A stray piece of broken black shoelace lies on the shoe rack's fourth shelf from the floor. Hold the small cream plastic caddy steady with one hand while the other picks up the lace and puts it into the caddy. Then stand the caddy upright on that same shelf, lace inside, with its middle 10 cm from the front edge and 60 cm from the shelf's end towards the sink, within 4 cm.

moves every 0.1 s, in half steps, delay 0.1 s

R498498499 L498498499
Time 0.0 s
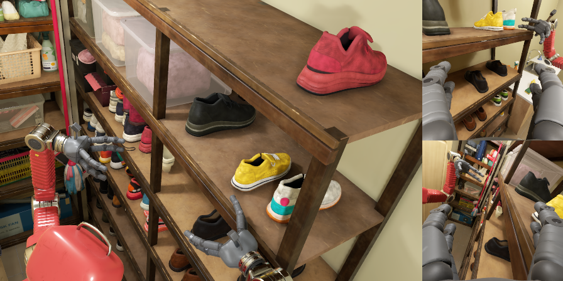C536 R524683414448510585574456551126t518426647i518574647m482574647r482426647e565745319 L445694479598510483483499401126t518574647i518426647m482426647r482574647e380769490

Rt500504500i500496500m500496500r500504500 L508506506500498503500t500496500i500504500m500504500r500496500
Rt500507500i500493500m500493500r500507500 L526522516501496506500t500493500i500508500m500508500r500492500
Rt500510500i500491500m500491500r500509500 L545540529501492508500t500490500i500510500m500510500r500490500
Rt500510500i500490500m500490500r500510500 L560552540500490510500t500490500i500510500m500510500r500490500
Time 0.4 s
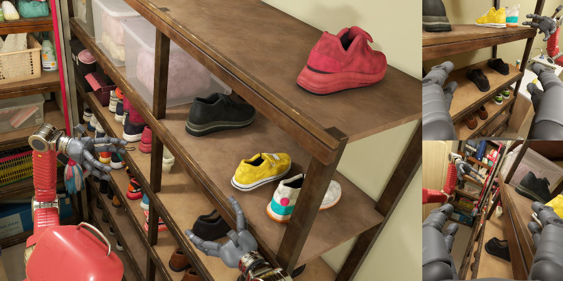C536 R524683414448510585574456551120t518432647i518568647m482568647r482432647e565745319 L448697481598513485485500401120t518568647i518432647m482432647r482568647e380769490

Rt500508500i500490500m500490500r500510500 L570560546500488514500t500491500i500510500m500510500r500490500
Rt500506500i500496500m500496500r500504500 L573564549501486516500t500494500i500510500m500510500r500490500
Rt500504500i500496500m500496500r500504500 L573566549501486516500t500495500i500511500m500511500r500489500
Rt500499501i500493501m500493501r500507501 L573566549501486513500t500494500i500504500m500504500r500496500
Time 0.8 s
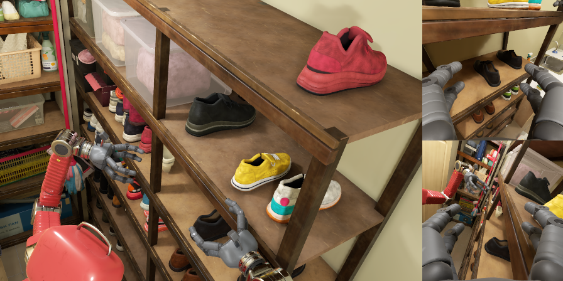C536 R524683414448510585574456551099t518443647i518558647m482558647r482442647e565745319 L465712493597524494494499400094t518556647i518447647m482447647r482553647e380774488

Rt500512502i500474500m500474500r500526500 L575566550501486513500t500493500i500504500m500504500r500496500
Rt500499499i500500499m500500499r500500499 L575564550501486516500t500499500i500501500m500501500r500499500e486486502
Rt500502499i500501499m500501499r500499499 L575564550501484516500t500495500i500517499m500517499r500483499
Rt500495498i500513499m500513499r500487499 L575564550501478513500t500502500i500501500m500501500r500499500
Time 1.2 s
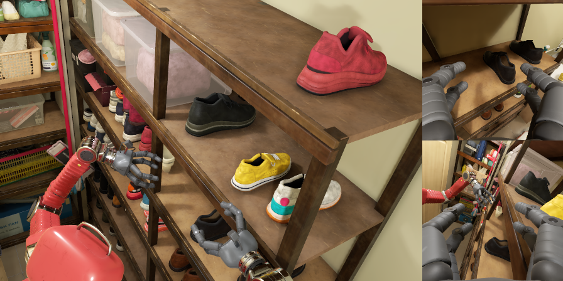C536 R524683414448510585574456551084t518447648i518547647m482547647r482453647e565745319 L478725502594533502503499400086t518552647i518450647m482450647r482550647e379773488

L574564547499472512500t500498500i500499500m500499500r500501500
L570560544499466512500t500498500
L565554540499462509500
L556548534498460506500e517460521
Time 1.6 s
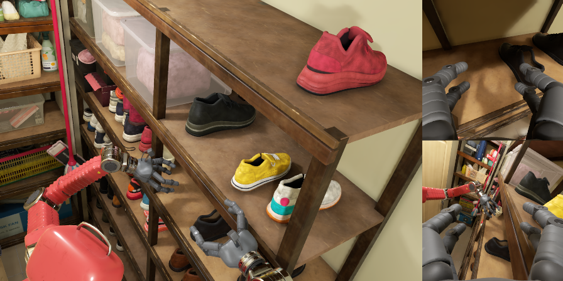C536 R524683414448510585574456551096t518444646i518556647m482556647r482444647e565745319 L495740513588542523526499403080t518549647i518453647m482453647r482547647e377763491

L547540530499460504500e537482521
L540532530499460502500e558506518
L536528532499458502500
L527522531499458502500
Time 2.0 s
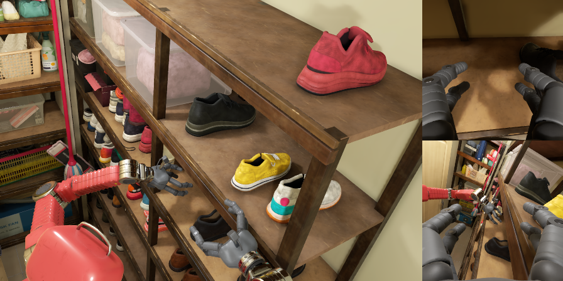C536 R524683414448510585574456551096t518444646i518556647m482556647r482444647e565745319 L504748521577545546552499414080t518548647i518452647m482452647r482548647e388763495

L517512529500460500500
L507506529500460500500
L501502530500460500500
L500500532502460501500
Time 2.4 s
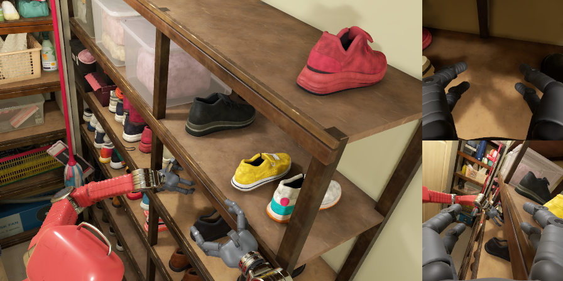C536 R524683414448510585574456551096t518444646i518556647m482556647r482444647e565745319 L506750528560545566574499433080t518548647i518452647m482452647r482548647e402768497

L500502532502460501500
L500502532500458500500e558496504
L501502530500460500500e548478509
L501500530500460500500e537452516
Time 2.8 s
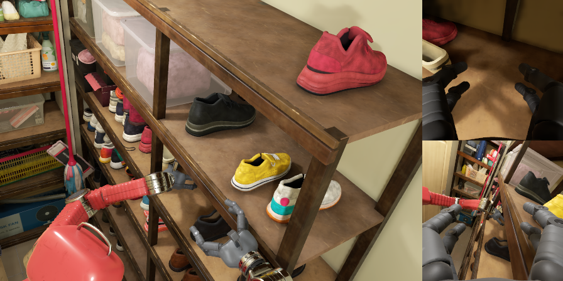C536 R524683414448510585574456551096t518444646i518556647m482556647r482444647e565745319 L505751534542545579588500453080t518548647i518452647m482452647r482548647e411769497

L501502530500460500500e530434521
L499500533500460500500e531428519
L498500535500460500500e535438512
L497502532500460500500e543452505
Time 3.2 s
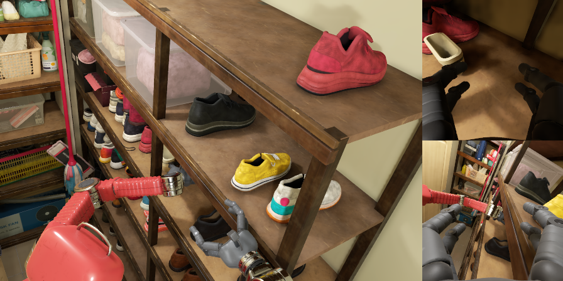C536 R524683414448510585574456551096t518444646i518556647m482556647r482444647e565745319 L505752542514545588599500484080t518548647i518452647m482452647r482548647e420754501

L495502528500462500500e543462501
L491500528500462500500e547462499
L489498526500462500500e544466496
L484498526500460500500e545464495
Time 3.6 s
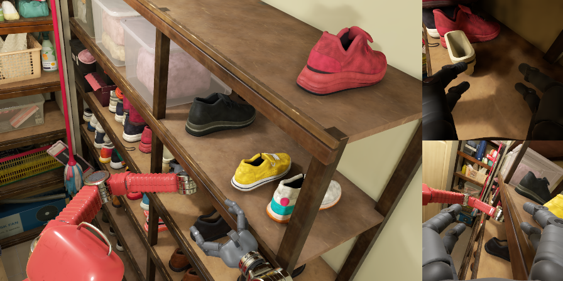C536 R524683414448510585574456551096t518444646i518556647m482556647r482444647e565745319 L503753548493545589600500508080t518548647i518452647m482452647r482548647e427748501

L483498525500460500500e546464493
L481498523500462500500e539456493
Re500502500 L482498522498464499500e537440492
Re499502502 L481496523498464499500e538434487
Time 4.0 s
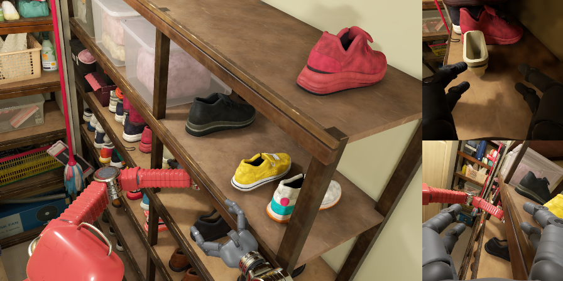C536 R524683414448510585574456551096t518444646i518556647m482556647r482444647e565745319 L500753553469545584594500535080t518548647i518452647m482452647r482548647e436740500

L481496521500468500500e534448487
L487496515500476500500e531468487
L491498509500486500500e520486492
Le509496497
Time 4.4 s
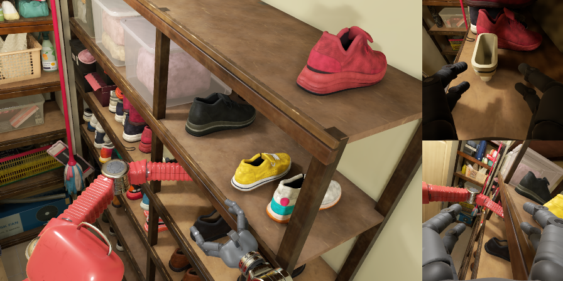C536 R524683414448510585574456551096t518444646i518556647m482556647r482444647e565745319 L496753557451545575584500554080t518548647i518452647m482452647r482548647e444729497

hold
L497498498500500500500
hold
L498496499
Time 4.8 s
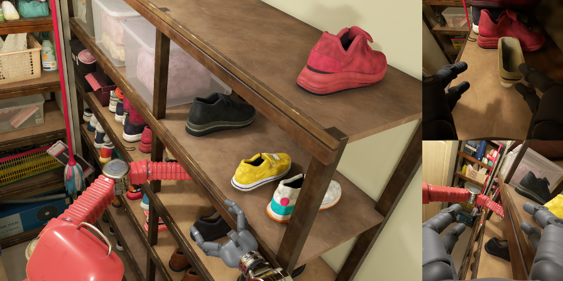C536 R524683414448510585574456551096t518444646i518556647m482556647r482444647e565745319 L496753557451545575584500555080t518548647i518452647m482452647r482548647e444729497

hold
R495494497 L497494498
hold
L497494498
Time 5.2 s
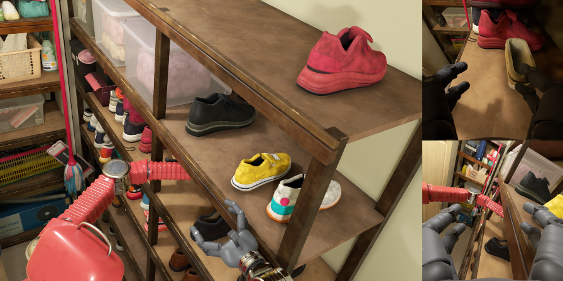C536 R524683413448510585574456551096t518444646i518556647m482556647r482444647e565745319 L496752557451545575584500555080t518548647i518452647m482452647r482548647e444729497

hold
hold
L514500512498506499500t500498500i500501500m500501500r500499500e508488496
L531502526497512498500t500497500i500504500m500504500r500496500e517480490
L544504538497518498500t500489499i500516499m500516499r500484499e529476486
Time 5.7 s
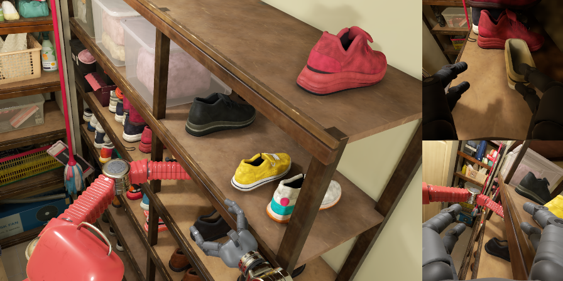C536 R524683413448510585574456551096t518444646i518556647m482556647r482444647e565745319 L497753558452546575584500554079t518548647i518452647m482452647r482548647e444728497

L546508542497520498500t500498500i500502500m500502500r500498500e526488487
L530514545497518498500i500497500m500497500r500503500e512500494
L510524546497514498500t500504500
L486530544497510498500
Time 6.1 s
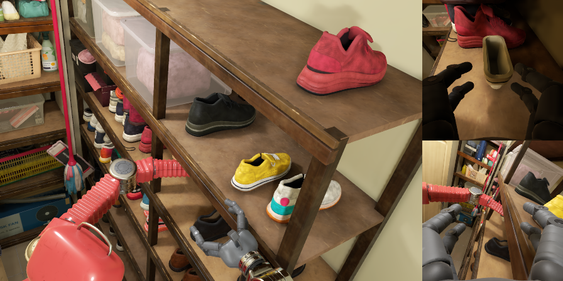C536 R524683413448510585574456551096t518444646i518556647m482556647r482444647e565745319 L506756567463548579591501542071t518544647i518457647m482457647r482543647e450726494

L478528538
L478524531500504497500
L483520525
L487510515500502500500
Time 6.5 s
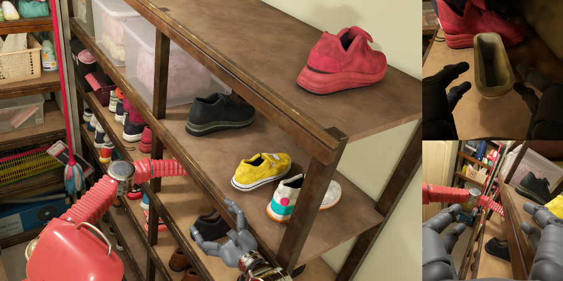C536 R524683413448510585574456551096t518444646i518556647m482556647r482444647e565745319 L503762575467550580592500539074t518545647i518455647m482455647r482545647e446729496

hold
L498496499
hold
Lt500498500i500502500m500502500r500498500
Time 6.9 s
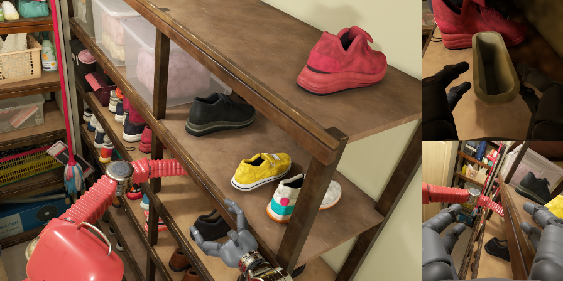C536 R524683413448510585574456551096t518444646i518556647m482556647r482444647e565745319 L502763577467550580592500538074t518545647i518455647m482455647r482545647e446729496

Lt500495500i500505500m500505500r500495500
Lt500491500i500508500m500508500r500492500
Lt500490500i500510500m500510500r500490500
Lt500489500i500511500m500511500r500489500
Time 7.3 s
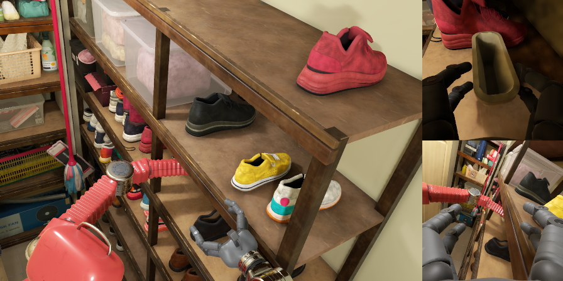C536 R524683413448510585574456551096t518444646i518556647m482556647r482444647e565745319 L502763577467550580592500538058t518536647i518462647m482462647r482538647e446729496

Lt500489500i500512500m500512500r500488500
Lt500489500i500512500m500512500r500488500
Lt500501500i500501500m500512500r500488500
Lt500498499i500506498m500502499r500497499
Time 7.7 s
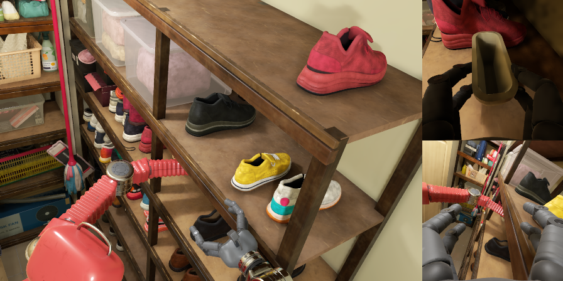C536 R524683413448510585574456551096t518444646i518556647m482556647r482444647e565745319 L502763577467550580592500538044t518528647i518468648m482474647r482527648e446729496

Lt500494497i500512496m500505497r500493497
Lt500489497i500517496m500510496r500488496
Li500516496m500511497r500487496
hold
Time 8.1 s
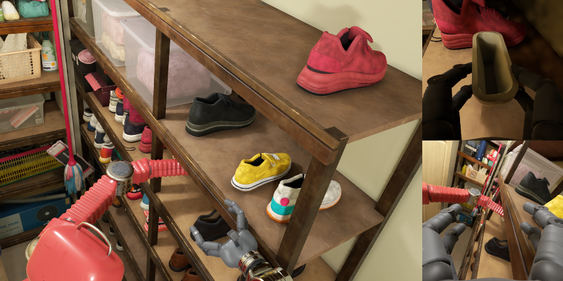C536 R524683413448510585574456551096t518444646i518556647m482556647r482444647e565745319 L502763577467550580592500538042t518527646i518470647m482475646r482527646e446729496

Lr500488497
Li500515496
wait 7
L501478488498508499500
L503460475500518500500
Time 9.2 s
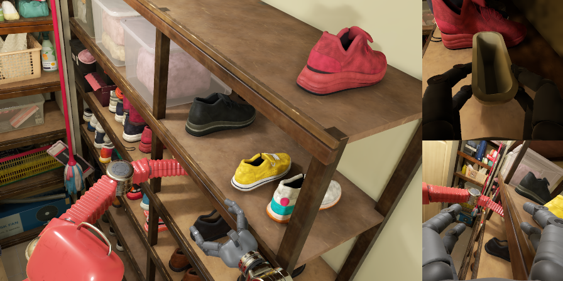C536 R524683413448510585574456551096t518444646i518556647m482556647r482444647e565745319 L502763577467550580593500538042t518527646i518470646m482475646r482527646e446729496

L504456459500526500500
L503468446500532500500
L504478439500538500500
L502484441500538500500
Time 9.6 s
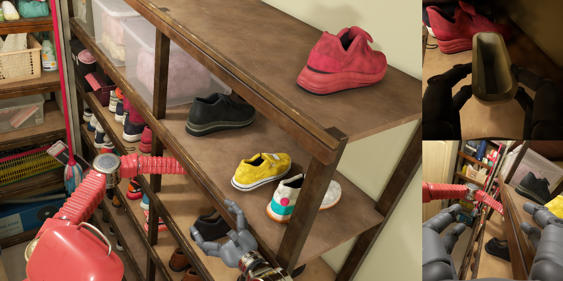C536 R524683413448510585574456551096t518444646i518556647m482556647r482444647e565745319 L504755566487550586599500515042t518527646i518470647m482475646r482527646e431725500

L502486438498540499500
L501486440498540499500
L501486440500540500500
L500486444500538500500
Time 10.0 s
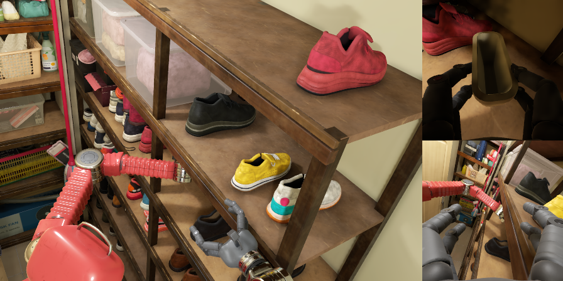C536 R524683413448510585574456551096t518444646i518556647m482556647r482444647e565745319 L505753556509550586600500490042t518527646i518470647m482475646r482527646e420724502

L499486446500538500500
L498486447500538500500
L497486449500538500500
L497486449500540500500
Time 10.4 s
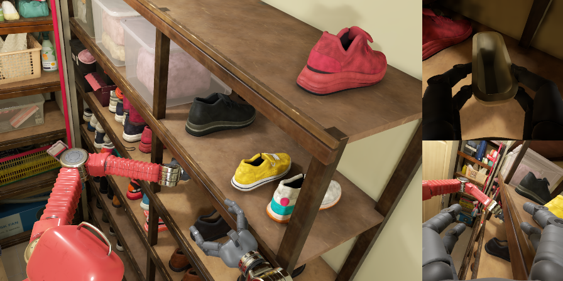C536 R524683414448510585574456551096t518444646i518556647m482556647r482444647e565745319 L506751543534550580592500460042t518527646i518470647m482475646r482527646e404726502

L497488449498540499500
L494488449498540499500
L491488450500540500500
L484490453500538500500
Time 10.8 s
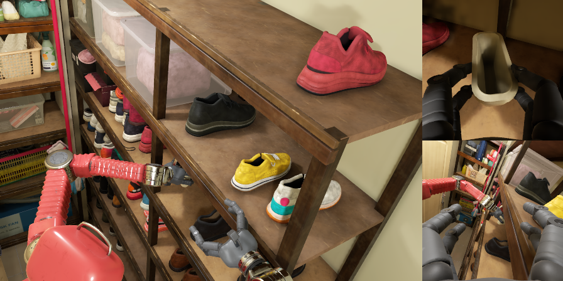C536 R524683413448510585574456551096t518444646i518556647m482556647r482444647e565745319 L506749532555550567577500436042t518527646i518470647m482475646r482527646e392728501

L479492453500538500500
L474494453500538500500
L473494454500540500500
R497498498 L472494456500540500500
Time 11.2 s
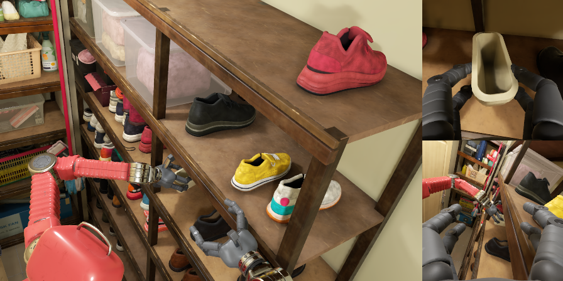C536 R524683413448510585574456551096t518444646i518556647m482556647r482444647e565745319 L502748522571550549557500418042t518527646i518470647m482475646r482527646e379731497

R491504499496500502500 L470496455500540500500
R482512497493500507500 L470496455498538499500
R472520495486502512500 L469496457498538499500
R464528492482502515500 L469496457500540500500
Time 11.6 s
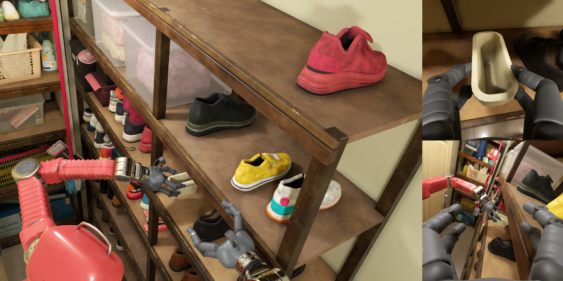C536 R521685413448512584576463553096t518444646i518556647m482556647r482444647e565745318 L496748513582550528532499405042t518527646i518470647m482475646r482527646e368735491

R459536493480502515500 L468498455500540500500
R456544496479502517500 L467500457500540500500e467520477
R456550501477502516500e500504486 L468500458500540500500e472520481
R453558504475500514500e501502488 L468500458500540500500e477518481
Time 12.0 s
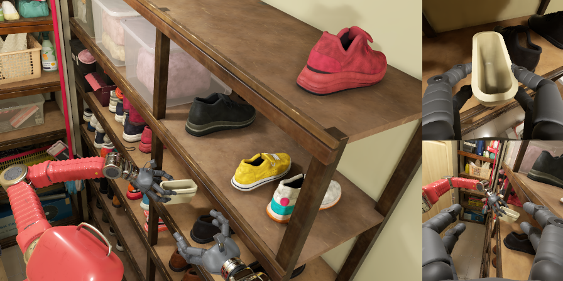C536 R512695412447518583581480556096t518444646i518556647m482556647r482444647e565746315 L490748503587550504505499400042t518527646i518470647m482475646r482527646e361739487

R454564510476500513500 L467500457500540500500
R458568515479502510500 L467506457500540500500
R462570520479502505500 L468504458500540500500
R467570523482500502500 L470504462500540500500
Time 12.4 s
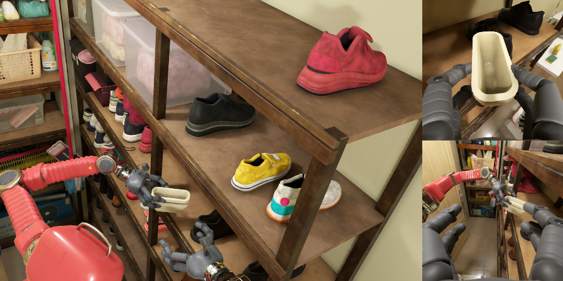C536 R505707415446526580582493557096t518444646i518556647m482556647r482444647e565747314 L484749495585549483481500402042t518527646i518470647m482475646r482527646e358741485

R472572527483498500500 L472506463500540500500
R474572531485498497500 L471508465500540500500
R477570533487500494500 L471510465500540500500
R479570534487500494500 L471510468500540500500
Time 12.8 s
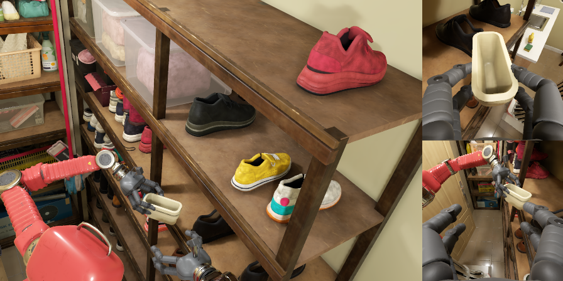C536 R498724421446536576582499558096t518444646i518556647m482556647r482444647e564751320 L477751486576550458451500413042t518527646i518470647m482475646r482527646e358741484

R480572535489498492500 L472510466500540500500
R483570535489498492500 L472510466500538500500
R483570535489500492500 L472510466500540500500
R483568535489500492500 L471510468500540500500
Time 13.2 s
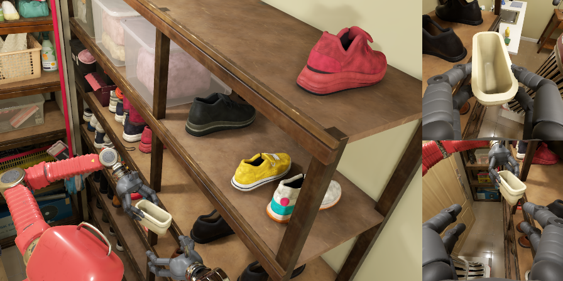C536 R495739429448545572581500559096t518444646i518556647m482556647r482444647e562754326 L471754479561549438429500429042t518527646i518470647m482475646r482527646e360740486

R483562532491498491500 L474510467500538500500
R486554527493498493500 L475510470500534500500
R489540519493500495500 L481506475500528500500
R492528511495500497500 L487502481500520500500
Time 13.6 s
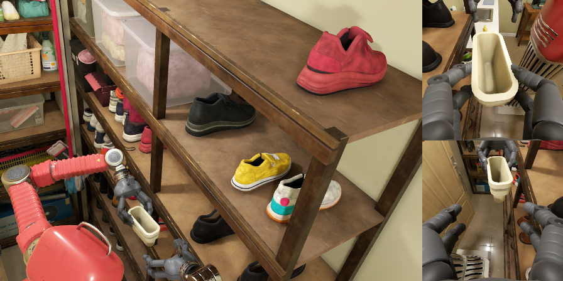C536 R492752435449552569580500559096t518444646i518556647m482556647r482444647e561757332 L466756473545549425414500449042t518527646i518470647m482475646r482527646e363738489

R494512505 L492500490500510500500
hold
hold
hold
hold
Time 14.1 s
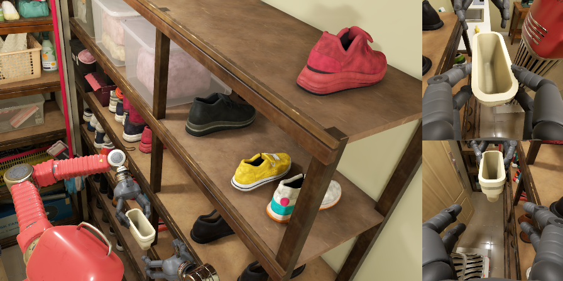C536 R492753435450553568580500560096t518444646i518556647m482556647r482444647e560758333 L465756471541549423412500453042t518527646i518470647m482475646r482527646e364738489

hold
R500496500
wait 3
R487500515t500508500i500497500m500497500r500503500
R473502535t500510500i500493500m500493500r500507500
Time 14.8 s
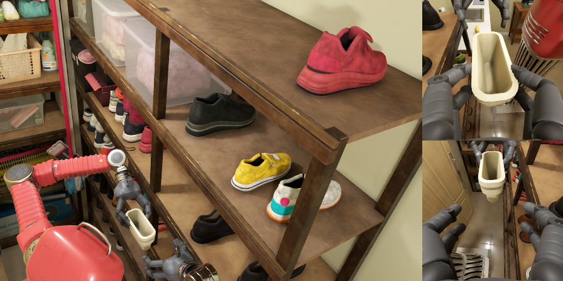C536 R492753436450553568580500559096t518444646i518556647m482556647r482444647e560757333 L465756471541549423412500453042t518527646i518470647m482475646r482527646e364738489

R458506553i500490500m500490500r500510500
R451506563t500507500i500489500m500489500r500511500
R448508568t500499500i500494500m500494500r500506500
R450506565500502500500t500512499i500479498m500479498r500521498e472490568
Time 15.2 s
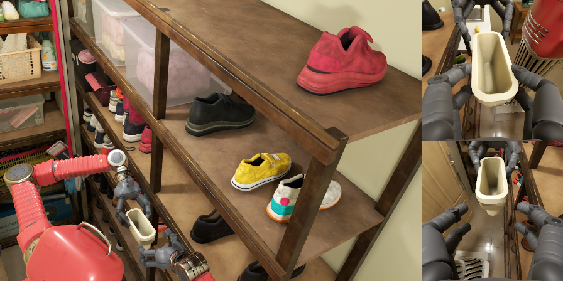C536 R482755449449553568580500560073t518455646i518544647m482544647r482456647e555757348 L465756471541549423412500453042t518527646i518470647m482475646r482527646e364738489

R460506550t500495500i500498500m500498500r500502500
R470502535t500497500m500502500r500498500
R485500519t500498501
Rt500504500
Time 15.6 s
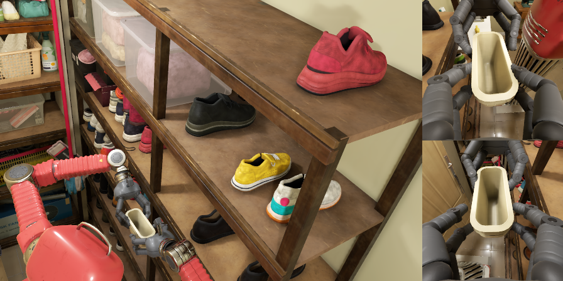C536 R476756457450553568581500559071t518454647i518541647m482541647r482459647e551756357 L465756471541549423412500453042t518527646i518470647m482475646r482527646e364738489

hold
hold
Rt500501500i500498500m500498500r500502500
Rt500505500i500495500m500495500r500505500
Rt500508500i500491500m500491500r500509500
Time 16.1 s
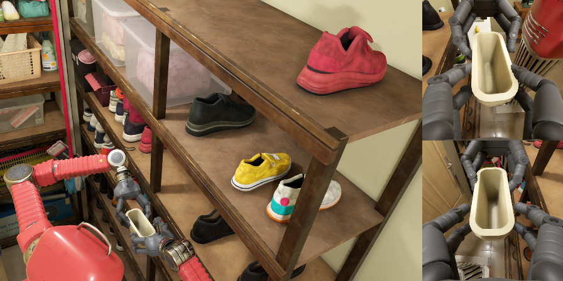C536 R476756457450553569581500559067t518458647i518541647m482541646r482459646e551756356 L465756471541549423412500453042t518527646i518470647m482475646r482527646e364738489

Rt500510500i500489500m500489500r500511500
Rt500511500i500489500m500489500r500511500
Rt500511500i500489500m500488500r500512500
Rt500511500i500488500m500488500r500512500
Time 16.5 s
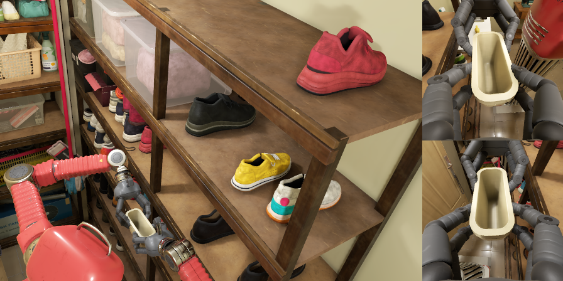C536 R476756457450553569581500559046t518469647i518531647m482530647r482470647e551756356 L465756471541549423412500453042t518527646i518470647m482475646r482527646e364738489

Rt500502499i500496499m500498499r500501499
Rt500505498i500490497m500493498r500505498
Rt500509497i500485495m500488496r500511496
Rt500511497
Ri500487496m500490497
hold
Rt500510497
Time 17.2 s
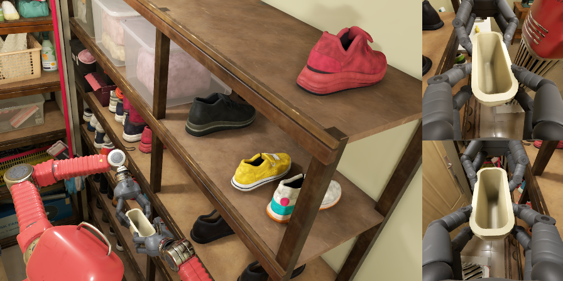C536 R476756457450553569581500559041t518471646i518528647m482526646r482474646e551756356 L465756471541549423412500453042t518527646i518470647m482474646r482527646e364738489

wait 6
Lt500493499i500513497m500507499r500491498
Lt500504502i500499502m500493503r500505502
Lt500526505i500478504m500476505r500521504
L498498499t500538502i500462501m500457501r500537502
Lt500536498i500466498m500464498r500539498
Li500478496m500476495
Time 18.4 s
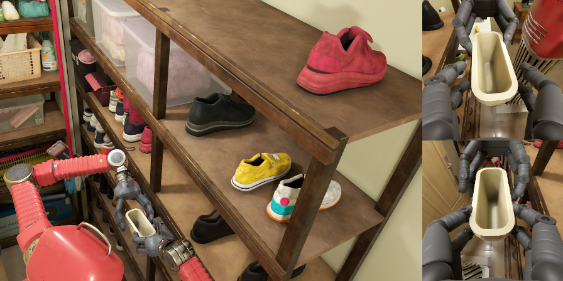C536 R476756457450553569581500559041t518471646i518528647m482526646r482474646e551756356 L465756471541549423412500453111t518564650i518437649m482437650r482560650e364738489

Lt500510497i500489497m500489497r500514497
Lt500505498
Lt500504498
Lt500502499m500499500
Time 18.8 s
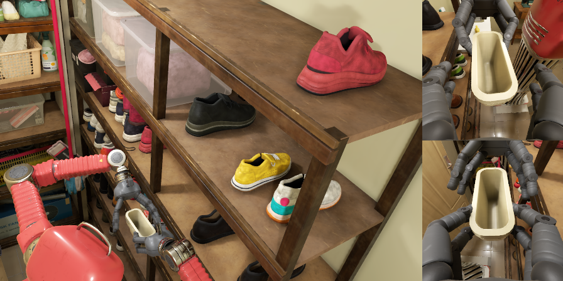C536 R476756457450553568581500559041t518471646i518528647m482526646r482474646e551756356 L465756471541549423412500453126t518574646i518427647m482426647r482574647e364738489

L491496509500498500500t500491500i500504500m500504500r500496500
L479494530502492501500t500487501i500507500m500507500r500493500
L464492555502482501500t500487500i500510500m500510500r500490500e473522479
L453490577503474502500t500492500i500510500m500510500r500490500
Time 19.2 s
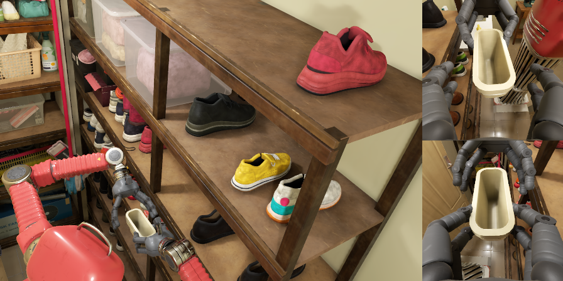C536 R476756457450553568581500559041t518471646i518528647m482526646r482474646e551756356 L462756477545550426415500447113t518562647i518434647m482434647r482567647e361740487

L450492592503468502500t500494500i500510500m500510500r500490500
L455496603505466503500t500496500i500510500m500510500r500490500
L463500606504464505500t500496500i500511500m500511500r500489500
L470502609504462505500t500495500i500511500m500511500r500489500
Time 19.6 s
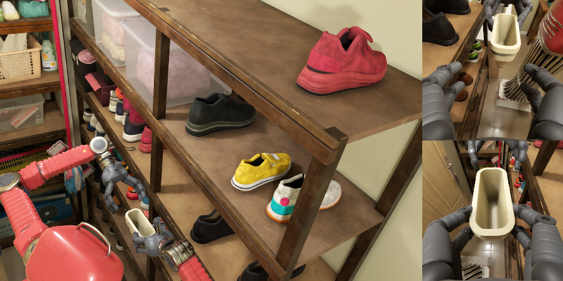C536 R476756457450553569581500559041t518471646i518528647m482526646r482474646e551756356 L453755498560553440429500429093t518556647i518447647m482447647r482554647e356743483

L472504610504460505500t500494500i500511497m500511498r500489499e498504499
L474504607505462506500t500493500i500511492m500511493r500489494e503504502
L473504608505462506500t500492500i500511489m500511489r500489490
L475504609504462505500t500492496i500510487m500510486r500490486
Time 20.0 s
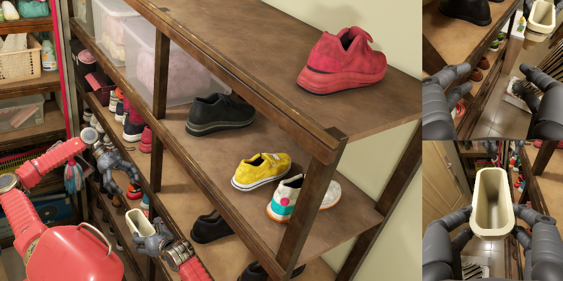C536 R476756457450553569581500559041t518471646i518528647m482526646r482474646e551756356 L448756521572557460451499413069t518547647i518462640m482462640r482538641e356743483

L476506608504462505500t500491492i500504493m500504493r500497493
L478506609504462505500t500491490i500503496m500503495r500497494
L478506609502462504500t500491488i500501498r500497497
L478504609502462504500t500497495r500497497
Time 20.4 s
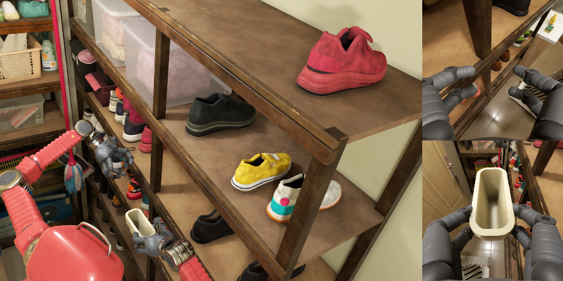C536 R476756457450553569581500559041t518471646i518528647m482526646r482474646e551756356 L443758544578559480476499403050t518534636i518468631m482468631r482532632e359740486

L476504608502464504500t500499497i500501499r500499499
L477506606502464504500t500499498
L478506609502462504500t500498499i500502499m500502499r500499499
L479506607501462506500t500498501i500505498m500505498r500495498
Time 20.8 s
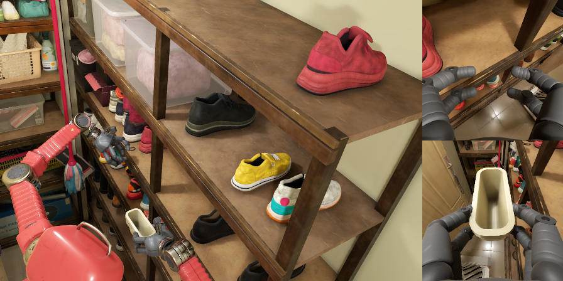C536 R476756457450553569581500559041t518471646i518528647m482526646r482474646e551756356 L439760564579561498498499400048t518533632i518469631m482469631r482531631e364737489

L479504607500464503500t500498499i500499500m500500499r500501500
L481506604500464503500t500499498i500498501m500498501r500502501
L484504589502470504500
L489502565502478504500
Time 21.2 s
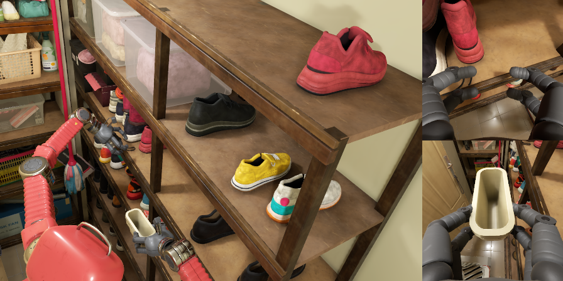C536 R476756457450553569581500559041t518471646i518528647m482526646r482474646e551756356 L435762587575563517523499403045t518531631i518469630m482470630r482531630e375733495

L493500539502486501500
L496498517
hold
hold
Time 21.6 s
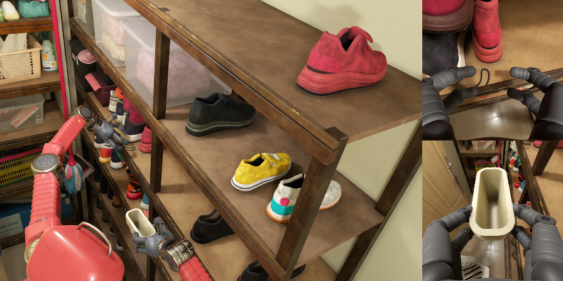C536 R476756457450553569581500559041t518471646i518528647m482526646r482474646e551756356 L433762594573564524531500405046t518531631i518469631m482469631r482531631e384731498

hold
L508504503500498500500t500495500i500503500m500504500r500496500
L514512508500496500500t500492500i500507500m500507500r500493500
L522518510500496500500t500489500i500510500m500510500r500490500
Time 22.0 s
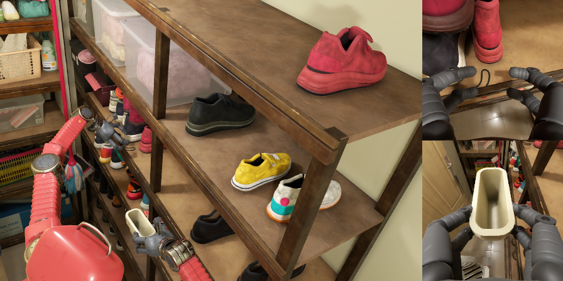C536 R476756457450553569581500559041t518471646i518528647m482526646r482474646e551756356 L434763595573564524532500405042t518528631i518470631m482471631r482529631e384731498

L525520513500494500500t500490500i500511500m500511500r500489500
L526522511501494498500t500493500i500511500m500511500r500489500
L525522510501496498500t500495500i500505500m500505500r500495500
L517522507t500499500
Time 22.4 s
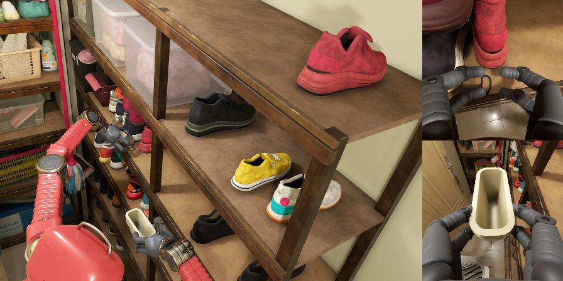C536 R476756457450553568581500559041t518471646i518528647m482526646r482474646e551756356 L440768597572563527535500406017t518516631i518484631m482484631r482516631e388733500

L513522506500498500500t500503499i500504498m500505498r500496498
L509520504t500502500i500502500m500502500r500498500
L506518502t500498500
L502514501t500498500i500501500m500502500r500499500
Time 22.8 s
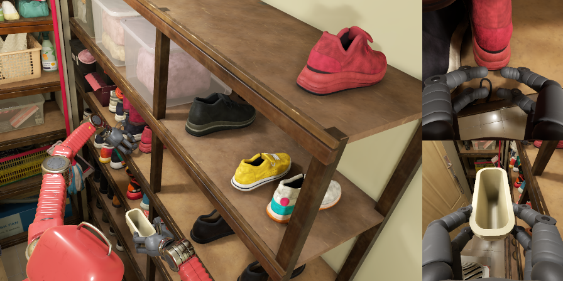C536 R476756457450553568581500559041t518471646i518528647m482526646r482474646e551756356 L443773599572563528536500407015t518517630i518486630m482486631r482514630e390735500

L500510500t500496498i500505497m500506497r500495497
Lt500500501i500500501m500500499r500499500
L498500499t500499501i500499501m500498501r500501501
Lm500496502
hold
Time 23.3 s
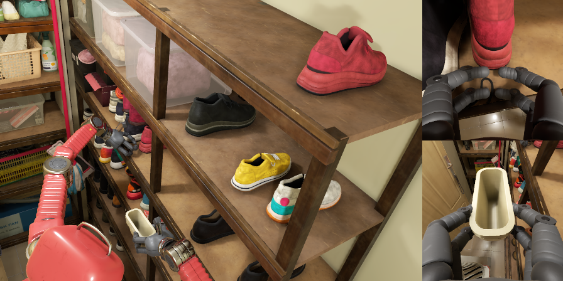C536 R476756457450553569581500559041t518471646i518528647m482526646r482474646e551756356 L443775599572563528536500407012t518515631i518487630m482488629r482513630e391735501

Lm500496502
L498500499
hold
Lm500497502
Lr500501501
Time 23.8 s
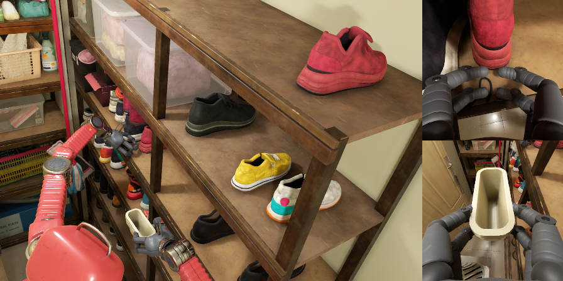C536 R476756457450553569581500559041t518471646i518528647m482526646r482474646e551756356 L443775599572563528536500407012t518514631i518486630m482486631r482514630e391735501

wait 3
Lr500501500
hold
hold
Lt500496500i500503500m500503501r500497500
Lt500495500i500505500m500505500r500495500
Lt500495500i500505500m500505500
Lt500496500i500505500m500506500r500495500
Lt500496500i500505500m500505500r500495500
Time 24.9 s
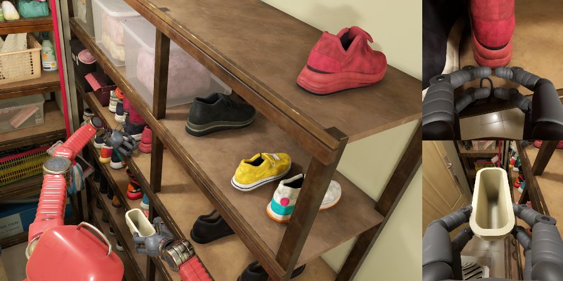C536 R476756457450553568581500559041t518471646i518528647m482526646r482474646e551756356 L443775599572563528536500407001t518508631i518491631m482490631r482509630e391735501

Lt500496500i500505500m500505500r500495500
Lt500496500i500505500m500505500r500495500
Lt500495499i500506499m500505500r500495500
Lt500494499i500506499m500501500r500494500
Lt500497498i500504497m500504498r500496498
Lt500495495i500509494m500508495r500493495
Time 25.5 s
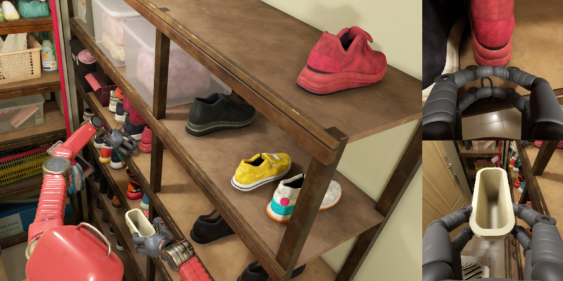C536 R476756457450553569581500559041t518471646i518528647m482526646r482474646e551756356 L442774599572563528536500407000t518505633i518493633m482492632r482505632e391735501

Lt500494495i500511493m500510494r500492494
hold
Lm500510495r500491495
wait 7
L498488499
L494472498
L489458495
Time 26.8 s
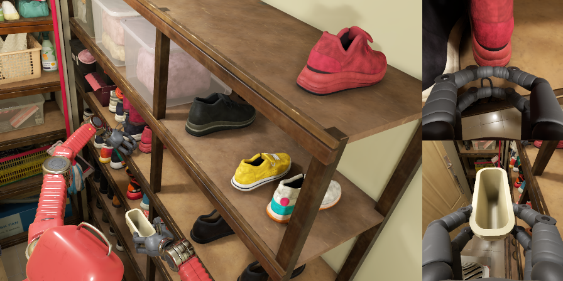C536 R476756457450553568581500559041t518471646i518528647m482526646r482474646e551756356 L442772599572564528536500407000t518505632i518494632m482492632r482505632e390734500

L486450492
L480448491
L478450490
L474456489
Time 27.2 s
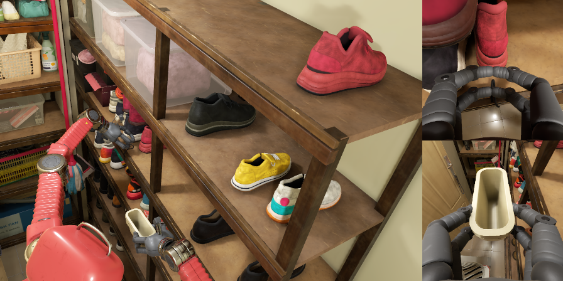C536 R476756457450553568581500559041t518471646i518528647m482526646r482474646e551756356 L439763597572563528536500407000t518505632i518494632m482492632r482505632e387731499

L472458488
L472462488
L475470490
L486482495
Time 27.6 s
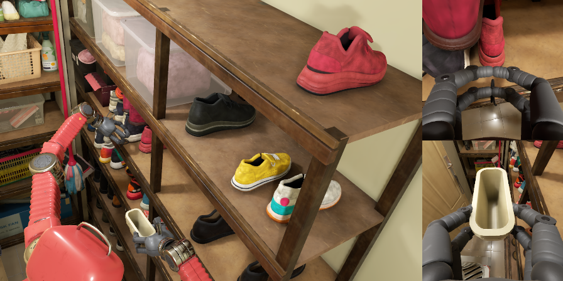C536 R476756457450553568581500559041t518471646i518528647m482526646r482474646e551756356 L434756595572563528536500407000t518505632i518494632m482492632r482505632e383730498

L495492497
hold
hold
hold
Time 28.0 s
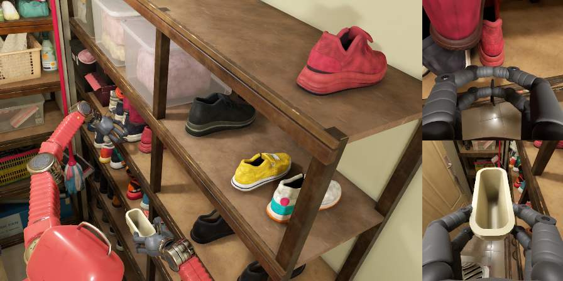C536 R476756457450553568581500559041t518471646i518528647m482526646r482474646e551756356 L433755595572563528536500407000t518505632i518494632m482492632r482505632e382730498

hold
hold
hold
hold
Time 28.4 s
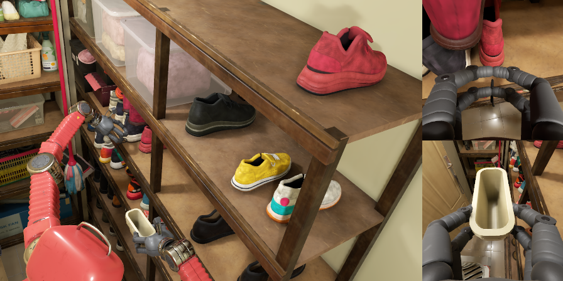C536 R476756457450553568581500559041t518471646i518528647m482526646r482474646e551756356 L433755595572563528536500407000t518505632i518494632m482492632r482505632e382730498

hold
hold
hold
hold
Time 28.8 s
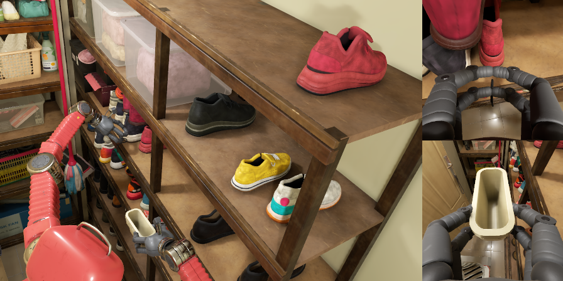C536 R476756457450553568581500559041t518471646i518528647m482526646r482474646e551756356 L433755595572563528536500407000t518505632i518494632m482492632r482505632e382730498

hold
hold
hold
hold
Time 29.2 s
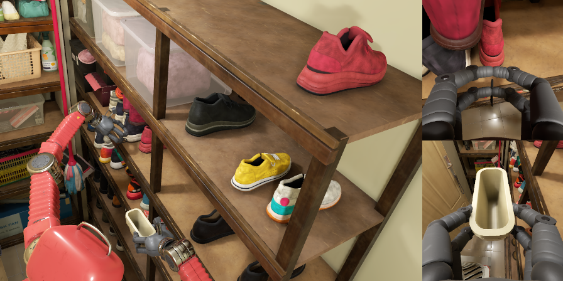C536 R476756457450553568581500559041t518471646i518528647m482526646r482474646e551756356 L433755595572563528536500407000t518505632i518494632m482492632r482505632e382730498

hold
hold
hold
L502490477501504498500
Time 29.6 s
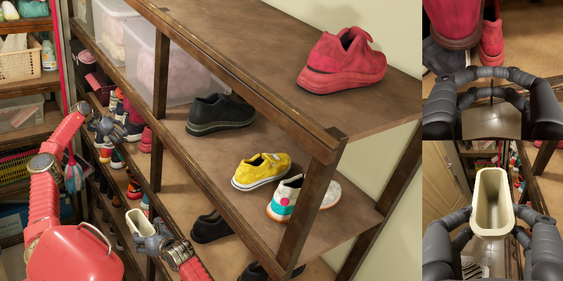C536 R476756457450553568581500559041t518471646i518528647m482526646r482474646e551756356 L433755595572563528536500407000t518505632i518494632m482492632r482505632e382730498

L503480451501512498500
L503470422501520498500
L506464404500524500500
L510462395498528499500
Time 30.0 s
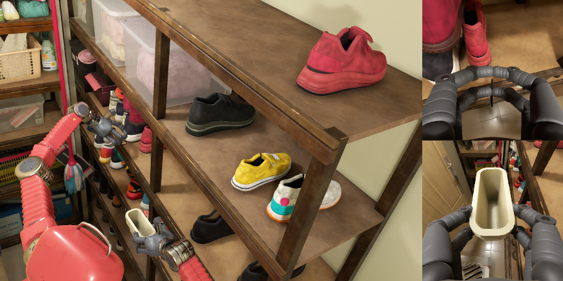C536 R476756457450553568581500559041t518471646i518528647m482526646r482474646e551756356 L434751584575563522527501404000t518505632i518494632m482492632r482505632e373732494

L512460392500528497500
L511460390500530497500
L509460389500530497500e467522474
L511460390500530497500e474520482
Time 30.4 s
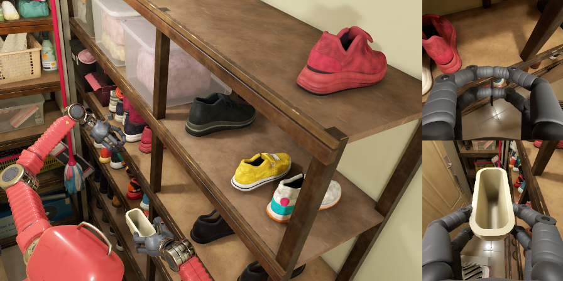C536 R476756457450553568581500559041t518471646i518528647m482526646r482474646e551756356 L437743558578562505506501400000t518505632i518494632m482492632r482505632e360738486

L511462393500530497500e477518481
L514462393498530499500e483514486
L516462389497532498500
L519464389498532499500
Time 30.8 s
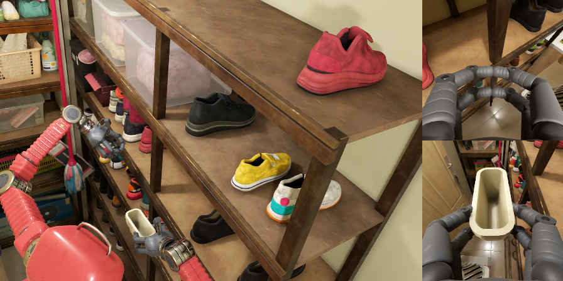C536 R476756457450553568581500559041t518471646i518528647m482526646r482474646e551756356 L439736539579561492489501401000t518505632i518494632m482492632r482505632e356741483

L524466392498534499500
L530470391498536499500
L534474395498538499500
L540476394498540499500
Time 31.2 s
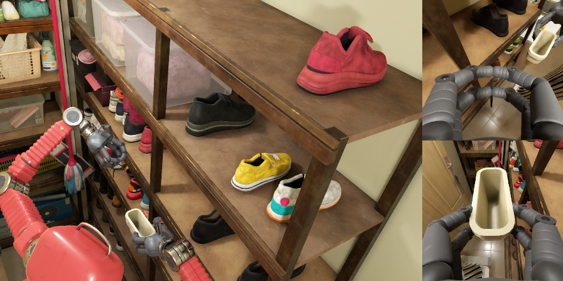C536 R476756457450553568581500559041t518471646i518528647m482526646r482474646e551756356 L445730514574561471462501407000t518505632i518494632m482492632r482505632e355741483

L542478398498540499500
L546480396498540499500
L548482397500540500500
L550484401500538500500
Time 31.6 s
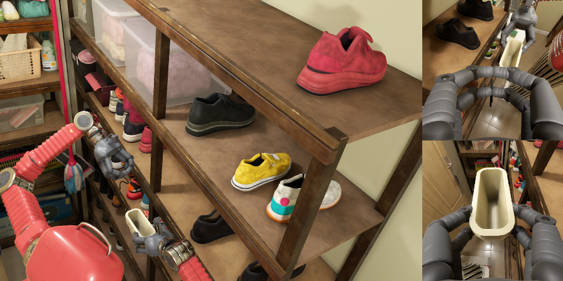C536 R476756457450553568581500559041t518471646i518528647m482526646r482474646e551756356 L454726492563561452439501421000t518505632i518494632m482492632r482505632e360738486

L553486400498536499500
L554490406498530499500
L553496413500522500500
L551510423500514500500
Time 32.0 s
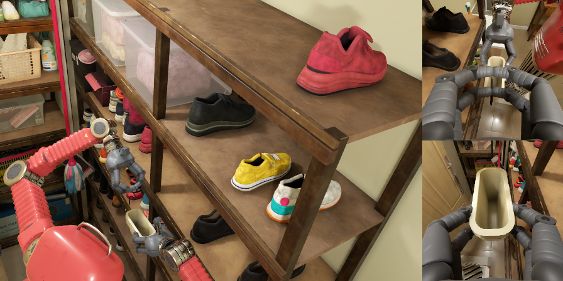C536 R476756457450553568581500559041t518471646i518528647m482526646r482474646e551756356 L464725474552561440424501435000t518505632i518494632m482492632r482505632e366734490

L543526438498510499500
L530544457498506499500
L516556477
L504560491
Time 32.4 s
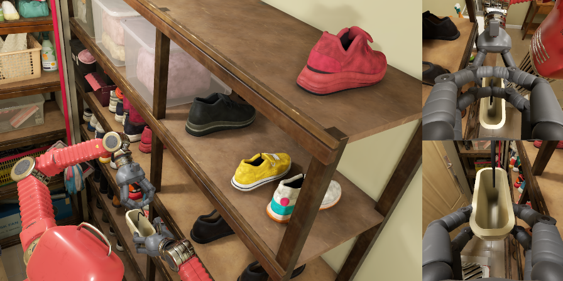C536 R476756457450553568581500559041t518471646i518528647m482526646r482474646e551756356 L472732463548560436420500440000t518505632i518494632m482492632r482505632e371732493

L500558497
L498552499500500500500
L498542499
L497524500
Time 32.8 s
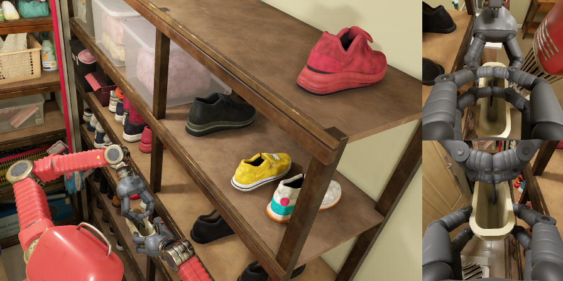C536 R476756457450553568581500559041t518471646i518528647m482526646r482474646e551756356 L473744462548560436420500440000t518505632i518494632m482492632r482505632e367734491

hold
hold
hold
hold
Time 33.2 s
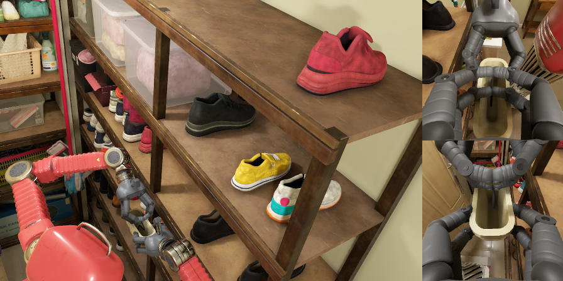C536 R476756457450553568581500559041t518471646i518528647m482526646r482474646e551756356 L472746463548560436420500440000t518505632i518494632m482492632r482505632e366735491

hold
hold
hold
hold
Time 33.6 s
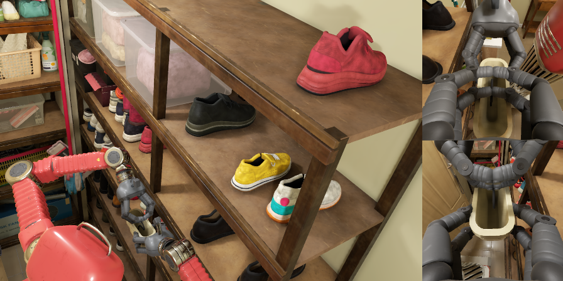C536 R476756457450553568581500559041t518471646i518528647m482526646r482474646e551756356 L472746463548560436420500440000t518505632i518494632m482492632r482505632e366735491

hold
hold
hold
hold
hold
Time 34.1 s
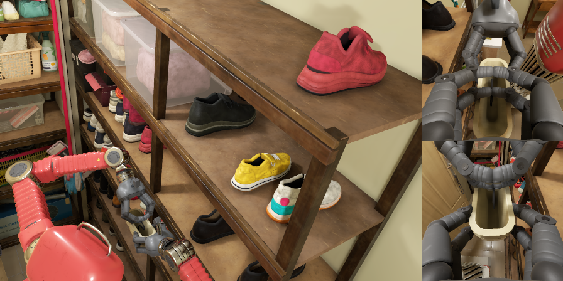C536 R476756457450553568581500559041t518471646i518528647m482526646r482474646e551756356 L472746463548560436420500440000t518505632i518494632m482492632r482505632e366735491

hold
hold
hold
hold
hold
hold
hold
hold
hold
hold
hold
hold
hold
hold
hold
hold
hold
hold
Ri500486496m500489497r500510498
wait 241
Lt500496497i500508495m500508495r500493495
Lt500504498i500498497m500499497r500502497
Lt500513500i500488498m500490498r500512498
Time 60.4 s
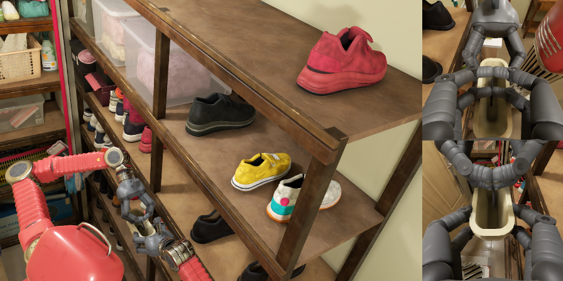C536 R476756457450553568581500559041t518471646i518528646m482526646r482474646e551756356 L472746463548560436420500440000t518507631i518494631m482492631r482506631e366735491

Lt500515500i500485499m500487499r500515499
Lt500511500m500488501
hold
Lm500498500
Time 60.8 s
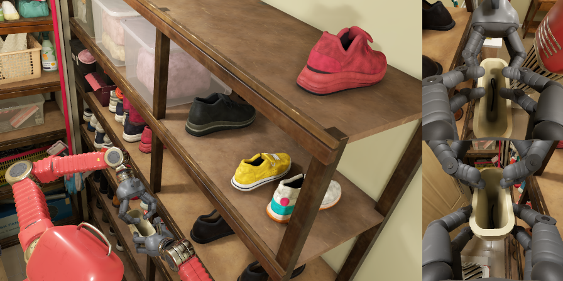C536 R476756457450553568581500559041t518471646i518528646m482526646r482474646e551756356 L472746463548560436420500440024t518521631i518481630m482480631r482519630e366735491

hold
hold
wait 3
L493492507
L482480522500496500500
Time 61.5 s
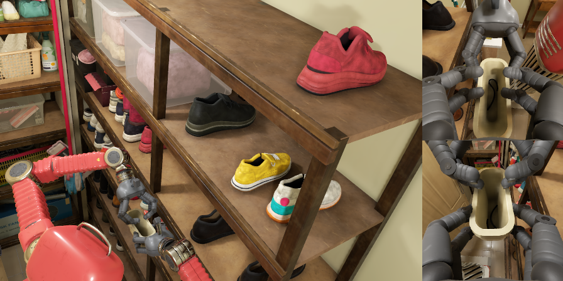C536 R476756457450553568581500559041t518471646i518528646m482526646r482474646e551756356 L472746463548560436420500440026t518521631i518479630m482479631r482521630e366735490

L465466539500492500500
L451458553500486500500
L437458559498478499500
L428462562498472496500
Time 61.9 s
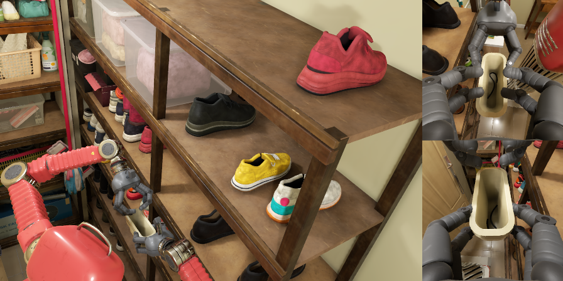C536 R476756457450553568581500559041t518471646i518528646m482526646r482474646e551756356 L467740470551560439423500436026t518521631i518479630m482479630r482521630e362736488

Re504492498 L440472548500474497500
Re508476496 L467484523
Re512464494
Re513458492 L502498501499500502500
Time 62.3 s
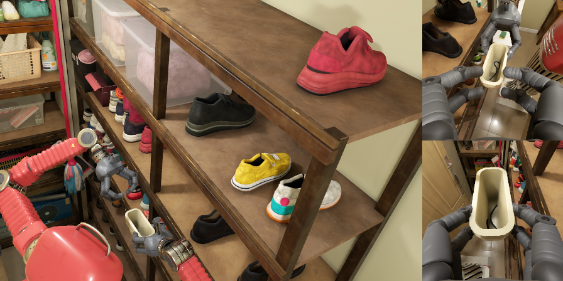C536 R475756457450553568581500559041t518471646i518528646m482526646r482474646e552754356 L455735480562559448435501424026t518521631i518479630m482479630r482521630e354739481

R507498517499504502500 L480494515498488499500
R513494541500508500500 L447486534498474496500
R519492567500514500500 L429482543498466496500e452526450
R529490588500518500500 L430482544497466498500e460528455
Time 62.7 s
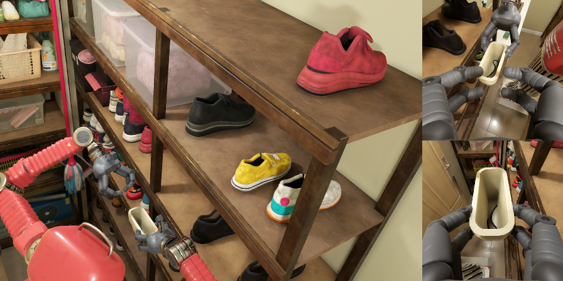C536 R478756461452553570582501557041t518471646i518528646m482526646r482474646e552748357 L452734483566558452441501419026t518521631i518479630m482479630r482521630e350740477

R537490601500522500500 L449484535498472499500
R543492606500524500500e462480554 L467490526498480499500
R544490604501526498500e459476552 L481492513500488500500
R546494598501530498500e456476552 Le496504495
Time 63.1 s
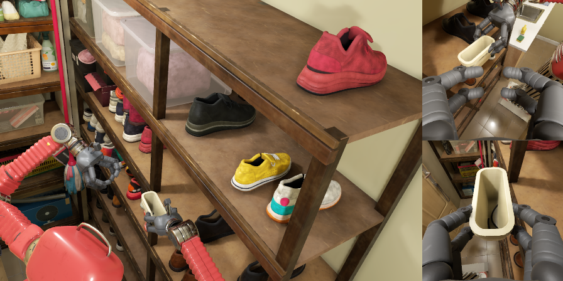C536 R485755481462553575589501545041t518471646i518528646m482526646r482474646e545745367 L441731491576556466459500409026t518521631i518479630m482479630r482521630e343745470

R550498593503534500500e456482550
R557502589502536501500
R558504582500536500500 L502496501
R554506572501536498500
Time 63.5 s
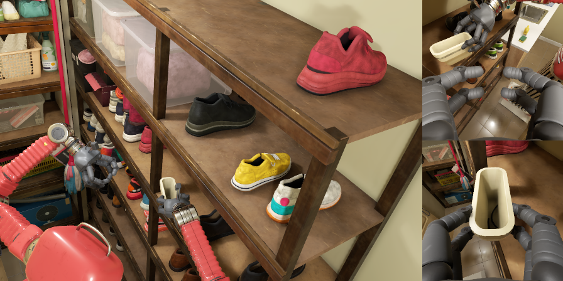C536 R497755503481554582598501522041t518471646i518528646m482526646r482474646e534740380 L439731492576556468461500408026t518521631i518479630m482479630r482521630e343745469

R543514561501532498500
R527526548501526498500
R514530532501516498500e469502520
R505524518503508500500e485496511
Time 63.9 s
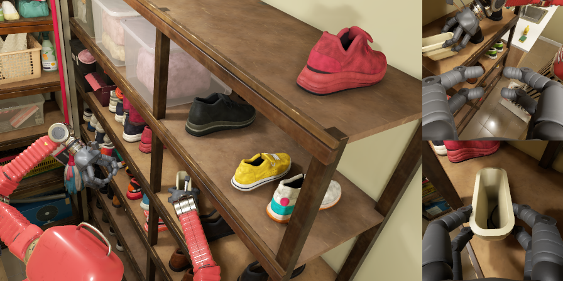C536 R505760515499554584600500501041t518471646i518528646m482526646r482474646e524740387 L439731492576556468461500408026t518521631i518479630m482479630r482521630e343745469

R500516507e496494502
R498510499500502500500e500496500
R498504499e499496502
Re499496502
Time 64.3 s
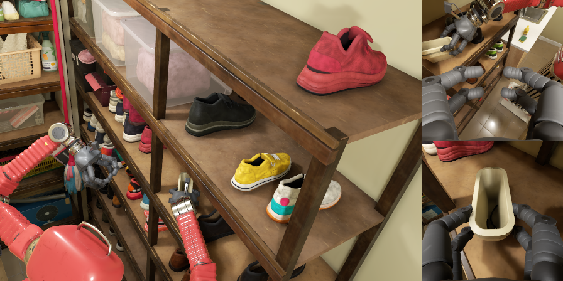C536 R506763517501553585600500499041t518471646i518528646m482526646r482474646e524739387 L440731492576556468461500408026t518521631i518479630m482479630r482521630e343745469

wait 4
Rt500506499i500492498m500494498r500507498
Rt500501500i500498500m500499500r500501500
Rt500499500i500501500m500501500r500499500
hold
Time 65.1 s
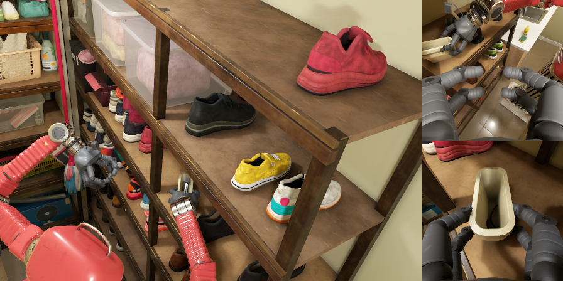C536 R506763517501553585600500499043t519470647i518529647m482527646r482473646e524738387 L440730492576556468461500408026t518521631i518479630m482479630r482521630e343745469

Rt500499500m500501500r500499500
Rt500499500i500501500r500499500
Rt500496500i500504500m500504500r500496500
Rt500493500i500508500m500509500r500491500
Rt500490500i500510500m500512500r500488500
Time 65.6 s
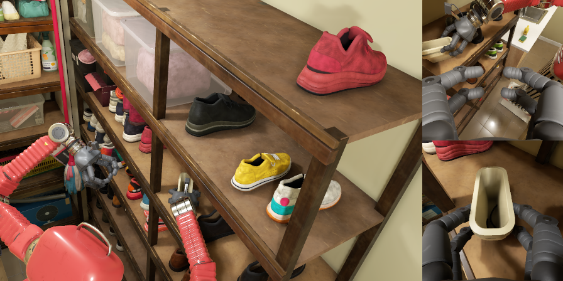C536 R506763517501553585600500499049t519467647i518532647m482529646r482470647e524738387 L440731492576556468461500408026t518521631i518479630m482479630r482521630e343745469

Rt500489500i500511500m500513500r500487500
Rt500493500i500507500
Rt500497500
hold
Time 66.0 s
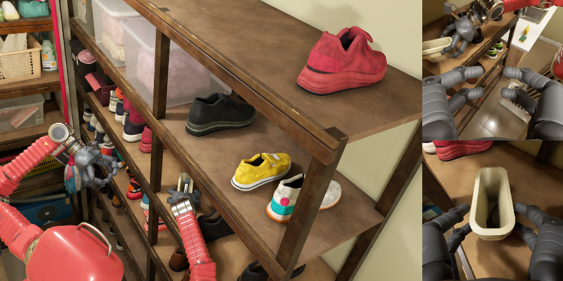C536 R506763517501553585600500499071t519456647i518543647m482543646r482457647e524738387 L440731492576556468461500408026t518521631i518479630m482479630r482521630e343745469

hold
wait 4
R500492493
R500480483
R498464467
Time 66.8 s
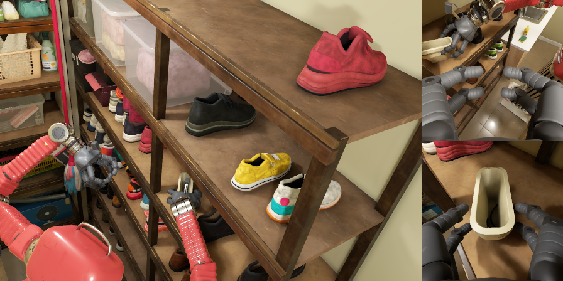C536 R506762515501553585600500499072t519456647i518543647m482544646r482456647e525738386 L439731492576556468461500408026t518521631i518479630m482479630r482521630e343745469

R493450454
R485444445
R467448438500498500500e539474469
R448456435500496500500e533472470
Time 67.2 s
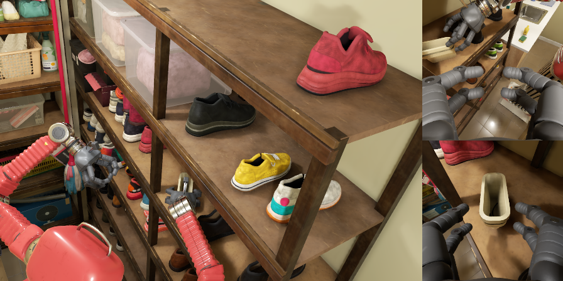C536 R503752505501553585600500499072t519456647i518543647m482544646r482456647e534733380 L440730492576556468461500408026t518521631i518479630m482479630r482521630e343745469

R434468437500494500500 Le500502500
R427474440
R431476445500496500500
R441484452497496500500
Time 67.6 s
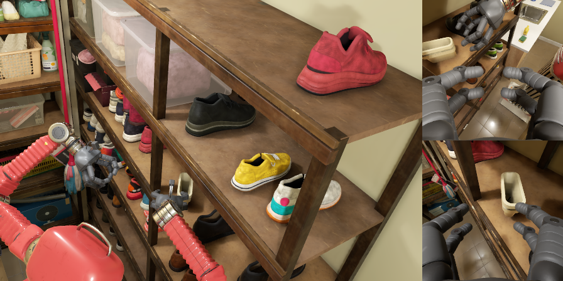C536 R489746492498553585600500502072t519456647i518543647m482544646r482456647e537729377 L440730492576556468461500408026t518521631i518479630m482479630r482521630e343745469

R455486464499496502500
R470490477
R488494489500498500500
R497496498
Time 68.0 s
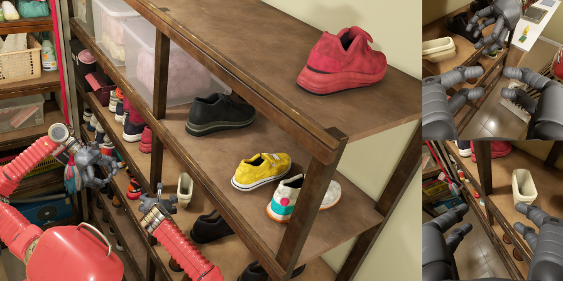C536 R483745487497553585600500504072t519456647i518543647m482544646r482456647e537729376 L440731492576556468461500408026t518521631i518479630m482479630r482521630e343745469

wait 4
R498498499
hold
hold
R497498500
hold
R498498499
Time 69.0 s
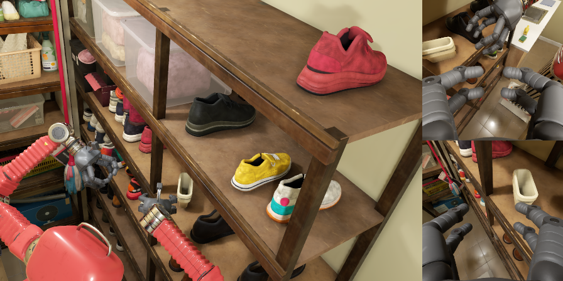C536 R482745487496553585600500504072t519456647i518543647m482544646r482456647e537729376 L440731492576556468461500408026t518521631i518479630m482479630r482521630e343745469

hold
hold
hold
hold
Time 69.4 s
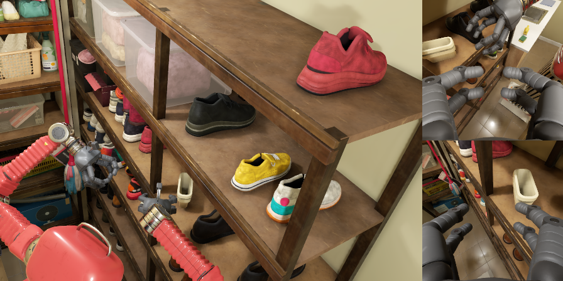C536 R482745487496553585600500504072t519456647i518543647m482544646r482456647e537729376 L440731492576556468461500408026t518521631i518479630m482479630r482521630e343745469

hold
hold
hold
hold
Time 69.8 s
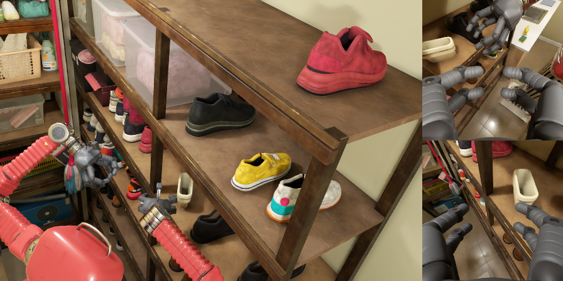C536 R482745487496553585600500504072t519456647i518543647m482544646r482456647e537729376 L440731492576556468461500408026t518521631i518479630m482479630r482521630e343745469

done
